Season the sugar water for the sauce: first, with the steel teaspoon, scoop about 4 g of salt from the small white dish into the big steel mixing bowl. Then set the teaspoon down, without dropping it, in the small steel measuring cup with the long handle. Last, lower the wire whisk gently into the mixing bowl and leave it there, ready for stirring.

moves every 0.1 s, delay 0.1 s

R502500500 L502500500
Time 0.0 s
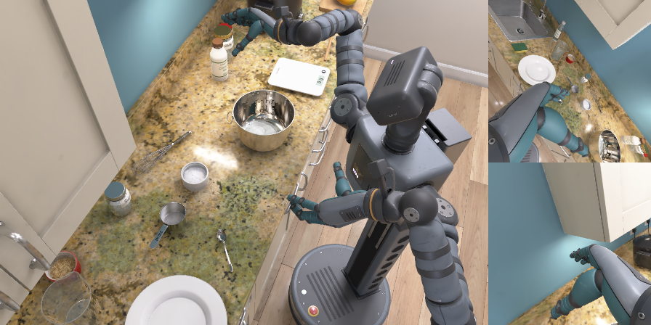C553 R491672494414551492477475594096t515488623i521606624m504606625r487607622l472604602e577682521 L538677376470542586579461547096t515512623i521394624m504394625r487393622l472396602e599697310

R502497500 L502497500
R501490500e499490500 L501490500e499491500
R501482500e499481500 L501482500e500482500
R502476500e500477499 L502477500e500478500
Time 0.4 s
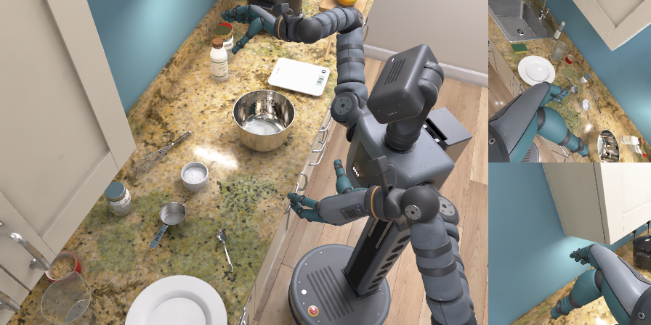C553 R491667494414551492477475594096t515488623i521606624m504606625r487607622l472604602e577678521 L537672376470542586579461547096t515512623i521394624m504394625r487393622l472396602e599692310

R502475500e500477498 L502476500e498478501
R502478500e499479499 L502478500e498480501
R501480499e499480500 L501480500e499481500
R501482499e499481500 L501482500e501482499
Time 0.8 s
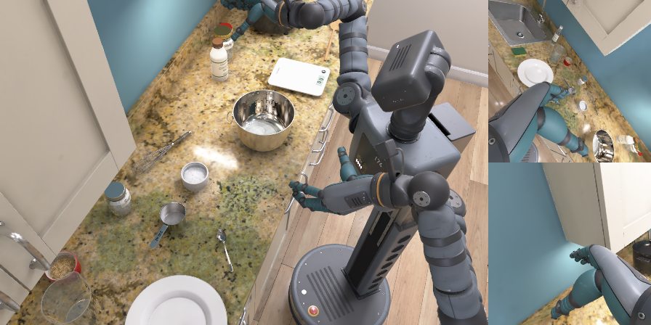C553 R491657494414551492477475594096t515488623i521606624m504606625r487607622l472604602e578668520 L538662376470542586579461547096t515512623i521394624m504394625r487393622l472396602e598683310

R502488500e499485502 L501488499e503486498
L502496499
hold
hold
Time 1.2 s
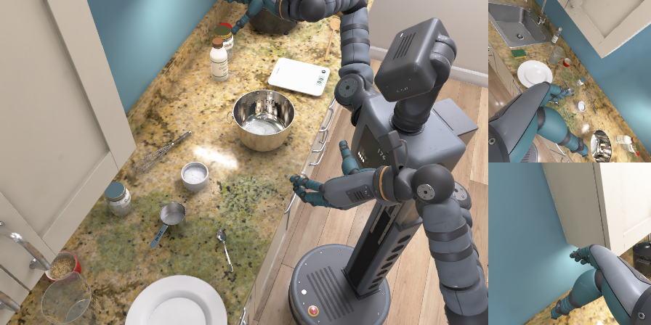C553 R492655494414551492477475594096t515488623i521606624m504606625r487607622l472604602e577665521 L538659375470542586579461547096t515512623i521394624m504394625r487393622l472396602e599679310

hold
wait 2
Ri501500500r500495501
Rm501500500r500472499l501485506
Ri502500500m502500500r501440477l505454502
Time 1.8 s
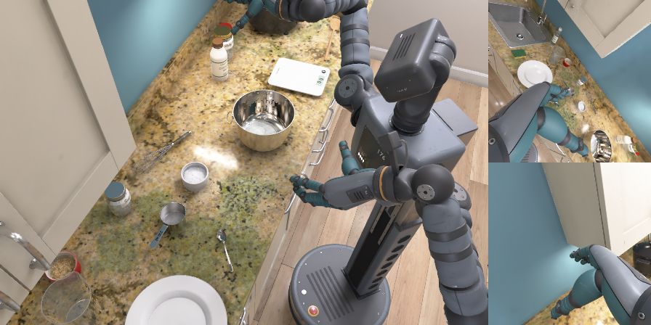C553 R492654494414551492477475594096t515488623i522605624m504606625r487604622l472604602e577665521 L538659375470542586579461547096t515512623i521394624m504394625r487393622l472396602e599679310

R501499500r502441452l507436478
Rr504465447l506452454
Rr503491467
Rr500500488l501499477
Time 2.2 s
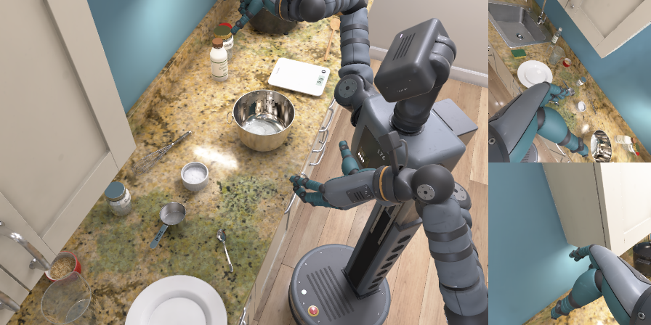C553 R491654494414551492477475594096t515488623i523606624m506606625r490540573l478537574e577665521 L538659375470542586579461547096t515512623i521394624m504394625r487393622l472396602e599679310

Rl501500495
Rr500500498l501500498
Rl500500498e489507503
Rr500500499e480514506
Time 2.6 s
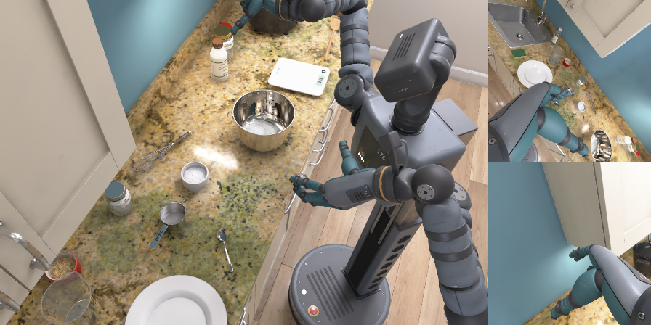C553 R491654494414551493477475594096t515488623i523606624m506606625r490540567l479538562e576666522 L538659375470542586579461547096t515512623i521394624m504394625r487393622l472396602e599679310

Re478514505
Rl500501499e480513504
R498504501500500499500t500505501i501492501m500495500
R491512503500498496500t500510501i501486501m500489500
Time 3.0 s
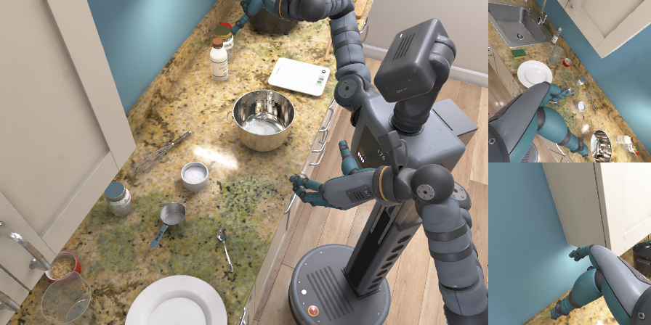C553 R491655494414551492476475594096t515488623i523605624m506606625r490540566l478539560e568672523 L537659375470542586579461547096t515512623i521394624m504394625r487393622l472396602e599679310

R483522504499497493500t500511501i500486501m500488500
R475532504499495491500t500513500i500488500m500488500
R470538502500494489500t500512500i500488500m500488500
R470541498501493488500t500513500i500489500m500488500
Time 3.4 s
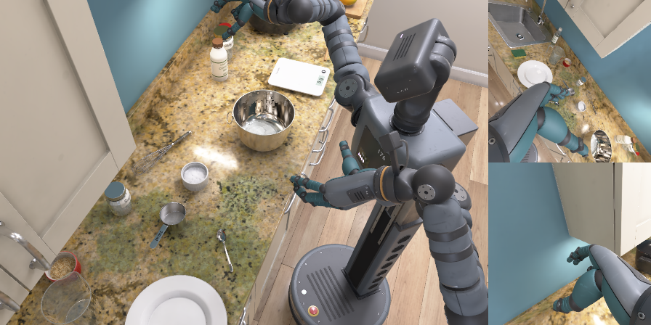C553 R482666496422561487468479592073t515502624i524588626m506592625r490540566l478539559e561679524 L538659375470542586579461547096t515512623i521394624m504394625r487393622l472396602e599679310

R473543494502493488500t500514500i500489500m500488500
R476543490502493489500t500512500i500488500m501488500
R478543486502492489500t500510500i500488500m501488500
R480543483503492489500t500509500i500488500m500488500
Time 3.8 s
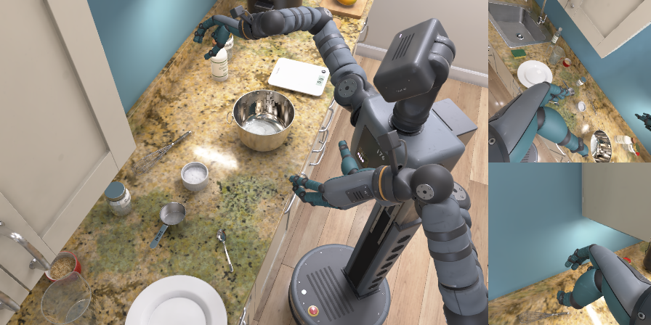C553 R470686492436575480454484588042t515518624i524573626m506577625r490540566l478539559e553685523 L537659376470542586579461547096t515512623i521394624m504394625r487393622l472396602e599679310

R482544480504492490500t500509500i500494500m500489500
R484543477504491490500t500509500i500496500m500495500e467540484
R486542474504490490500t500503500m500496500e473534482
R489540471505490491500t500504500
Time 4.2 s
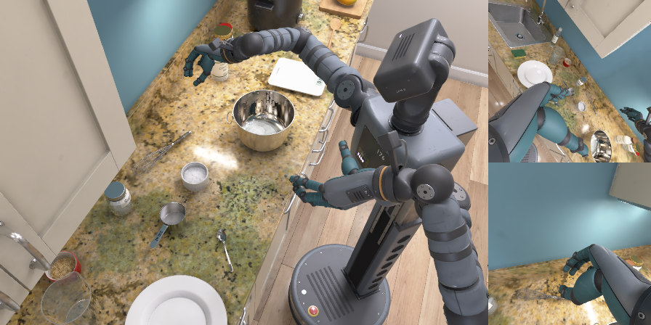C553 R461706483453585477440488579022t515528624i524565626m507565625r490540566l478539559e539701517 L537659376470542586579461547096t515512623i521394624m504394625r487393622l472396602e599679310

R493541469506489491500t500503499i500497499m500497499
R495539467506489492500t500501500i500499500m500499500
R496538465506488492500t500501500
R498536463506488492500i500501500
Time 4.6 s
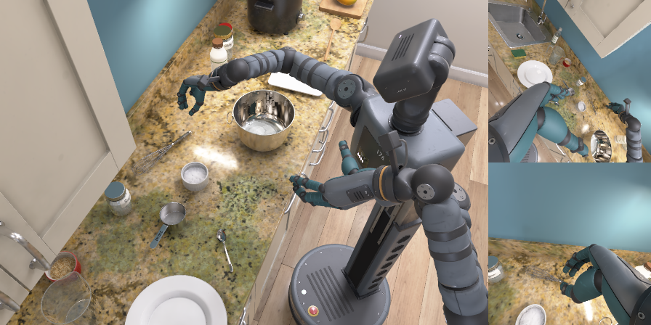C553 R458725469469593478426491567018t515530624i524563625m506563625r490540566l478539559e531712508 L538659376470542586579461547096t515512623i521394624m504394625r487393622l472396602e599679310

R501535461506487493500
R504534460507487494500
R506533459507487494500
R509531458507486494500
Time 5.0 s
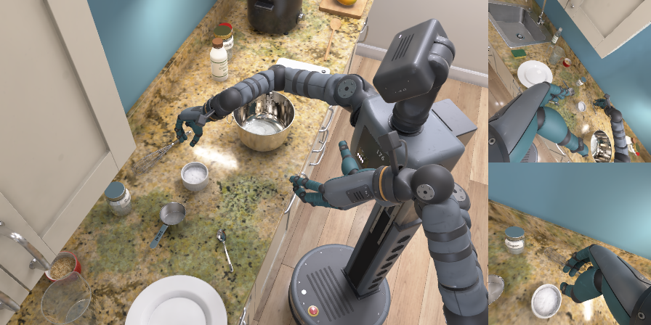C553 R459741451484597484414494550018t515530624i524563625m506563626r490540566l478539559e525720497 L537659375470542586579461547096t515512623i521394624m504394625r487393622l472396602e599679310

R511529457507485495500
R513527457507485496500
R515525456508484497500e491509472
R517523456508484498500e492508471
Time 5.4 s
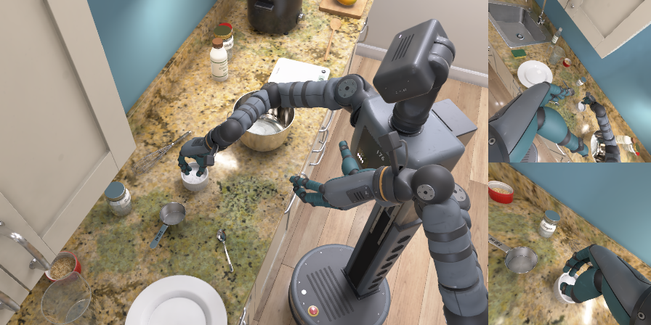C553 R464754432494600492404497529018t515530624i524563625m506563626r490540566l478539559e521726485 L538659375470542586579461547096t515512623i521394624m504394625r487393622l472396602e599679310

R519520456508484498500e494509470
R521518456507484498500e495508468
R523516456507484499500e496507469
R524514457507483500500
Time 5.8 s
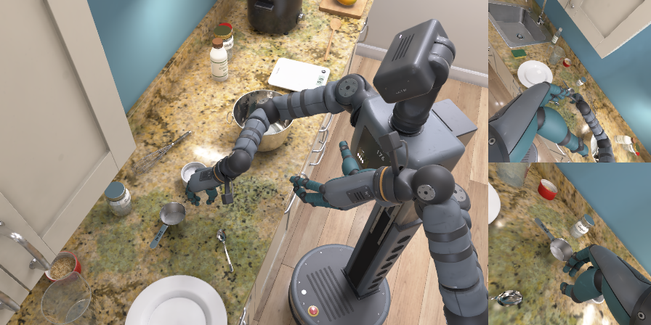C553 R472764412498600504400498504018t515530624i524563625m506563626r490540566l478539559e519729472 L538659375470542586579461547096t515512623i521394624m504394625r487393622l472396602e599679310

R525512459507483501500
R526509461507484502500
R524506466506486502500
R518504476504490502500
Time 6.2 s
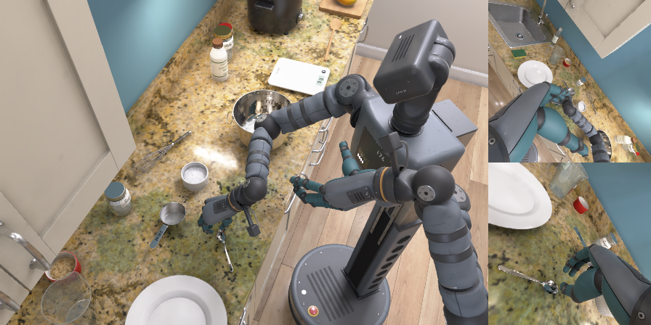C553 R483768394494599515402497478018t515530624i524563625m506563626r490540566l478539559e519731458 L538659375470542586579461547096t515512623i521394624m504394625r487393622l472396602e599679310

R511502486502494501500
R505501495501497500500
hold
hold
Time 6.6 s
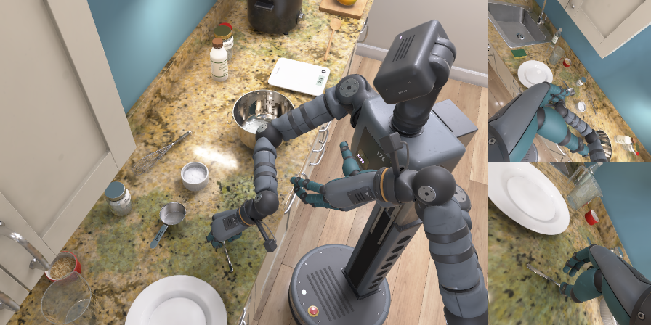C553 R486769389491598518405497470018t515530624i524563625m506563626r490540566l478539559e519732455 L538659375470542586579461547096t515512623i521394624m504394625r487393622l472396602e599679310

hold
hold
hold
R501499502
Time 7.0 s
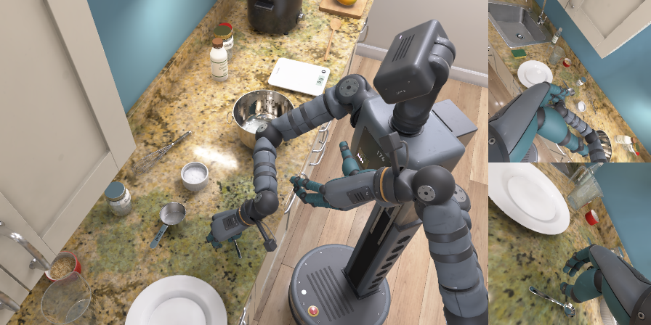C553 R486769389491598517405497470018t515530624i524563625m506563626r490540566l478539559e519732455 L538659375470542586579461547096t515512623i521394624m504394625r487393622l472396602e599679310

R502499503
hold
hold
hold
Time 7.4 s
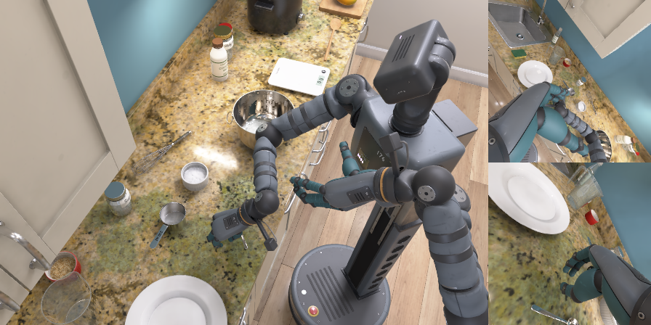C553 R487769389491598517405497470018t515530624i524563625m506563626r490540566l478539559e519732455 L538659375470542586579461547096t515512623i521394624m504394625r487393622l472396602e599679310

R501499503
R506498512
R513496522e499499521
R518495532500499500500
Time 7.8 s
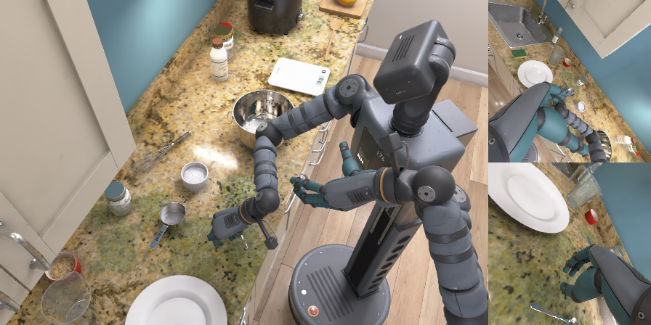C553 R488769392491598517405497470018t515530624i524563625m506563626r490540566l478539559e519732460 L538659375470542586579461547096t515512623i521394624m504394625r487393622l472396602e599679310

R520496537
R517503531500499500500
R511508520
R505507509
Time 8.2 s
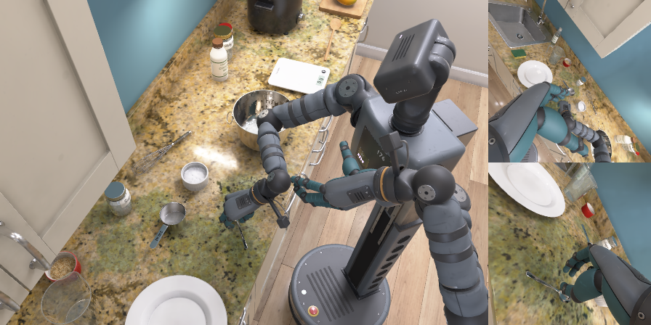C553 R496769406490598517405496469018t515530624i524563625m506563626r490540566l478539559e521733473 L538659375470542586579461547096t515512623i521394624m504394625r487393622l472396602e599679310

R502503503
R501500501
hold
R501500501
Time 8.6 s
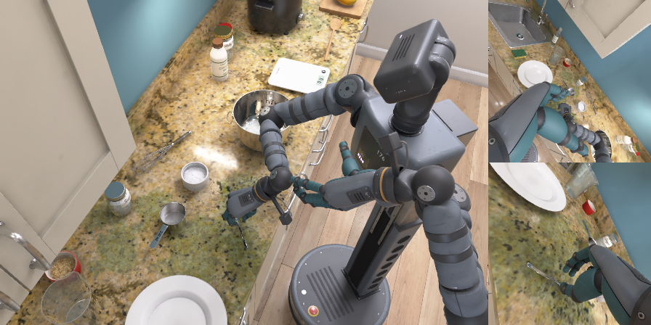C553 R496770407491598517405496469018t515530624i524563625m506563626r490540566l478539559e522733474 L538659375470542586579461547096t515512623i521394624m504394625r487393622l472396602e599679310

R500507501
R500515501
R501518501
R501517501
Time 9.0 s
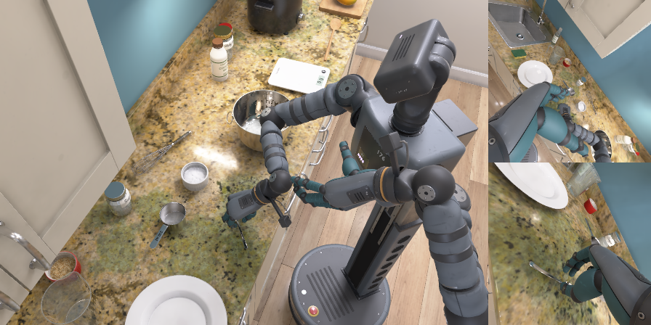C553 R496776407491598517405497469018t515530624i524563625m506563626r490540566l478539559e523735474 L538659375470542586579461547096t515512623i521394624m504394625r487393622l472396602e599679310

R500514501
R501511501
hold
R501501501
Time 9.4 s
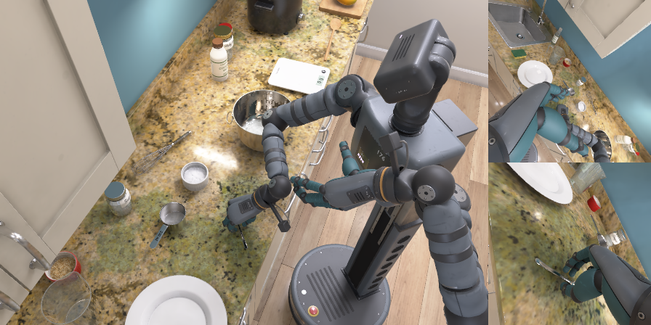C553 R496780407491598517405496469018t515530624i524563625m506563626r490540566l478539559e525737475 L538659375470542586579461547096t515512623i521394624m504394625r487393622l472396602e599679310

R501500501
hold
R501500501
R501501501
R501503501
R501504501
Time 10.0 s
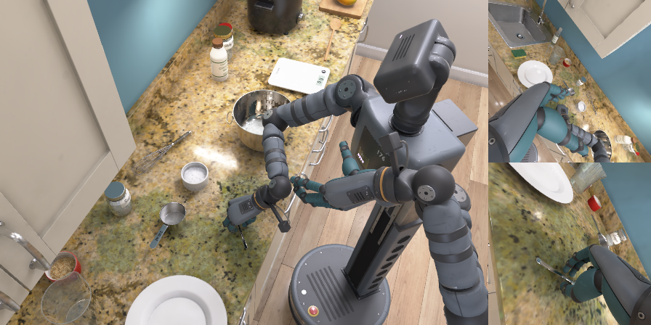C553 R496781407491598517405497469018t515530624i524563625m506563626r490540566l478539559e525737475 L538659375470542586579461547096t515512623i521394624m504394625r487393622l472396602e599679310

R500504501
R500504501
R501500501
hold
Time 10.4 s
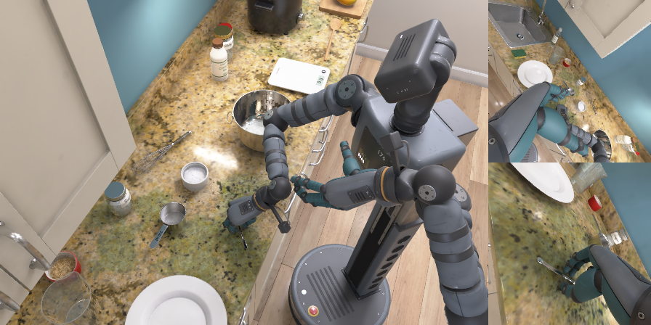C553 R497782407491598517405496469018t515530624i524563625m506563626r490540566l478539559e525737475 L538659375470542586579461547096t515512623i521394624m504394625r487393622l472396602e599679310

R500500501
hold
Ri500501501
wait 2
R500500501
R499499501
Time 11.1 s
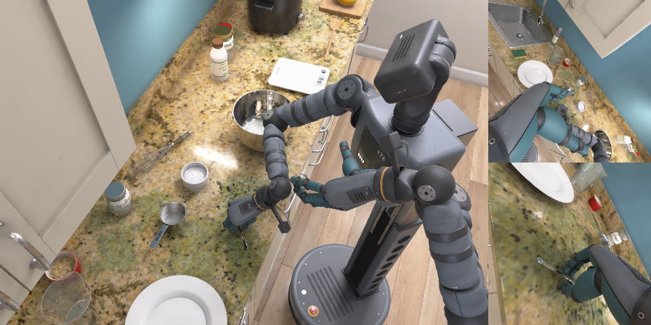C553 R496782407491598517405496469018t515530624i524563626m506563626r490540566l478539559e525737475 L538659375470542586579461547096t515512623i521394624m504394625r487393622l472396602e599679310

Ri500502500
R500500501i500501500
hold
Ri500499500
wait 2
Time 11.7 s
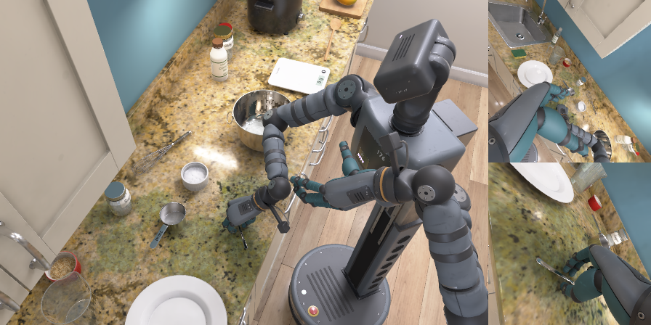C553 R496782407491598517405496469018t515530624i524563626m506563626r490540566l478539559e525737475 L538659375470542586579461547096t515512623i521394624m504394625r487393622l472396602e599679310

Rt500505500i500494500m500495500
hold
Rt500505500i500493500m500494500
Rt500504500i500493499m500494500
Rt500504500i500493499m500494500
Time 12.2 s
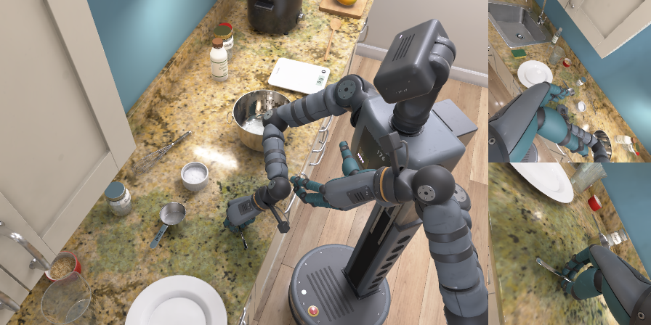C553 R496782407491598517405496469006t515536624i524556626m506557626r490540566l478539559e525737475 L538659375470542586579461547096t515512623i521394624m504394625r487393622l472396602e599679310

Rt500504500i500494500m500494500
Rt500503499i499498499m500499499
R501501501t501508497i499498498m499498498r500501498l500500498
Rt501509497i499498498r500500497l501500497
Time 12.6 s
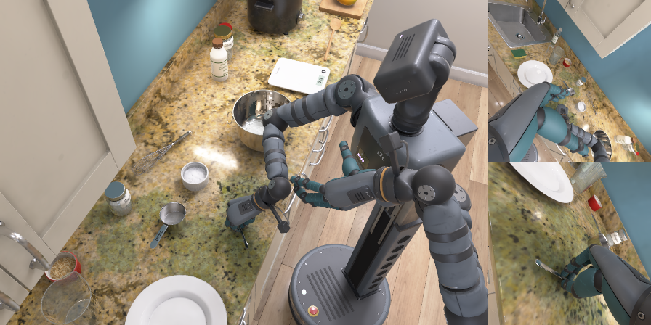C553 R496782407491598517405496469003t515536625i524554626m506554626r490540566l478539559e525737475 L538659375470542586579461547096t515512623i521394624m504394625r487393622l472396602e599679310

Rt501510497i499495499m500496498
Ri499495499m500495498r500500497l501501497
Rr500500497
hold
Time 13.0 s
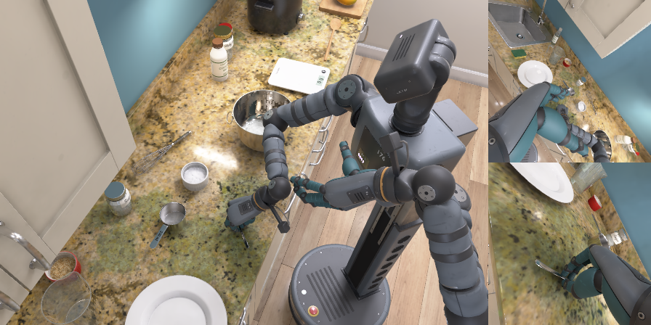C553 R496782407491598517405496469002t515537624i524553626m506554625r490540562l479540555e525737475 L538659375470542586579461547096t515512623i521394624m504394625r487393622l472396602e599679310

Rr500500497l500500498
R501501501
hold
Rr500501498l500501498
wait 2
R501496501r499501499
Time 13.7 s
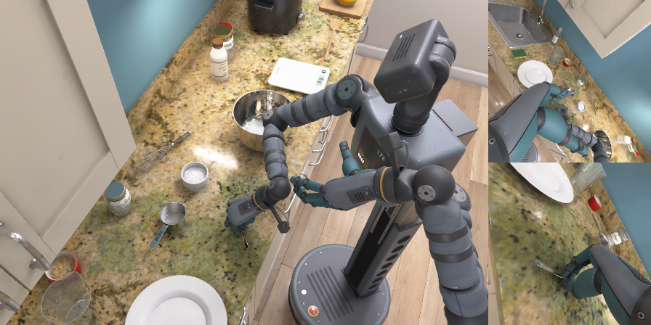C553 R496782407491598517405496469002t515537624i524553626m506554625r491541558l479541552e525737475 L538659375470542586579461547096t515512623i521394624m504394625r487393622l472396602e599679310

R501490501
R500484502
R499481504499500500500
R493477509495499499500
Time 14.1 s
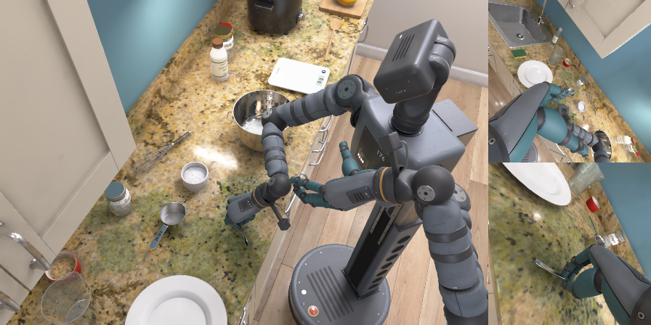C553 R496776407491598516405496469002t515537624i524553626m506554625r490542557l478541552e524735475 L538659375470542586579461547096t515512623i521394624m504394625r487393622l472396602e599679310

R489475514490498496500
R487478517486497495500
R486481519484497494500
R485483519484497494500
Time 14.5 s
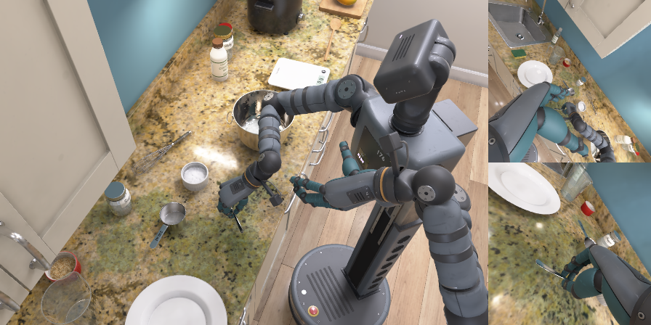C553 R490766413498600497406497466002t515537624i524553626m506554625r490542557l478541552e525729490 L538659375470542586579461547096t515512623i521394624m504394625r487393622l472396602e599679310

R486485519484497494500
R486487518483498493500
R486488517483497493500
R486489517484497493500
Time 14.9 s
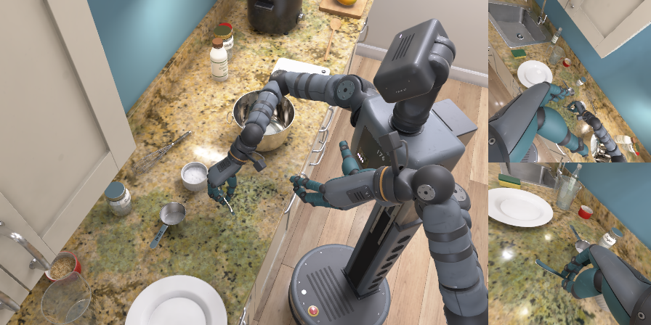C553 R484760420508596472407497462002t515537624i524553626m506554625r490542557l478541552e531720505 L538659375470542586579461547096t515512623i521394624m504394625r487393622l472396602e599679310

R486489518484497493500
R487490517484497493500
R486491517484498492500
R485491518483498492500
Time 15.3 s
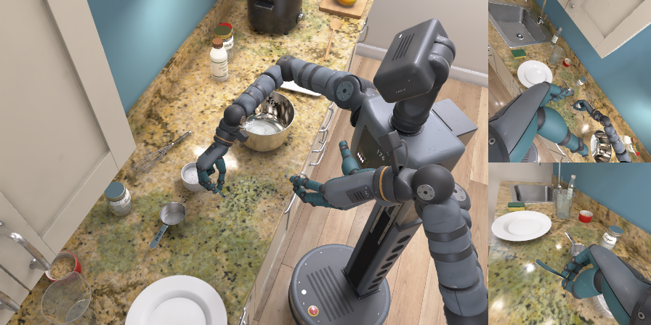C553 R477755427520585451409498459002t515537624i524553626m506554625r490542557l478541552e535715511 L538659375470542586579461547096t515512623i521394624m504394625r487393622l472396602e599679310

R485492518484497492500
R485492518484497492500e498508495
R484493518484497492500e494512490
R483494519485497493500e491515485
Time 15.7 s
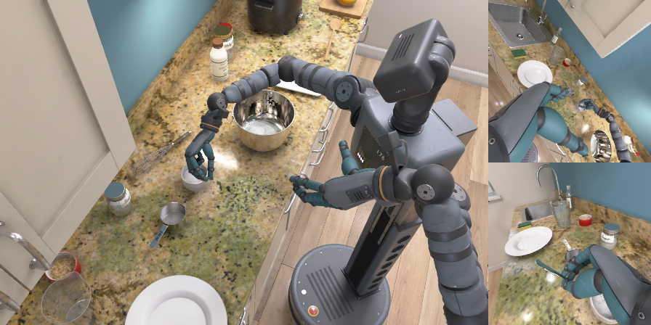C553 R470752435532567433410499456002t515537624i524553626m506554625r490542557l478541552e535717509 L538659375470542586579461547096t515512623i521394624m504394625r487393622l472396602e599679310

R484497519486497493500
R488502515489498494500
R492506510494499497500
R497505505498500499500
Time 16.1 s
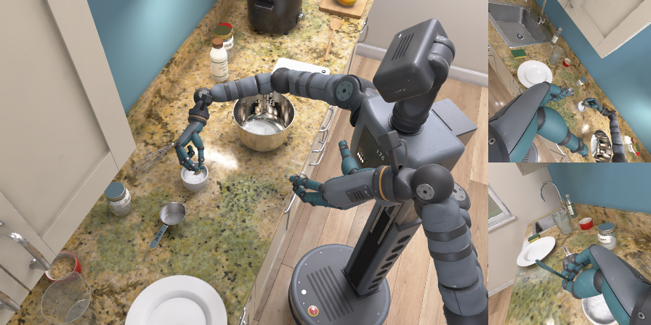C553 R464752442539552424411498454002t515537624i524553626m506554625r490542557l478541552e531723502 L537659376470542586579461547096t515512623i521394624m504394625r487393622l472396602e599679310

Rm500497499r500501499
R502500500500500500500
hold
hold
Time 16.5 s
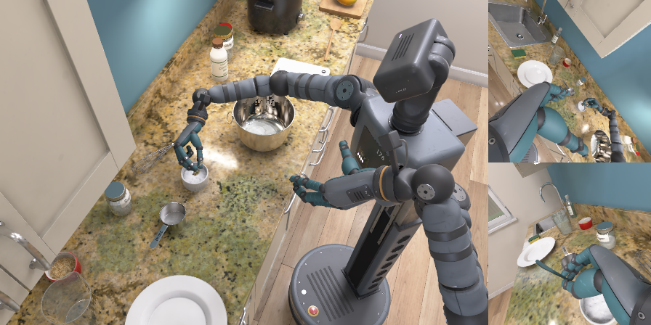C553 R463752442539551424411498454002t515537624i524553626m507554626r490542557l478541552e531723502 L538659375470542586579461547096t515512623i521394624m504394625r487393622l472396602e599679310

hold
hold
R502499498
R503499498
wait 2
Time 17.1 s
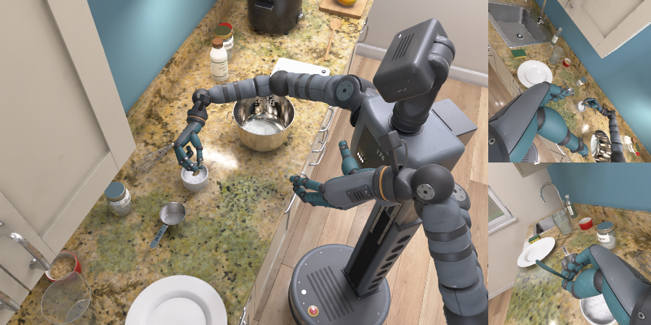C553 R464752442539551424411498454002t515537624i524553626m507554626r490542557l478541552e531723502 L537659375470542586579461547096t515512623i521394624m504394625r487393622l472396602e599679310

hold
R502510500500502498500
R503520500501503497500
R503524500501504498500
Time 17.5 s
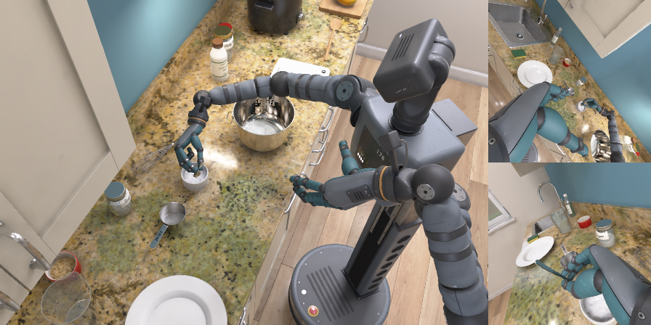C553 R464757442539551423410501456002t515537624i524553626m507554626r490542557l478541552e531725501 L538659375470542586579461547096t515512623i521394624m504394625r487393622l472396602e599679310

R502522501502504499500
R501515502503502500500
R500508502505500502500
R500503501506500504500
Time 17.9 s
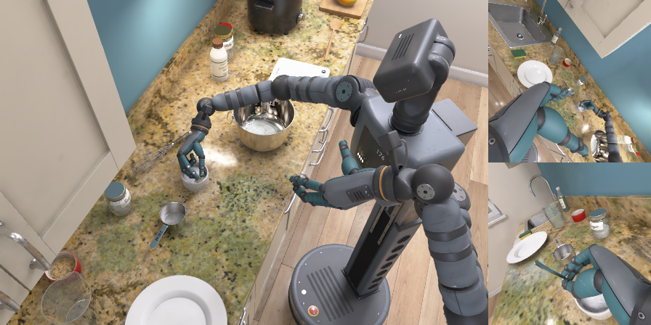C553 R464764443536554424409503459002t515537624i524553626m507554626r490542557l478541552e532727501 L538659376470542586579461547096t515512623i521394624m504394625r487393622l472396602e599679310

R501501501506500504500
R502501501506500504500
R501501501506500504500
R501501501506500503500t502509497m499495498
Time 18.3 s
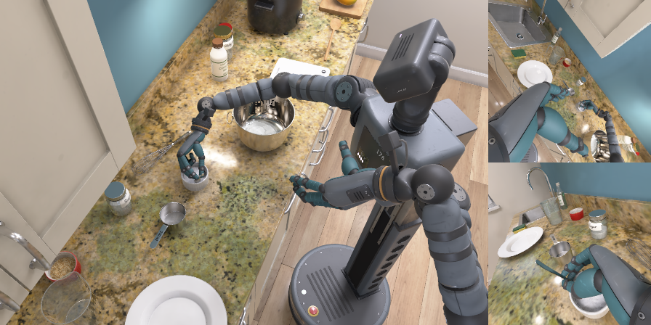C553 R463766444533563430409501459002t515537624i524553626m507554626r490542557l478541552e533725503 L538659375470542586579461547096t515512623i521394624m504394625r487393622l472396602e599679310

R501501500506500503500
R501502500506500504500
R501502501506500504500
R501502501506500504500
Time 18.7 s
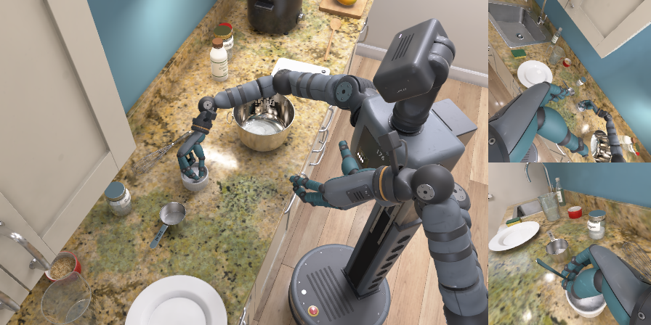C553 R463767444529571436409500459002t515537624i524554626m506554626r490542557l478541552e533724504 L537659375470542586579461547096t515512623i521394624m504394625r487393622l472396602e599679310

R501501501506500504500
R501501501506500503500
R501501501506500503500e498493502
R501501500506500504500
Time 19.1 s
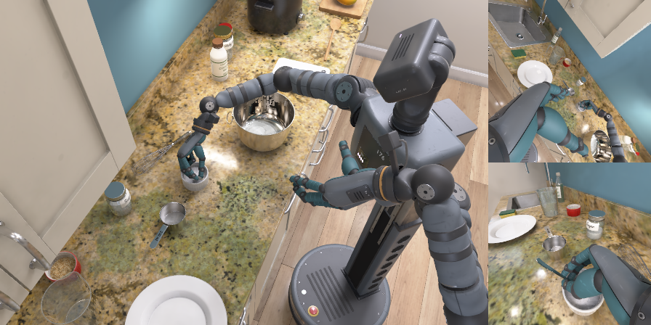C553 R463768445525578443409499459002t515537624i524554626m506554626r490542557l478541552e534721506 L538659375470542586579461547096t515512623i521394624m504394625r487393622l472396602e599679310

R501501501506500504500
R501501501506500504500
R501500500506500504500
R501499500506500503500
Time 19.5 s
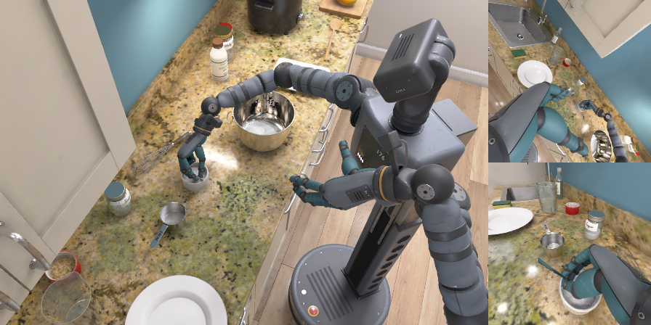C553 R462769445520585451409498459002t515537624i524554626m506554626r490542557l478541552e534719507 L538659375470542586579461547096t515512623i521394624m504394625r487393622l472396602e599679310

R501498500506500503500
R502498499506500504500
R502498499506500504500
R502498499506500503500
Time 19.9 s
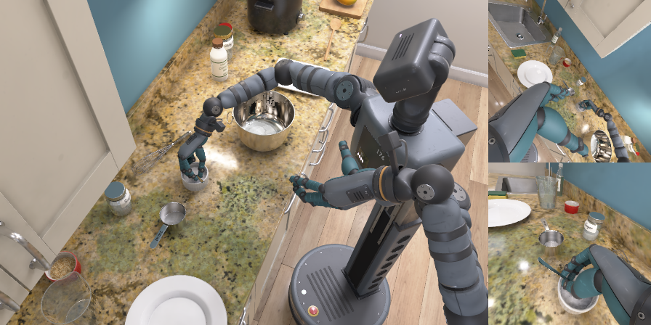C553 R462769446516590459409497459002t515537624i524554626m506554626r490542557l478541552e534717508 L537659375470542586579461547096t515512623i521394624m504394625r487393622l472396602e599679310

R503497498506500503500
R503496497507500504500
R503495496507500504500
R504494496507500504500
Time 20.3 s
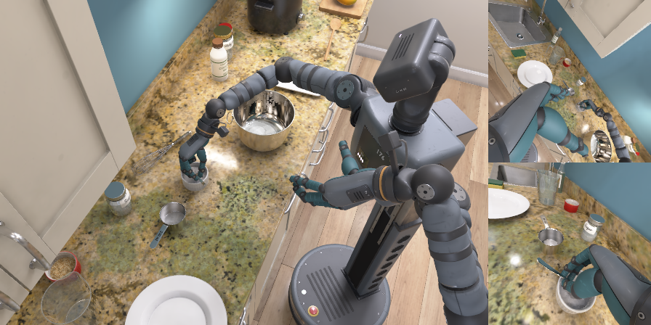C553 R463768445511594468409497458002t515537624i524554626m506554626r490542557l478541552e533715509 L538659375470542586579461547096t515512623i521394624m504394625r487393622l472396602e599679310

R504492496507500504500
R503489496507500504500
R503488497506500504500
R502492498
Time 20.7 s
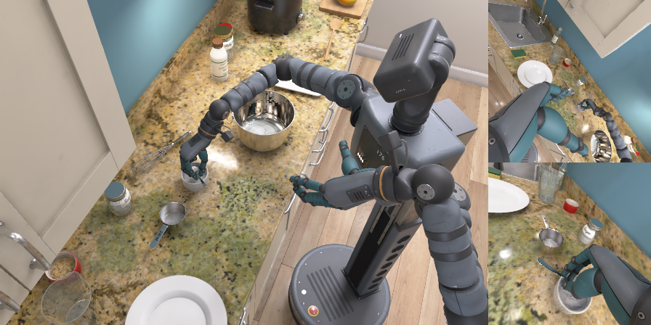C553 R463764444505597478409495458002t515537624i524554626m506554626r490542557l478541552e533713509 L538659375470542586579461547096t515512623i521394624m504394625r487393622l472396602e599679310

hold
hold
hold
R502499500
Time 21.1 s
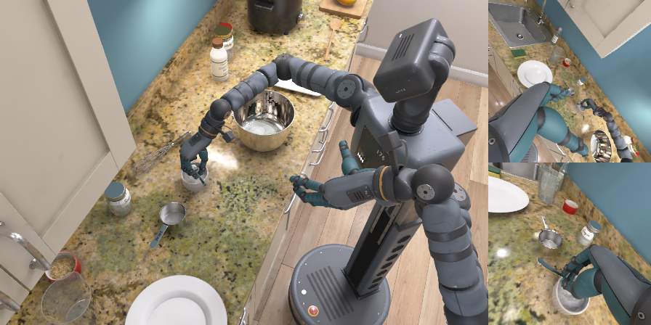C553 R463763444505598479409495458002t515537624i524554626m506554626r490542557l478541552e533713509 L537659375470542586579461547096t515512623i521394624m504394625r487393622l472396602e599679310

hold
Rt500509498i499495498m500496498
R501499500501502500500
R500499500501505500500
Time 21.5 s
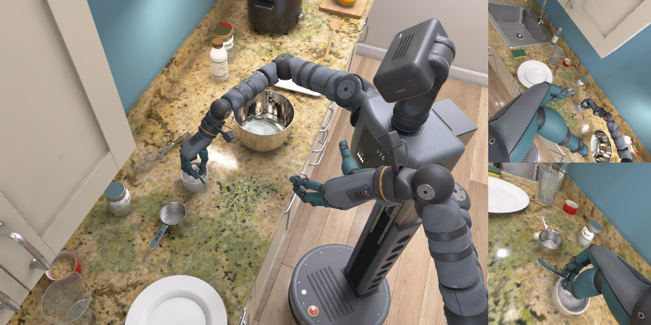C553 R463763444505598479409495459002t515537625i524553626m506554626r490542557l478541552e533713509 L538659375470542586579461547096t515512623i521394624m504394625r487393622l472396602e599679310

R499498500500508501500
R499497500500511501500
R498496500501514501500
R497496499501516501500
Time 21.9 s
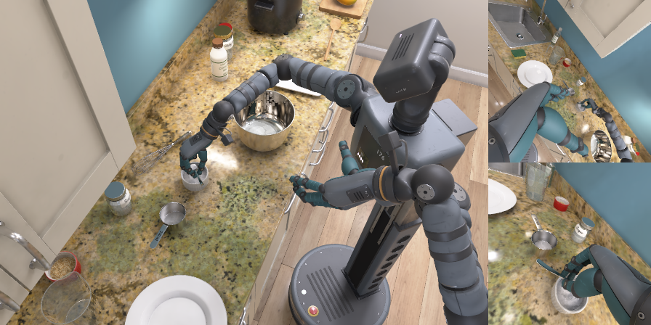C553 R462762444500598479403495474002t515537625i524553626m506554626r490542557l478541552e533714509 L538659375470542586579461547096t515512623i521394624m504394625r487393622l472396602e599679310

R497495499501517501500
R497495499500517502500
R497496499500517502500
R497496500501517501500e491505489
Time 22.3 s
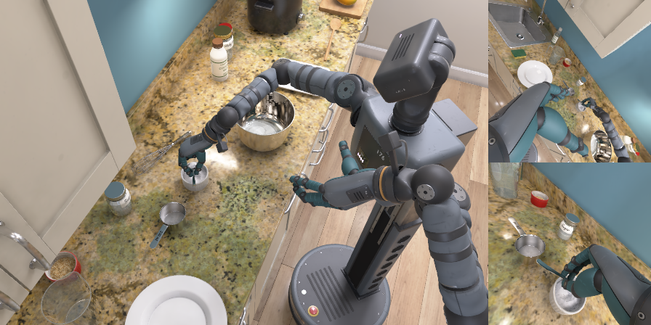C553 R460761444493598481400493500002t515537625i524553626m506554626r490542557l478541552e531717506 L538659375470542586579461547096t515512623i521394624m504394625r487393622l472396602e599679310

R497495499501517501500
R497495499500517501500
R497496499500517501500
R497496500501517501500
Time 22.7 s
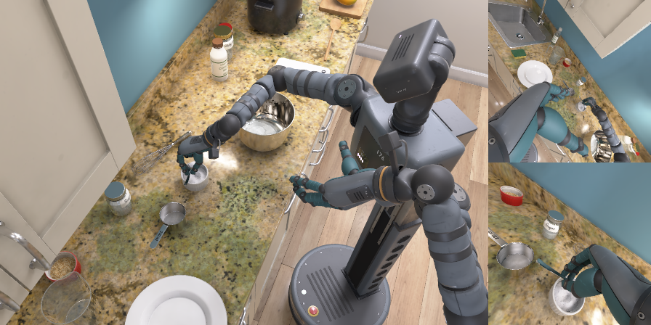C553 R457759443487598484404491526002t515537625i524553626m506554626r490542557l478541552e527719500 L537659375470542586579461547096t515512623i521394624m504394625r487393622l472396602e599679310

R498496499501516501500
R498497499501514501500
R498498500500511501500t502509497
R499498500500508501500
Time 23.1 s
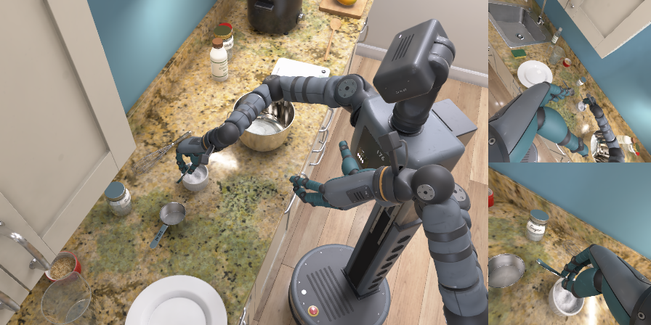C553 R456758443482598488412490546002t515537625i524553626m506554626r490542557l478541552e524722494 L538659375470542586579461547096t515512623i521394624m504394625r487393622l472396602e599679310

R500498500500505500500
hold
hold
hold
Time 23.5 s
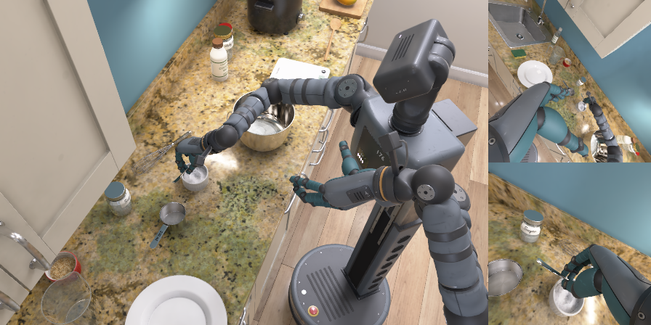C553 R455757443482598489414490550002t515537625i524553626m506554626r490542557l478541552e523722492 L538659375470542586579461547096t515512623i521394624m504394625r487393622l472396602e599679310

hold
hold
R501500501
hold
hold
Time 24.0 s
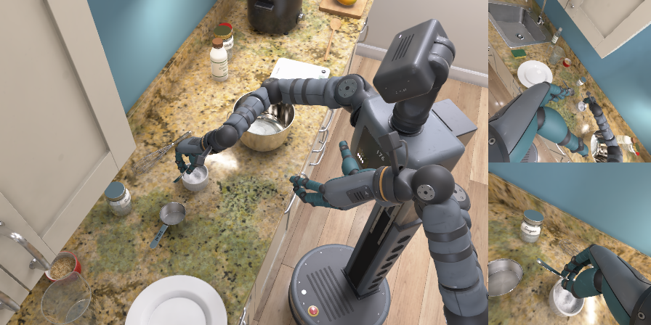C553 R455757443482598489414490550002t515537625i524553626m506554626r490542557l478541552e523722493 L538659375470542586579461547096t515512623i521394624m504394625r487393622l472396602e599679310

hold
R501499500e500505496
Re503513492
Re505518489
Re505519488
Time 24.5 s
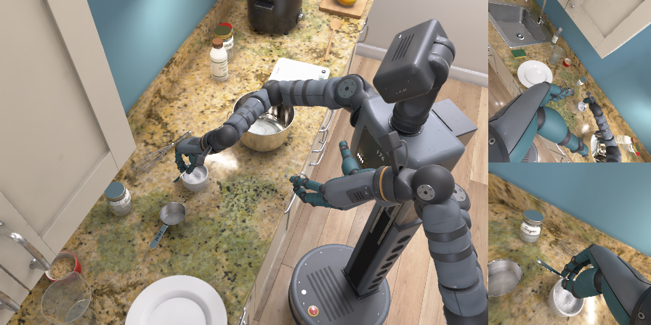C553 R455757443482598489414490550002t515537625i524553626m506554626r490542557l478541552e525727490 L538659375470542586579461547096t515512623i521394624m504394625r487393622l472396602e599679310

Re506519487
Re506519485
Re506518484
R501498501e505516485
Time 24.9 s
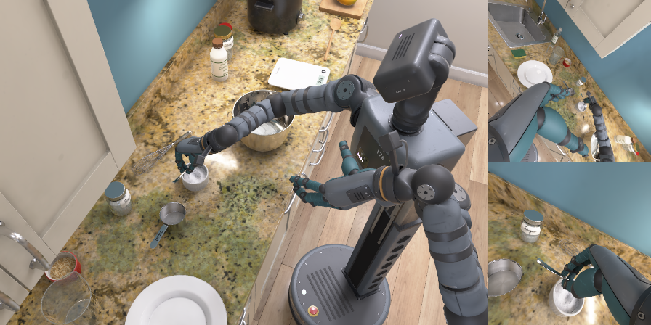C553 R455757443482598489414490550002t515537625i524553626m506554626r490542557l478541552e528735485 L538659375470542586579461547096t515512623i521394624m504394625r487393622l472396602e599679310

R501491504501499500500e501506492
R504483507502497500500e498496502
R510478513504493499500
R516478518505489498500
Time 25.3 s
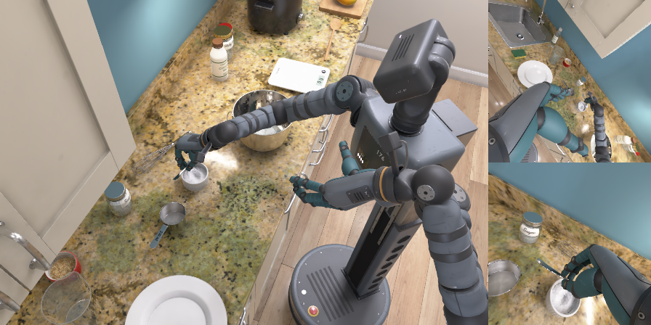C553 R456752446483598491412489547002t515537625i524553626m506554626r490542557l478541552e528735486 L538659375470542586579461547096t515512623i521394624m504394625r487393622l472396602e599679310

R522481520505487498500
R525484520505486498500
R526487520506485498500
R527490520505485499500
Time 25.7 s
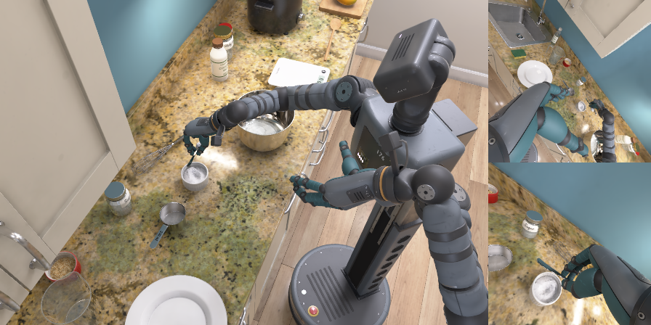C553 R466744455487599496404489527002t515537625i524553626m506554626r490542557l478541552e534730499 L538659375470542586579461547096t515512623i521394624m504394625r487393622l472396602e599679310

R527492519505485499500
R527493518505485499500
R527494518504484499500
R527495517503484500500
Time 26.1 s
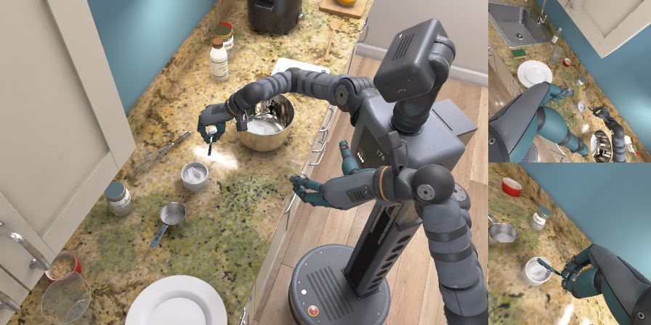C553 R478741463488599500401488503002t515537625i524553626m506554626r490542557l478541552e546723514 L538659375470542586579461547096t515512623i521394624m504394625r487393622l472396602e599679310

R528495517503485500500
R528496518503485500500
R528496518503484500500
R528497519503484501500
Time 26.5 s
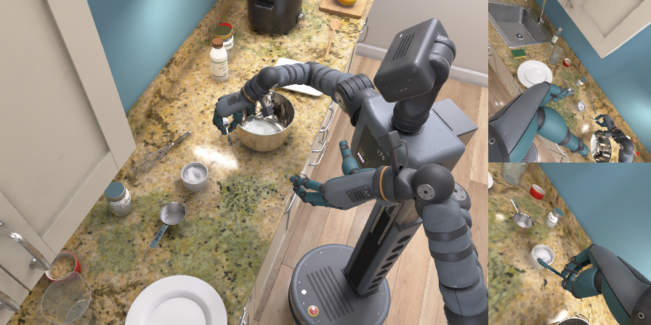C553 R490739471488599502403489478002t515537625i524553626m506554626r490542557l478541552e561730516 L538659375470542586579461547096t515512623i521394624m504394625r487393622l472396602e599679310

R529498519503485501500
R530498518502485500500
R530498517501484500500
R531499518501484500500
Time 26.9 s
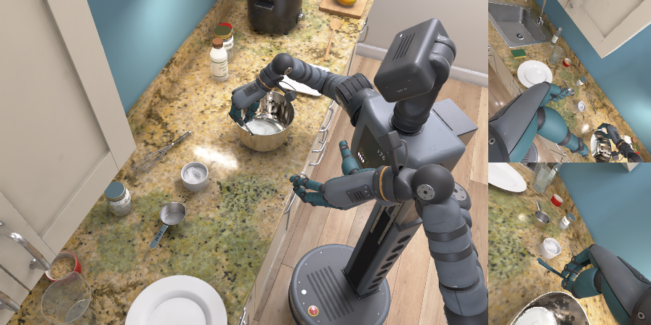C553 R502738479486599502411488455002t515537625i524553626m506554626r490542557l478541552e574738512 L538659375470542586579461547096t515512623i521394624m504394625r487393622l472396602e599679310

R533501518501484500500
R535502517501484500500
R537504517501484500500e531499496
R537506516500485499500e537491500
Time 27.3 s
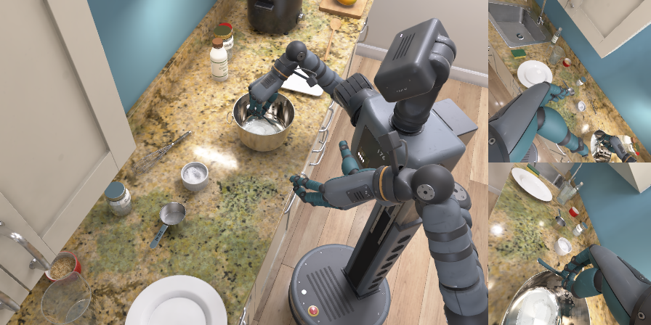C553 R517739486485599499425488435002t515537625i524553626m506554626r490542557l478541552e587741509 L538659375470542586579461547096t515512623i521394624m504394625r487393622l472396602e599679310

R530507511497489497500e530489500
R520507506495494494500e516492501
R507504505492497489500
R497501506489499486500
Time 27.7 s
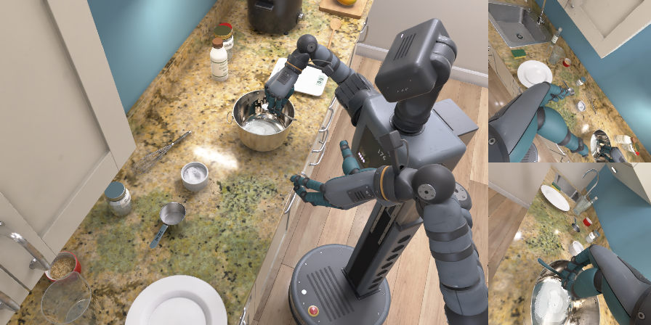C553 R528742490491599492434488426002t515537625i524553626m506554626r490542557l478541552e595737510 L538659375470542586579461547096t515512623i521394624m504394625r487393622l472396602e599679310

R493499506489500485500
R493499506489500486500
R494499506489500486500t501510497i499496499
R494498506488501486500e487484513
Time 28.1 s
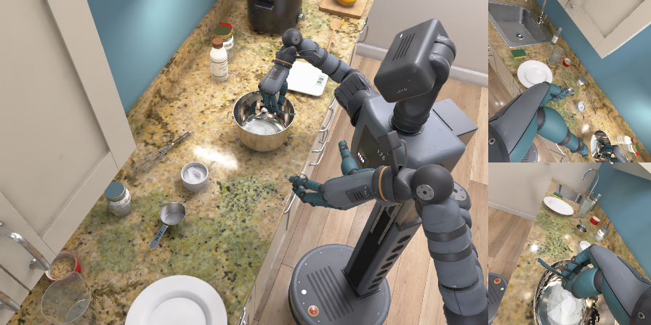C553 R526742492513596474432490427002t515537625i524553626m506554626r490542557l478541552e587731516 L537659376470542586579461547096t515512623i521394624m504394625r487393622l472396602e599679310

R494499506489501486500e489480513
R494500506489500487500e486484510
R494500506489500487500
R494500506489500486500
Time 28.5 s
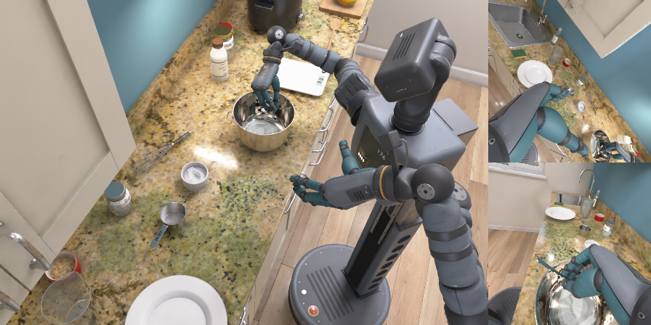C553 R523741494533584458430492429002t515537625i524554626m506554626r490542557l478541552e581725521 L538659376470542586579461547096t515512623i521394624m504394625r487393622l472396602e599679310

R493501506489500486500
R493502506489500487500
R494502505488500487500
R494503505489500486500
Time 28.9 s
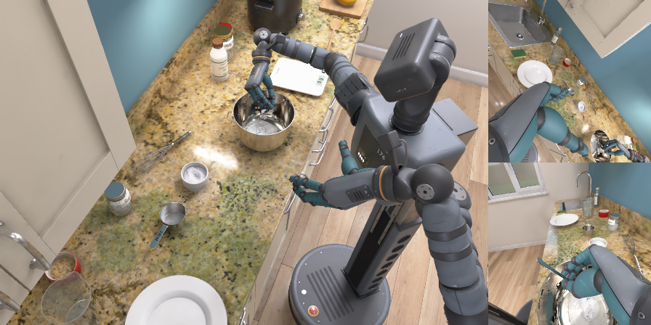C553 R520741497550567444429494430002t515537625i524554626m506554626r490542557l478541552e572721522 L537659376470542586579461547096t515512623i521394624m504394625r487393622l472396602e599679310

R494503505489500486500
R494502505490501487500
R496502505492501490500
R498502503493500492500
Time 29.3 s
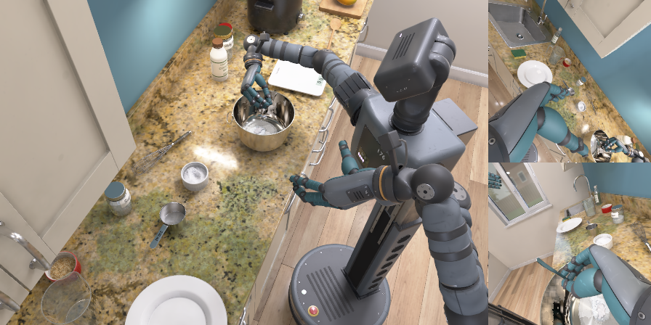C553 R517742499561545434427498431002t515537625i524554626m506554626r490542557l478541552e563719522 L537659376470542586579461547096t515512623i521394624m504394625r487393622l472396602e599679310

R499500501
hold
hold
R502500499500500500500
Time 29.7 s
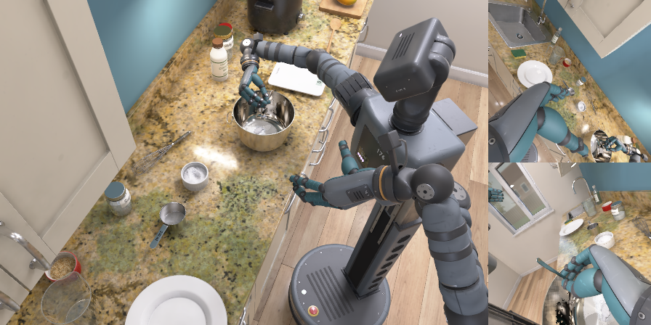C553 R517742500563538432427498431002t515537625i524554626m506554626r490542557l478541552e561718522 L537659376470542586579461547096t515512623i521394624m504394625r487393622l472396602e599679310

hold
R502498499
R501491499
R499484496e500493503
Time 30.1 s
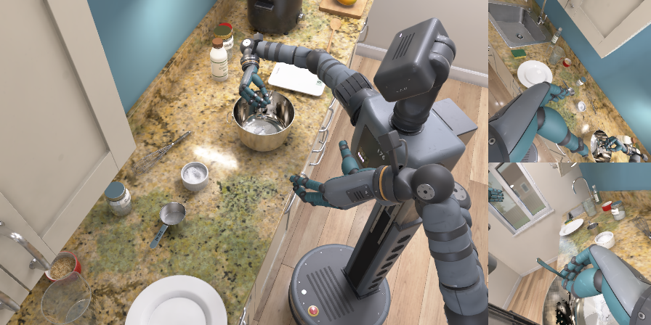C553 R517741500563538432427498431002t515537625i524554626m506554626r490542557l478541552e561718522 L537659376470542586579461547096t515512623i521394624m504394625r487393622l472396602e599679310

R494478488
R487476479501501501500
R480479471502502502500
R476483464502503503500
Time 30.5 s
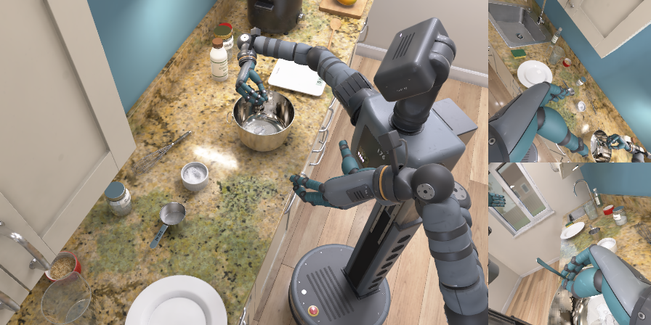C553 R512732493562539432427498432002t515537625i524554626m506554626r490542557l478541552e560716522 L538659376470542586579461547096t515512623i521394624m504394625r487393622l472396602e599679310

R473489461503504504500e489491500
R473494460504504504500
R473498459504504504500
R474500461503505505500
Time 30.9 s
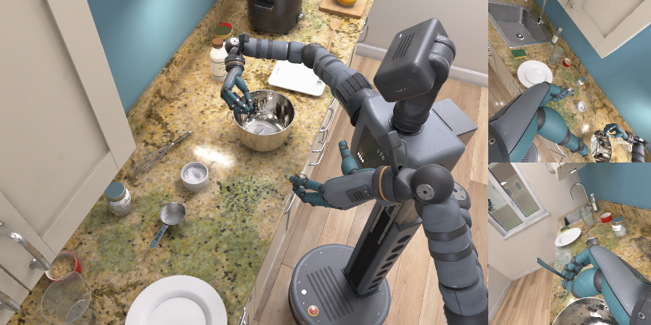C553 R499728476557546432424498435002t515537625i524554626m506554626r490542557l478541552e553711522 L537659376470542586579461547096t515512623i521394624m504394625r487393622l472396602e599679310

R477501467503504505500e484490496
R481502472503504504500
R483503475503504503500e487494495
R483504476503504503500e486509491
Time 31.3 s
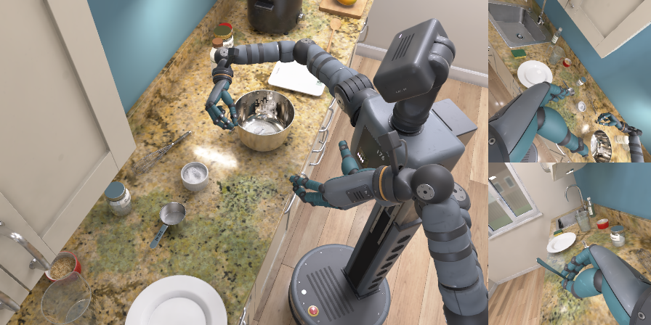C553 R489730462551552431421497439002t515537625i524554626m506554626r490542557l478541552e547707520 L537659376470542586579461547096t515512623i521394624m504394625r487393622l472396602e599679310

R482504475503504503500e484522486
R482504472503503503500e483523483
R479506467504504504500
R476508463505505505500
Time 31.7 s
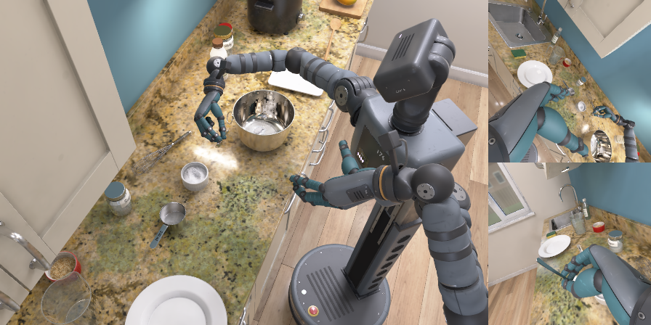C553 R480732450545557432418496442002t515537625i524554626m506554626r490542557l478541552e539716513 L537659376470542586579461547096t515512623i521394624m504394625r487393622l472396602e599679310

R474509460505505505500t500509497i499494498
R473510460505504504500
R473511461505504504500
R474513462504505504500
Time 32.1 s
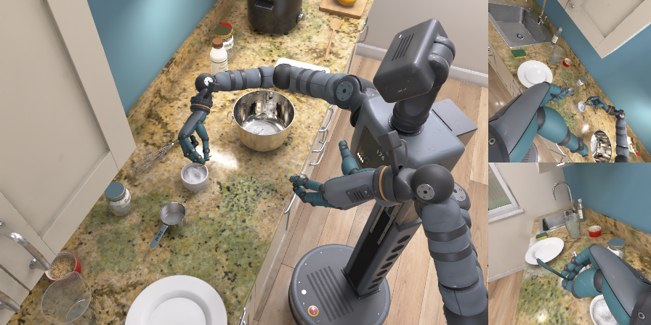C553 R467737433538565434415495447002t515537625i524553626m506554626r490542557l478541552e528721500 L537659375470542586579461547096t515512623i521394624m504394625r487393622l472396602e599679310

R475515462504505504500
R475517463504504504500
R477519467504504503500
R481520472504503502500
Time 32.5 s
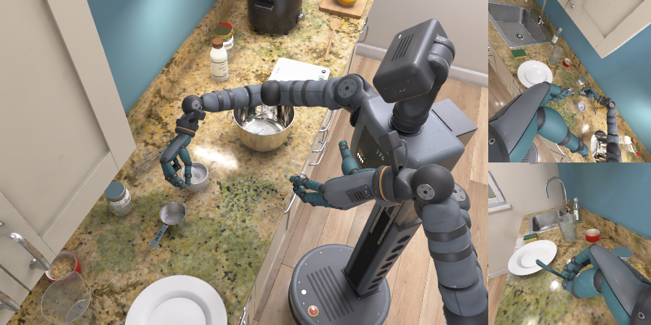C553 R455744416530571436413494452002t515537625i524553626m506554626r490542557l478541552e520723485 L538659375470542586579461547096t515512623i521394624m504394625r487393622l472396602e599679310

R487519481502502502500
R493516489
R498510496
Rt502510497
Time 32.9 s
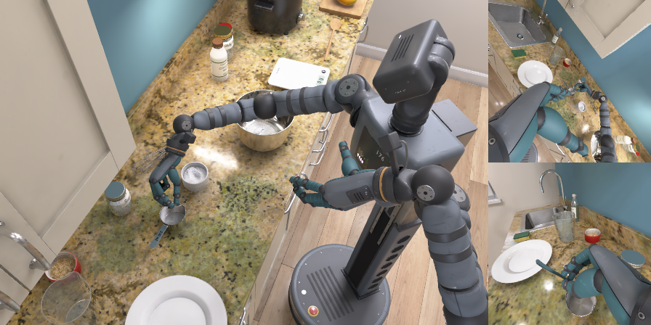C553 R449751408528573437412493453002t515537625i524553626m506554626r490542557l478541552e517724477 L538659375470542586579461547096t515512623i521394624m504394625r487393622l472396602e599679310

hold
hold
R501510501501501500500
R500520501501501499500
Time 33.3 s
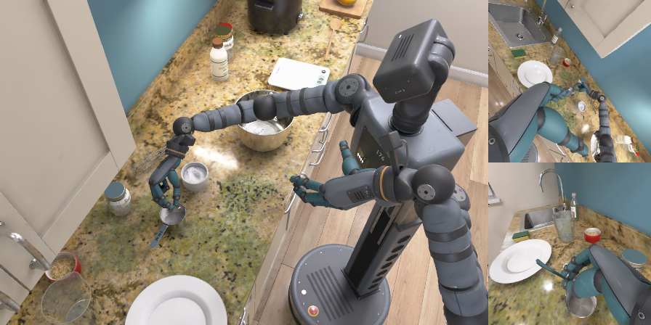C553 R449752408527573437412493454002t515537625i524553626m506554626r490542557l478541552e518725477 L538659375470542586579461547096t515512623i521394624m504394625r487393622l472396602e599679310

R500524501501501499500
R500523501501501500500
R501520501503500501500
R501514501504500503500
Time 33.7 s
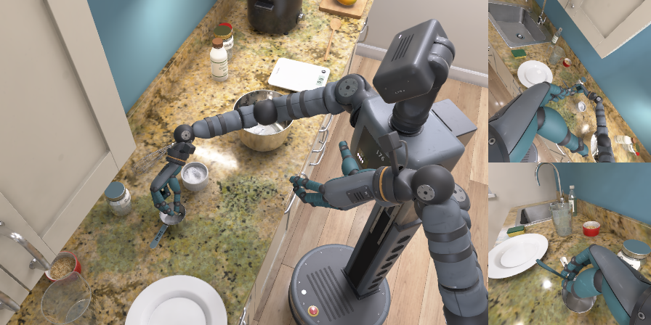C553 R448763409527574439411495455002t515537625i524553626m506554626r490542557l478541552e518728474 L537659375470542586579461547096t515512623i521394624m504394625r487393622l472396602e599679310

R501510501504500504500
R502510501505500503500
R502508500504500502500
R502506500503500502500
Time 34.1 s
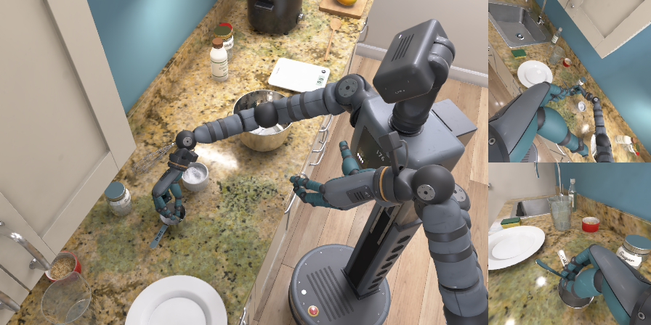C553 R448768409524579444411494454002t515537625i524553626m506554626r490542557l478541552e519728473 L538659375470542586579461547096t515512623i521394624m504394625r487393622l472396602e599679310

R502505500503500502500
R502504500503500502500
R502503500502500502500
R502503500
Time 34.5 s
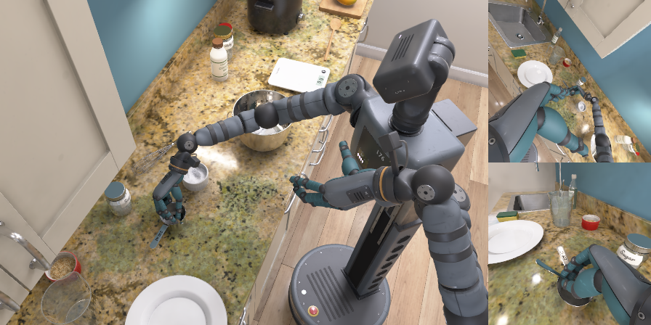C553 R448771409522582448412494454002t515537625i524553626m506554626r490542557l478541552e519729473 L538659375470542586579461547096t515512623i521394624m504394625r487393622l472396602e599679310

R502501501501500501500
hold
R502500500
hold
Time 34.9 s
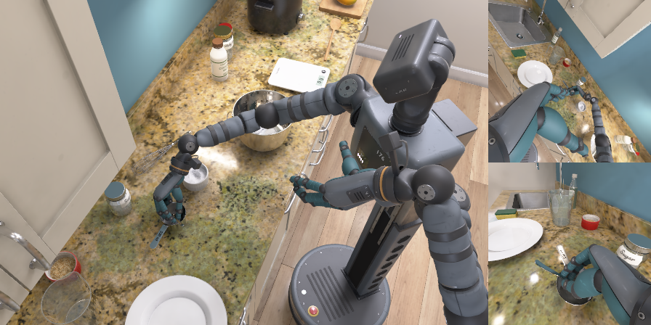C553 R448771409521583448412493454002t515537625i524553626m506554626r490542557l478541552e519729473 L538659375470542586579461547096t515512623i521394624m504394625r487393622l472396602e599679310

Rt502508498i498496499m500497499
Rt500503499i499499499m500499499
Rt500499500i500501500m500501500
Rt500499500i501501500m500501500
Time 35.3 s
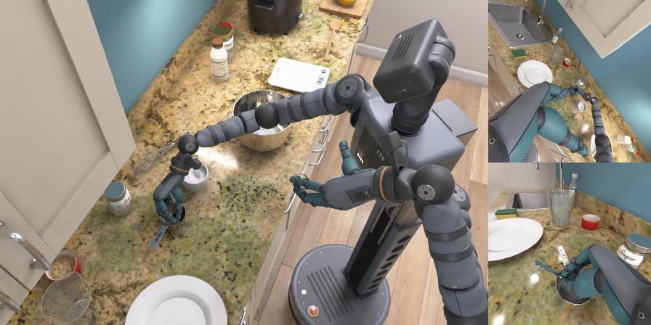C553 R448772409521583448412493454003t515536625i524554626m506554626r490542557l478541552e519729473 L538659375470542586579461547096t515512623i521394624m504394625r487393622l472396602e599679310

Rt500498500i500502500m500502500
Rt500498500i500503500m500503500
Rt500495500i501510501m500506500r500499501l500500501
Rt500497500i500509500m500505500r500499504l500499504
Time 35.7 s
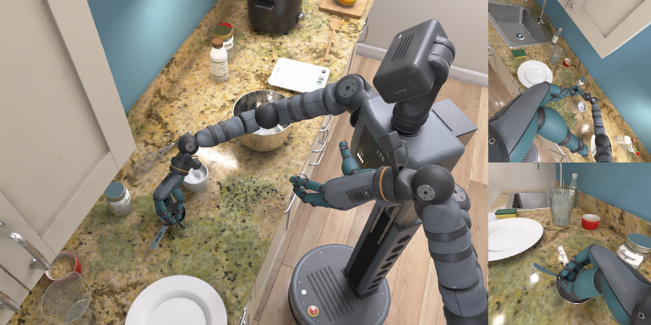C553 R448772409521583448412493454007t515534625i524556626m506557626r490542557l478541552e519729473 L538659375470542586579461547096t515512623i521394624m504394625r487393622l472396602e599679310

Rt500499500i500507499l500499503
Ri499503498l501497504
Rr500498504l501499503
Ri499500500l501499503
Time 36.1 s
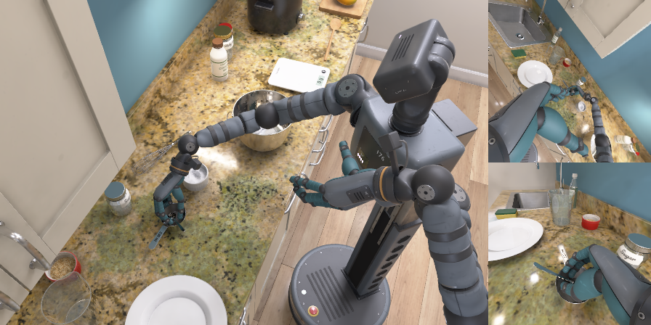C553 R448772409521583448412493454015t515532625i524564625m506561626r490541561l478539556e519729473 L538659375470542586579461547096t515512623i521394624m504394625r487393622l472396602e599679310

Ri500498501r500498503
Ri500497501r500500502l500500502
Ri500497501
Ri500497500r500501501
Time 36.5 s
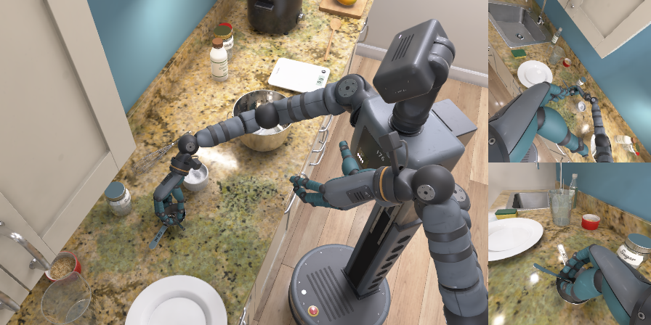C553 R448772409521583448412493454015t515532625i524562625m506561626r490539564l479539559e519729473 L538659375470542586579461547096t515512623i521394624m504394625r487393622l472396602e599679310

Rr500501501
hold
Rr500500501
Ri500501500
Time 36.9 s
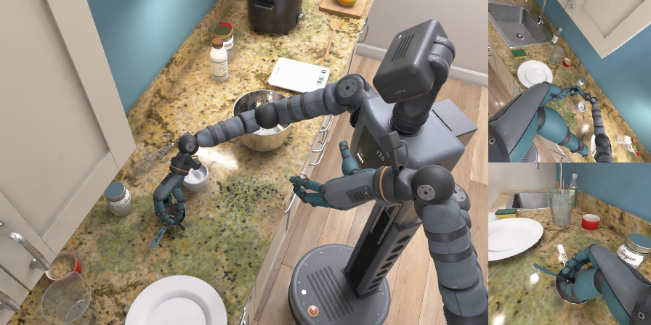C553 R448772409521583448412493454014t515532625i524560625m506561626r490540566l478539559e519729473 L538659375470542586579461547096t515512623i521394624m504394625r487393622l472396602e599679310

hold
hold
R500490506i500501500
R498481512t500499500i500502500m500502500
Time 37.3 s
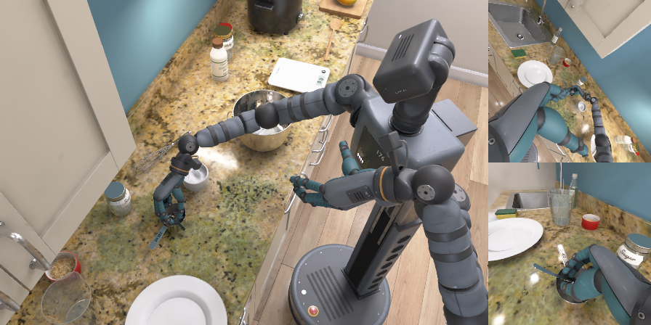C553 R448771409521583449412493454014t515532625i524561625m506561626r490540566l479539559e519729474 L538659375470542586579461547096t515512623i521394624m504394625r487393622l472396602e599679310

R497477518500501500500t500493500i500507500m500507500e496488512
R497479522501503500500t500490500i500510500m500510500
R498482529502508502500
R500486535504513503500
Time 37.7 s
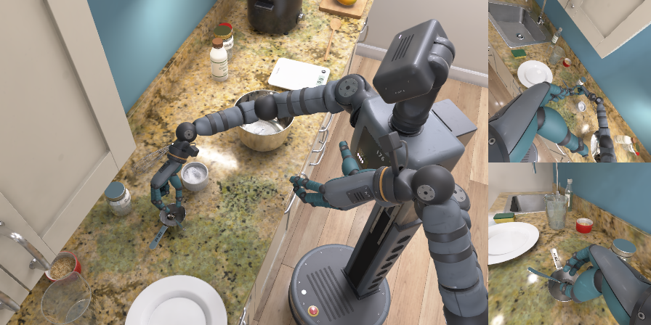C553 R446762418518584449410493457029t515525625i524569625m506569626r490540566l479539559e520725483 L538659375470542586579461547096t515512623i521394624m504394625r487393622l472396602e599679310

R501488537505516503500
R501490534505516503500
R501491532506516503500
R501492531506517502500
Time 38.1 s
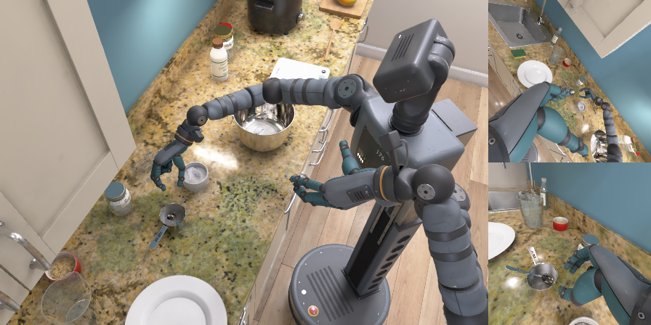C553 R445758434502588453403491479034t515522625i524571625m506571626r490540566l479539559e526721498 L538659376470542586579461547096t515512623i521394624m504394625r487393622l472396602e599679310

R501493530506517502500
R501494529506516501500
R501495529506517501500
R500496529506517501500
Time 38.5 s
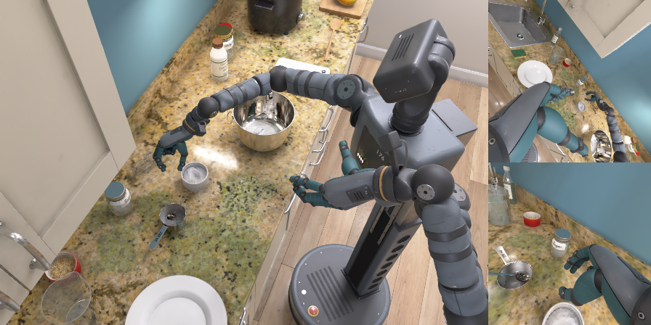C553 R444755448489592463401489503034t515522625i524571625m506571626r490540566l479539559e530718504 L538659375470542586579461547096t515512623i521394624m504394625r487393622l472396602e599679310

R500497529506516500500
R500498529506516500500
R500499529507517499500
R500500529507517499500
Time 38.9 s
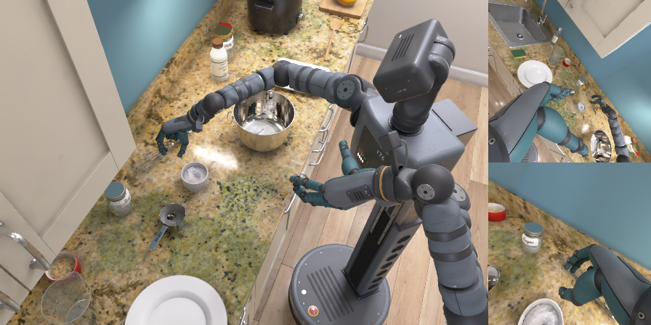C553 R443754461480595476405487528034t515522625i524571625m506571626r490540566l479539559e531717507 L538659375470542586579461547096t515512623i521394624m504394625r487393622l472396602e599679310

R500502529506516499500
R500505530506516498500
R500508531506516498500
R499512531506516498500e495502494
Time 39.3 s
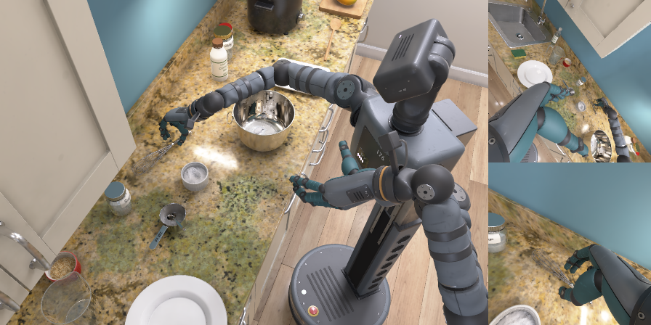C553 R443756475479597490414486550034t515522625i524571625m506571626r490540566l479539559e531717506 L538659375470542586579461547096t515512623i521394624m504394625r487393622l472396602e599679310

R499517530506516497500e494504491
R499521527505514497500e493507489
R500522519503509498500
R501518512502504499500
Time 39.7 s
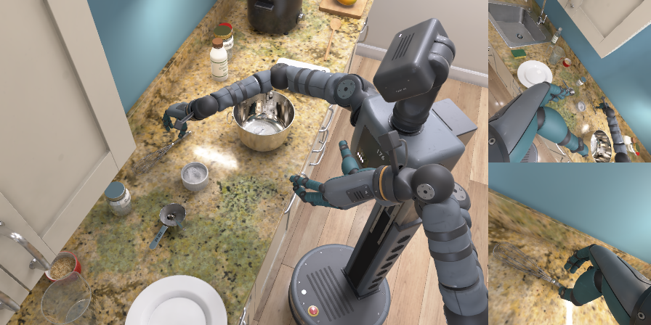C553 R442764489482598502427485566034t515522625i524571625m506571626r490540566l479539559e529719503 L537659376470542586579461547096t515512623i521394624m504394625r487393622l472396602e599679310

R502510506501502500500
hold
hold
hold
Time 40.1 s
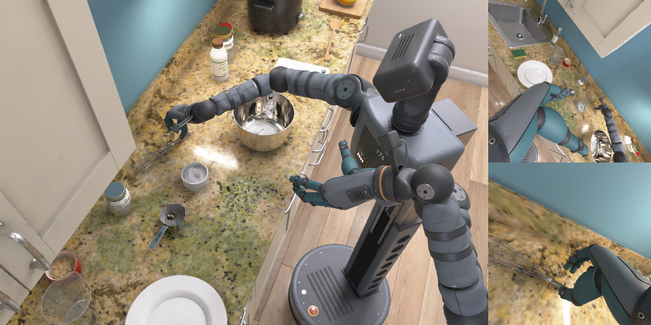C553 R442768491482598504428485568034t515522625i524571625m506571626r490540566l479539559e530720503 L538659376470542586579461547096t515512623i521394624m504394625r487393622l472396602e599679310

hold
hold
R501498499
hold
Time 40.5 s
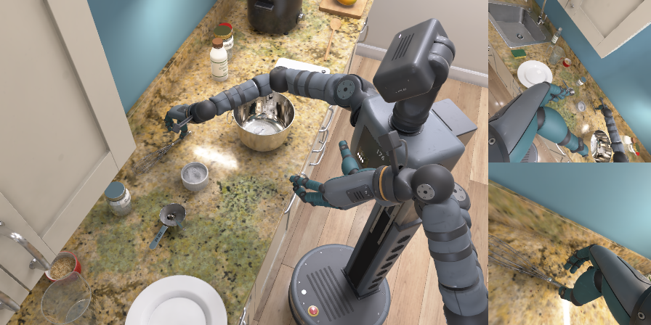C553 R442768491482598504428485568034t515522625i524571625m506571626r490540566l479539559e529720503 L537659376470542586579461547096t515512623i521394624m504394625r487393622l472396602e599679310

R501499499
hold
hold
R501511500
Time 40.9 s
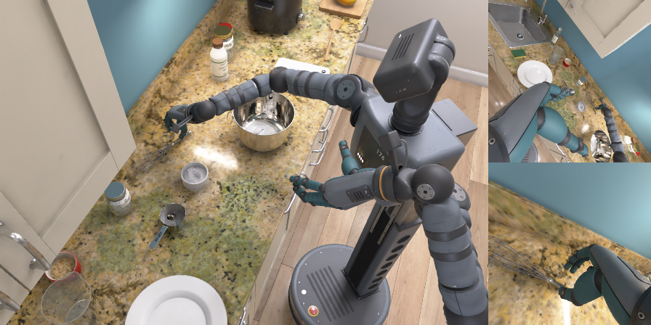C553 R441768491482598504428485568034t515522625i524571625m506571626r490540566l479539559e529720503 L537659376470542586579461547096t515512623i521394624m504394625r487393622l472396602e599679310

R500522501500499500500
R499524501
R499520500
R500517499
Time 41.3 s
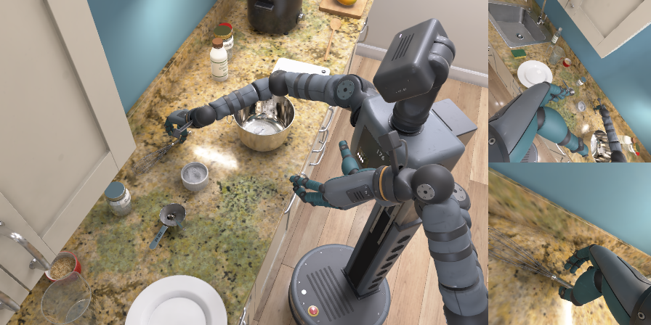C553 R441777491483598503428485567034t515522625i524571625m506571626r490540566l479539559e529724500 L537659376470542586579461547096t515512623i521394624m504394625r487393622l472396602e599679310

R501513500t500503500i500497500m500497500
R501507500t500507499i500498500m500497499r500500499
R501502500t500503500i500498500r500501500
R501503501t500503500r500501500
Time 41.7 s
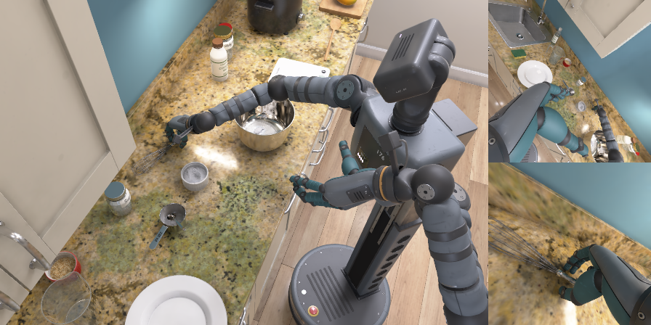C553 R440781491482598503428485567029t515525625i524569625m506569625r490540566l479539559e529725498 L538659375470542586579461547096t515512623i521394624m504394625r487393622l472396602e599679310

Rt501506498i500497499m500497499r500500499
Rt501514496i499494498m500494498r500500497l501501498
Rt502520494i499490498m499491497
Rr500500497l501501497
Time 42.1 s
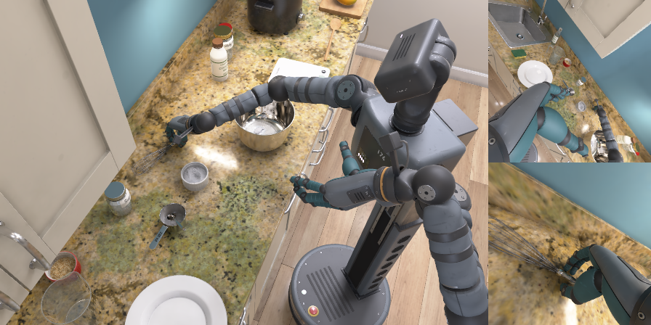C553 R440782491483598503428485567015t516534622i523565624m506564624r490540564l479539558e529726498 L537659375470542586579461547096t515512623i521394624m504394625r487393622l472396602e599679310

Rm500495499r500500497l500500498
Rt500501500i500498500m500497500l500500498
Rt500499501i500499500m500499501r500500497l500500498
Rt500505499i499496499m500496499l500501498
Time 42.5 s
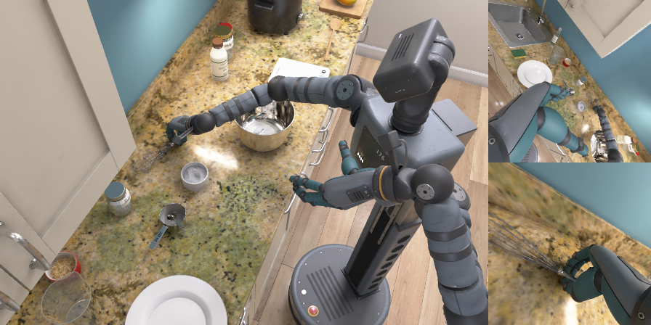C553 R440782491482598504428485567010t516538622i523563625m506563624r490540561l479540555e529725498 L538659376470542586579461547096t515512623i521394624m504394625r487393622l472396602e599679310

Rt501511496i499494498m500494497r500501497l500501498
Rl500501498
Rt501513495i500493498m500493497r500501498l500501498
Rm500493498r499501498l500501498
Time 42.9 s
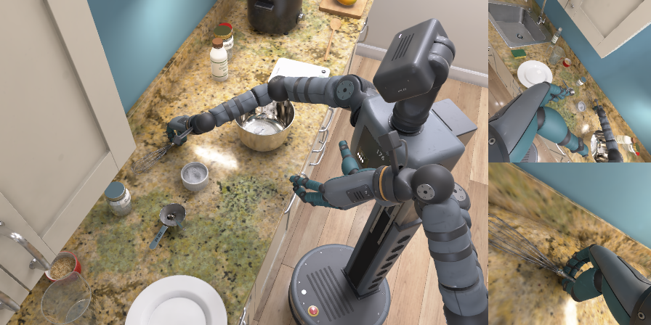C553 R440782491483598504428485567009t516538622i523562624m506562623r490541558l478541553e529725498 L537659376470542586579461547096t515512623i521394624m504394625r487393622l472396602e599679310

Rt501512496i499493498
Rm499493498
Rt501513495r500501499
hold
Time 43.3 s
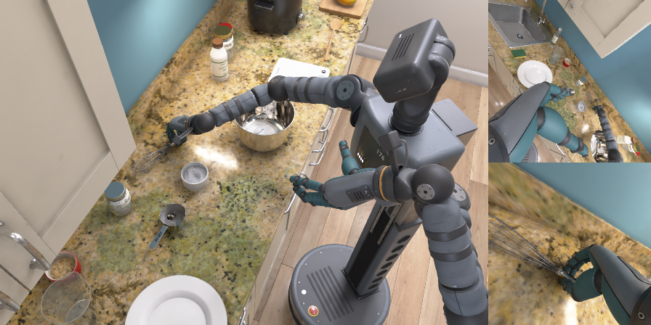C553 R440782491482598504428485567008t516538622i523561624m506561624r490542556l478542551e529725498 L538659375470542586579461547096t515512623i521394624m504394625r487393622l472396602e599679310

hold
hold
hold
hold
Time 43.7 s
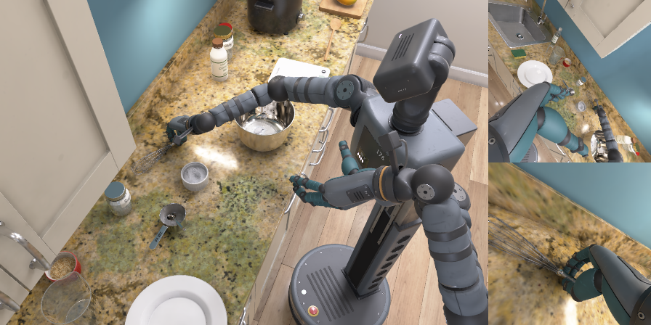C553 R440782491482598504428485567008t516538622i523561624m506561624r490543556l478542551e529725498 L538659375470542586579461547096t515512623i521394624m504394625r487393622l472396602e599679310

R502500500
hold
hold
R501493500
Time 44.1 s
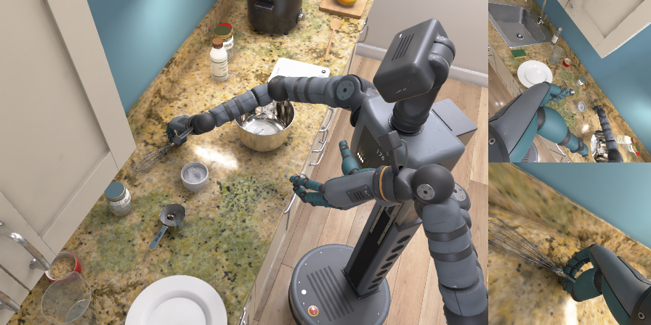C553 R440782491482598504428485567008t516538622i523561624m506561624r490543556l478542551e529725498 L538659375470542586579461547096t515512623i521394624m504394625r487393622l472396602e599679310

R502485500
R502477501
R504471502
R510463505500498500500
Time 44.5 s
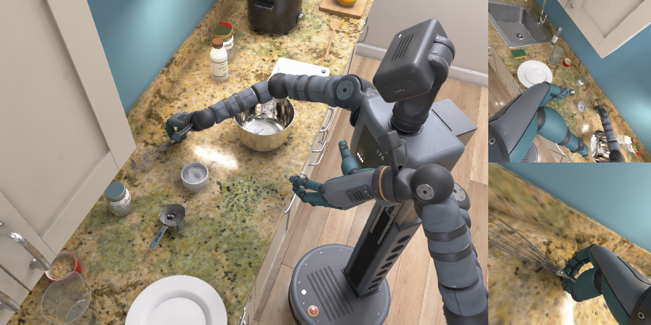C553 R441775492483598504428485567008t516538622i523561624m506561624r490543556l478542551e530722502 L537659376470542586579461547096t515512623i521394624m504394625r487393622l472396602e599679310

R517458510501494499500
R524459515503489498500
R528462518504485497500
R529466518504483497500
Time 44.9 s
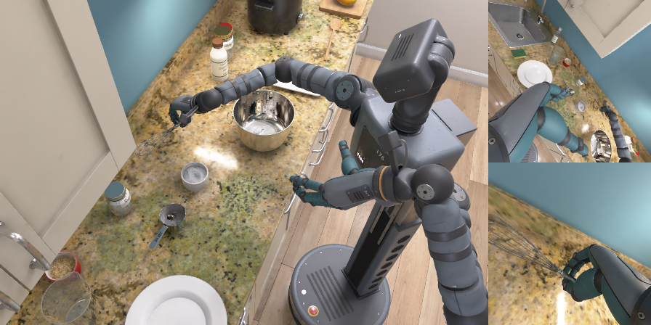C553 R449758497484599505420484558008t516538622i523562624m506561624r490543556l478542551e538709515 L538659376470542586579461547096t515512623i521394624m504394625r487393622l472396602e599679310

R529470518504482497500
R530474518505482497500
R530476518505483498500e533446510
R530478518505483498500
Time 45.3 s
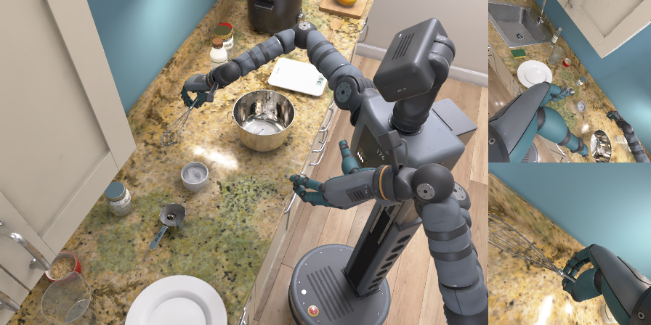C553 R461746505486599508407484533008t516538622i523561624m506561624r490543556l478542551e553684523 L538659376470542586579461547096t515512623i521394624m504394625r487393622l472396602e599679310

R530479519505483498500
R531481519505483499500
R531483519505483499500t500513496m500492497
R529485517504484499500
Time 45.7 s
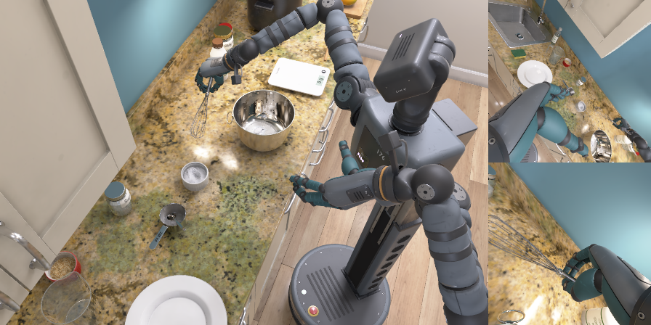C553 R474737514486598512401485506008t516538622i523561624m506561624r490543556l478542551e567665521 L538659376470542586579461547096t515512623i521394624m504394625r487393622l472396602e599679310

R526486516504486500500
R525487517505487501500
R528488518505486501500t500515494i499492498
R531489519504485500500
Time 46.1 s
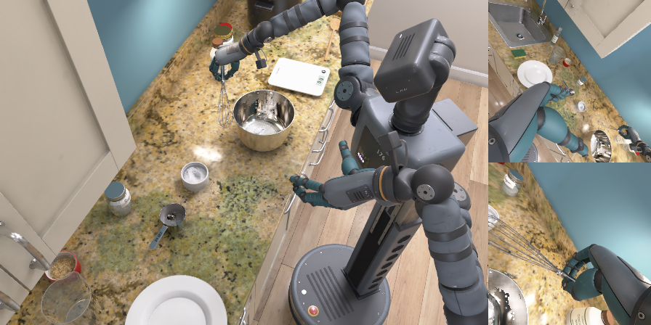C553 R486731522482597516402485484008t516538623i523561624m506561624r490543556l478542551e582665521 L537659375470542586579461547096t515512623i521394624m504394625r487393622l472396602e599679310

R535492521504484500500
R538494522505484501500
R530501517504489501500
R519508510502494500500e514520500
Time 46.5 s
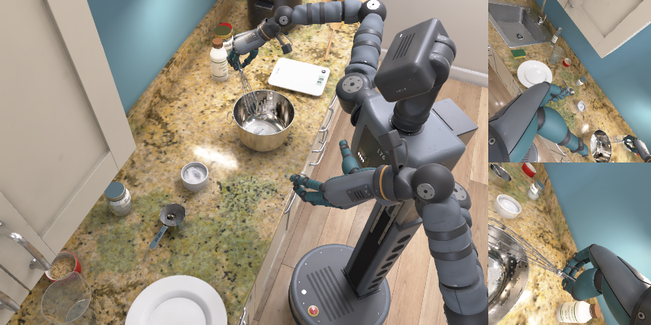C553 R501728532477596517409485462008t515538623i523561625m506561624r490543556l478542551e598680522 L538659376470542586579461547096t515512623i521394624m504394625r487393622l472396602e599679310

R509507504
R503502502
hold
hold
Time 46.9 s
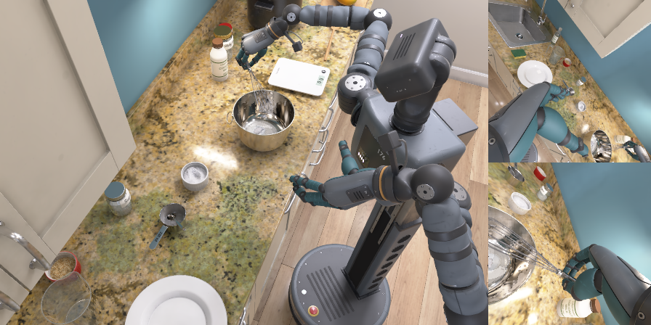C553 R504731534477596517410485459008t515538623i523561625m506561624r490543556l478542551e599683523 L537659376470542586579461547096t515512623i521394624m504394625r487393622l472396602e599679310

R502499499
hold
R502501497502500501500
R504506493505500502500
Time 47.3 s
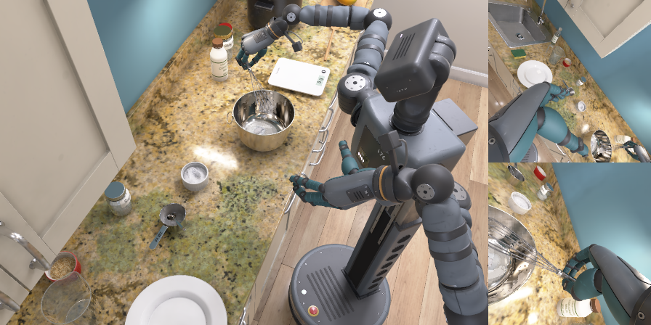C553 R504731534476596518410485459008t515538623i523561625m506561624r490543556l478542551e600683522 L538659376470542586579461547096t515512623i521394624m504394625r487393622l472396602e599679310

R507512488508500503500
R509517484511500504500
R508517484511500505500
R507514486508499504500
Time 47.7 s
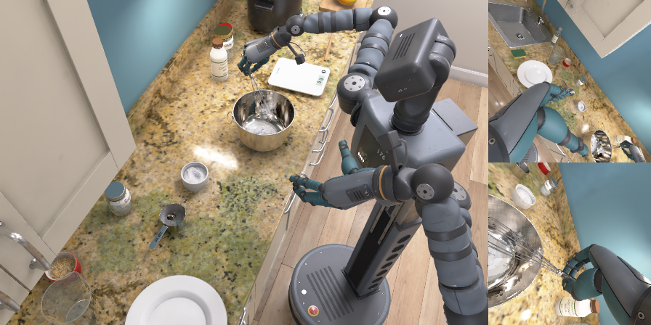C553 R506737529472591531411487457008t515538623i523561625m506561624r490543556l478542551e603676519 L538659376470542586579461547096t515512623i521394624m504394625r487393622l472396602e599679310

R507514487506498502500e499490497
R506514489505499502500e507516502
R504515490504500503500e512532504
R504518491504501502500e511536503
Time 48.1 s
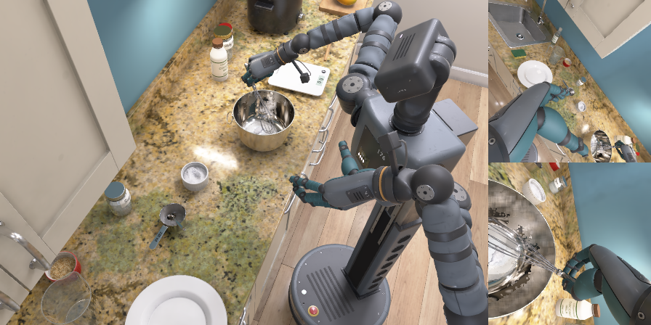C553 R508743524468587538412487455008t515538623i523561625m506561624r490543556l478542551e606680519 L537659375470542586579461547096t515512623i521394624m504394625r487393622l472396602e599679310

R505519492503501501500
R504517493502500501500
R503513494
R503509496501500500500
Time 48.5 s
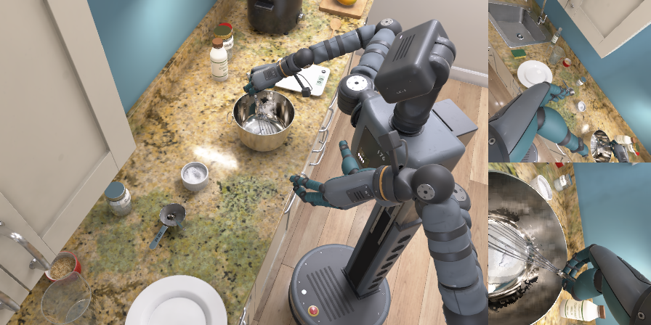C553 R509752520466584542412487455008t515538623i523561625m506561624r490543556l478542551e608693519 L538659375470542586579461547096t515512623i521394624m504394625r487393622l472396602e598680310

R503507497
R502506497
R502504498
hold
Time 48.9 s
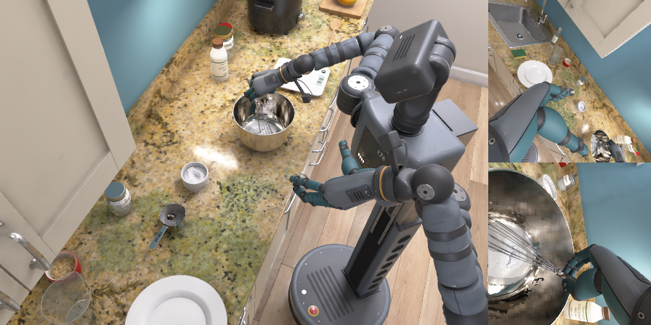C553 R510755519466584542412488455008t515538623i523561625m506561624r490543556l478542551e609696519 L538659375470542586579461547096t515512623i521394624m504394625r487393622l472396602e598680310

hold
hold
hold
hold
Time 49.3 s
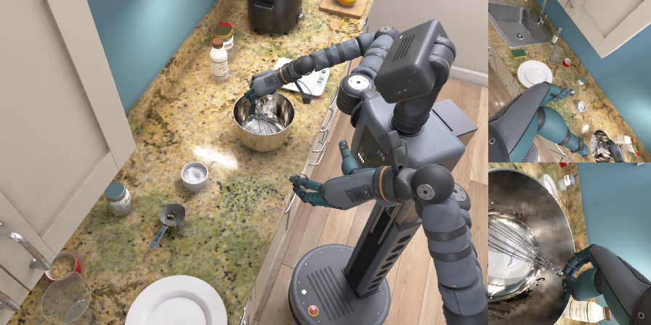C553 R510755519467584542412488455008t515538623i523561625m506561624r490543556l478542551e609696519 L537659375470542586579461547096t515512623i521394624m504394625r487393622l472396602e598680310

Rt502515495m499491497
hold
hold
hold
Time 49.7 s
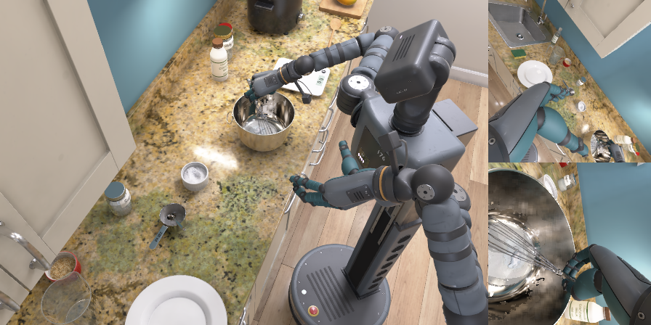C553 R510755519467584542412488455008t515538623i523561625m506561625r490543556l478542551e609696519 L538659375470542586579461547096t515512623i521394624m504394625r487393622l472396602e598680310

hold
hold
hold
hold
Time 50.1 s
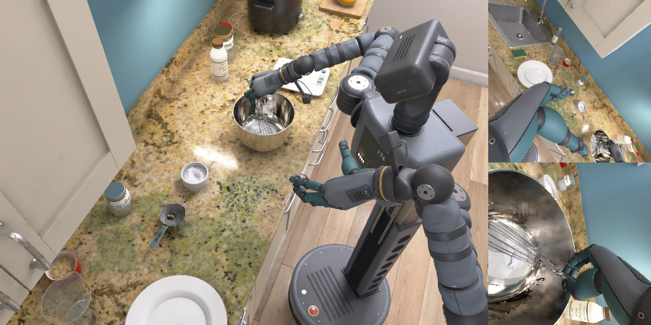C553 R510755519467584542412488455008t515538623i523561625m506561625r490543556l478542551e609696519 L538659375470542586579461547096t515512623i521394624m504394625r487393622l472396602e598680310

Rt501513495i500494498m500493497
Rt500505498i500498499m500497499
Rt500499500i500501500m500501500
Rt500499500
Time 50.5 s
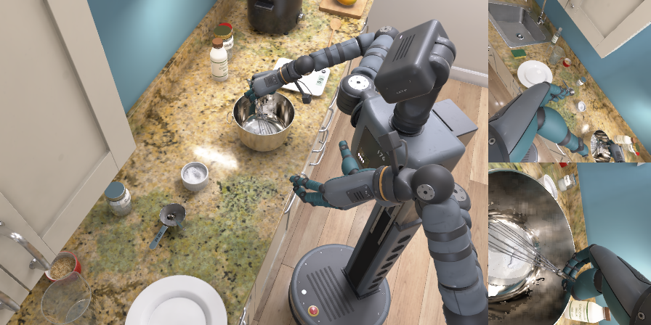C553 R510755519467584542412488455009t515537623i523561625m506561625r490543556l478542551e609696519 L538659375470542586579461547096t515512623i521394624m504394625r487393622l472396602e598680310

Rt500498500i500502500m500502500
Rt500498500i500502500m500502500
Rt500494500i500505500m500505500r500500501l500500501
Rt500492500i500505500m500505500r500500503l501498503
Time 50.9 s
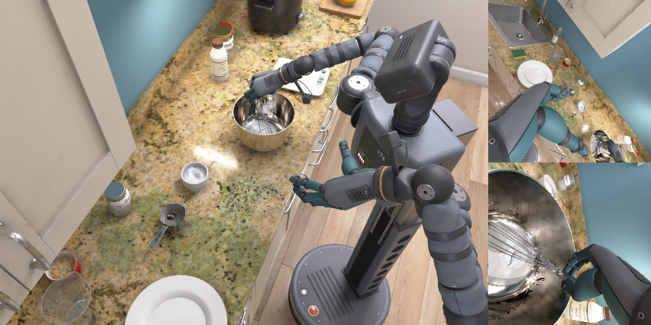C553 R510755519467584542412488455014t515534623i523564625m506563625r490543556l478542551e609696519 L538659375470542586579461547096t515512623i521394624m504394625r487393622l472396602e598680310

Rt500493500r500499504l500499503
Rt500495501r500498507l501498505
Rr500499504
Rr500501503l500500503
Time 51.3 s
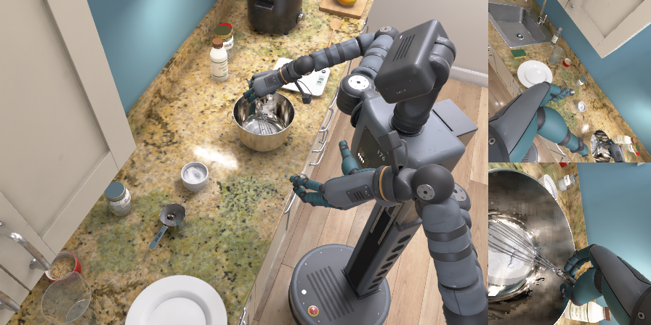C553 R510755519467584542412488455027t515526624i523568625m506568625r490541562l478540556e609696519 L538659375470542586579461547096t515512623i521394624m504394625r487393622l472396602e598680310

R501498500r500500502l500500502
R503491499r500500502
R505483497l501499502
R502477496r500499501
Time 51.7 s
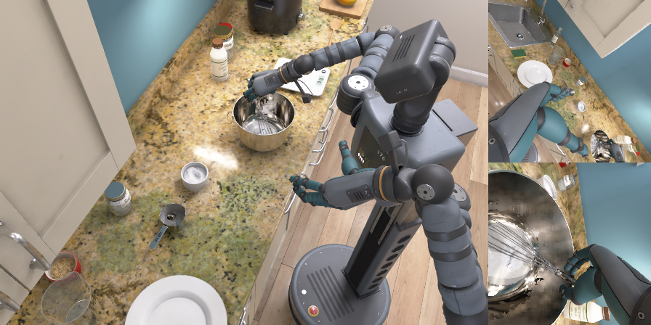C553 R510752519467584542412488455028t515526624i523568625m506568625r490541564l478540558e610692519 L537659376470542586579461547096t515512623i521394624m504394625r487393622l472396602e598680310

R497474493r500499501
R487473489r500499501
R478473486
R473473484e473502514
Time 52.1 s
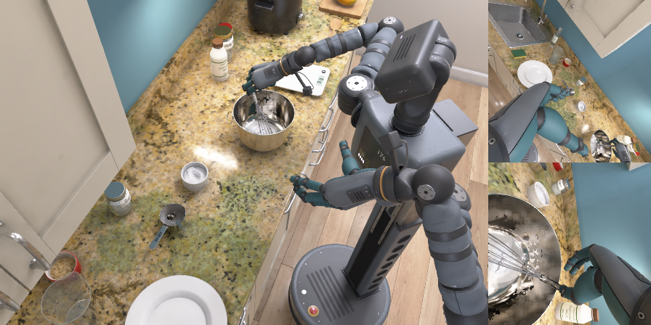C553 R506741515467584542412488455028t515526624i523568625m506568625r490540566l479539559e604687521 L538659375470542586579461547096t515512623i521394624m504394625r487393622l472396602e598680310

R472472484
R474472485501500501500
R477475485
R481479488
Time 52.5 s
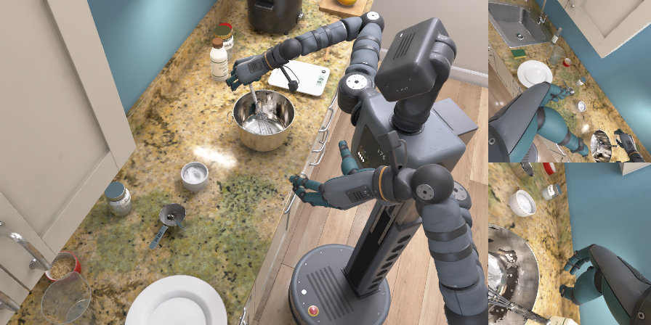C553 R494729508467584543412488455028t515526624i523568625m506568625r490540566l479539560e590687526 L537659376470542586579461547096t515512623i521394624m504394625r487393622l472396602e599679310

R487485491
R494492495
hold
hold
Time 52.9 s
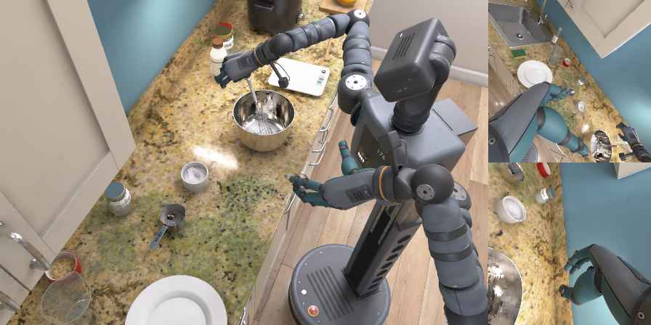C553 R488724505467584543412488455028t515526624i523568625m506568625r490540566l479539560e585686527 L537659375470542586579461547096t515512623i521394624m504394625r487393622l472396602e599679310

hold
hold
hold
hold
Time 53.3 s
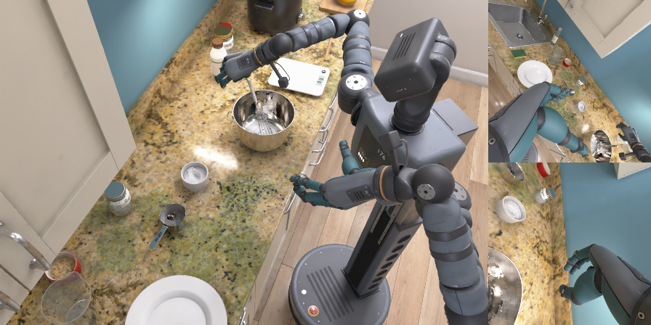C553 R488724505466584543412488455028t515526624i523568625m506568625r490540566l479539560e585686527 L538659376470542586579461547096t515512623i521394624m504394625r487393622l472396602e599679310

hold
hold
hold
hold
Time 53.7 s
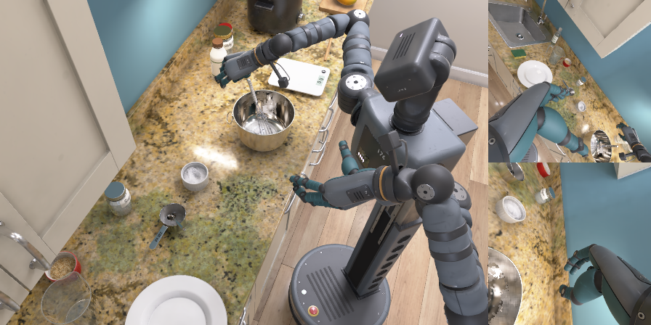C553 R488724505466584543412488455028t515526624i523568625m506568625r490540566l479539560e585687527 L538659376470542586579461547096t515512623i521394624m504394625r487393622l472396602e599679310

hold
hold
hold
hold
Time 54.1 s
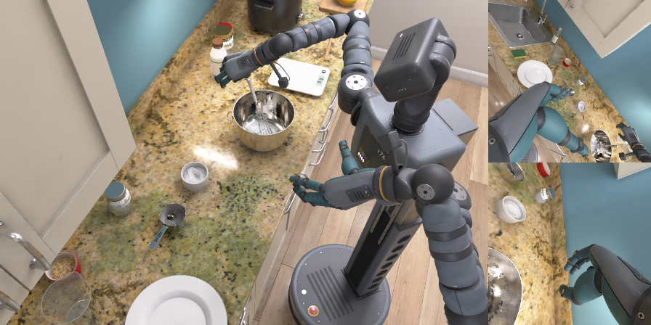C553 R488724505466584543412488455028t515526624i523568625m506568625r490540566l479539560e585687527 L538659376470542586579461547096t515512623i521394624m504394625r487393622l472396602e599679310

hold
hold
hold
hold
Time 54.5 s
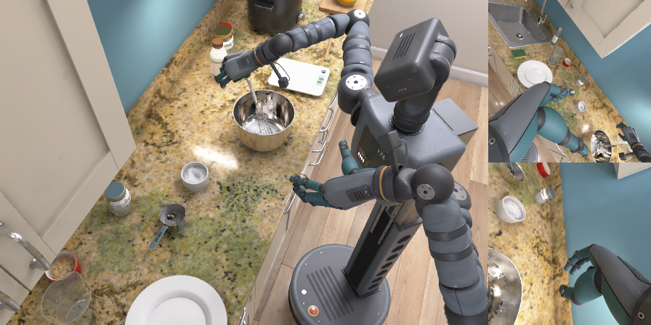C553 R488724505466584543412488455028t515526624i523568625m506568625r490540566l479539560e585687527 L538659376470542586579461547096t515512623i521394624m504394625r487393622l472396602e599679310

done
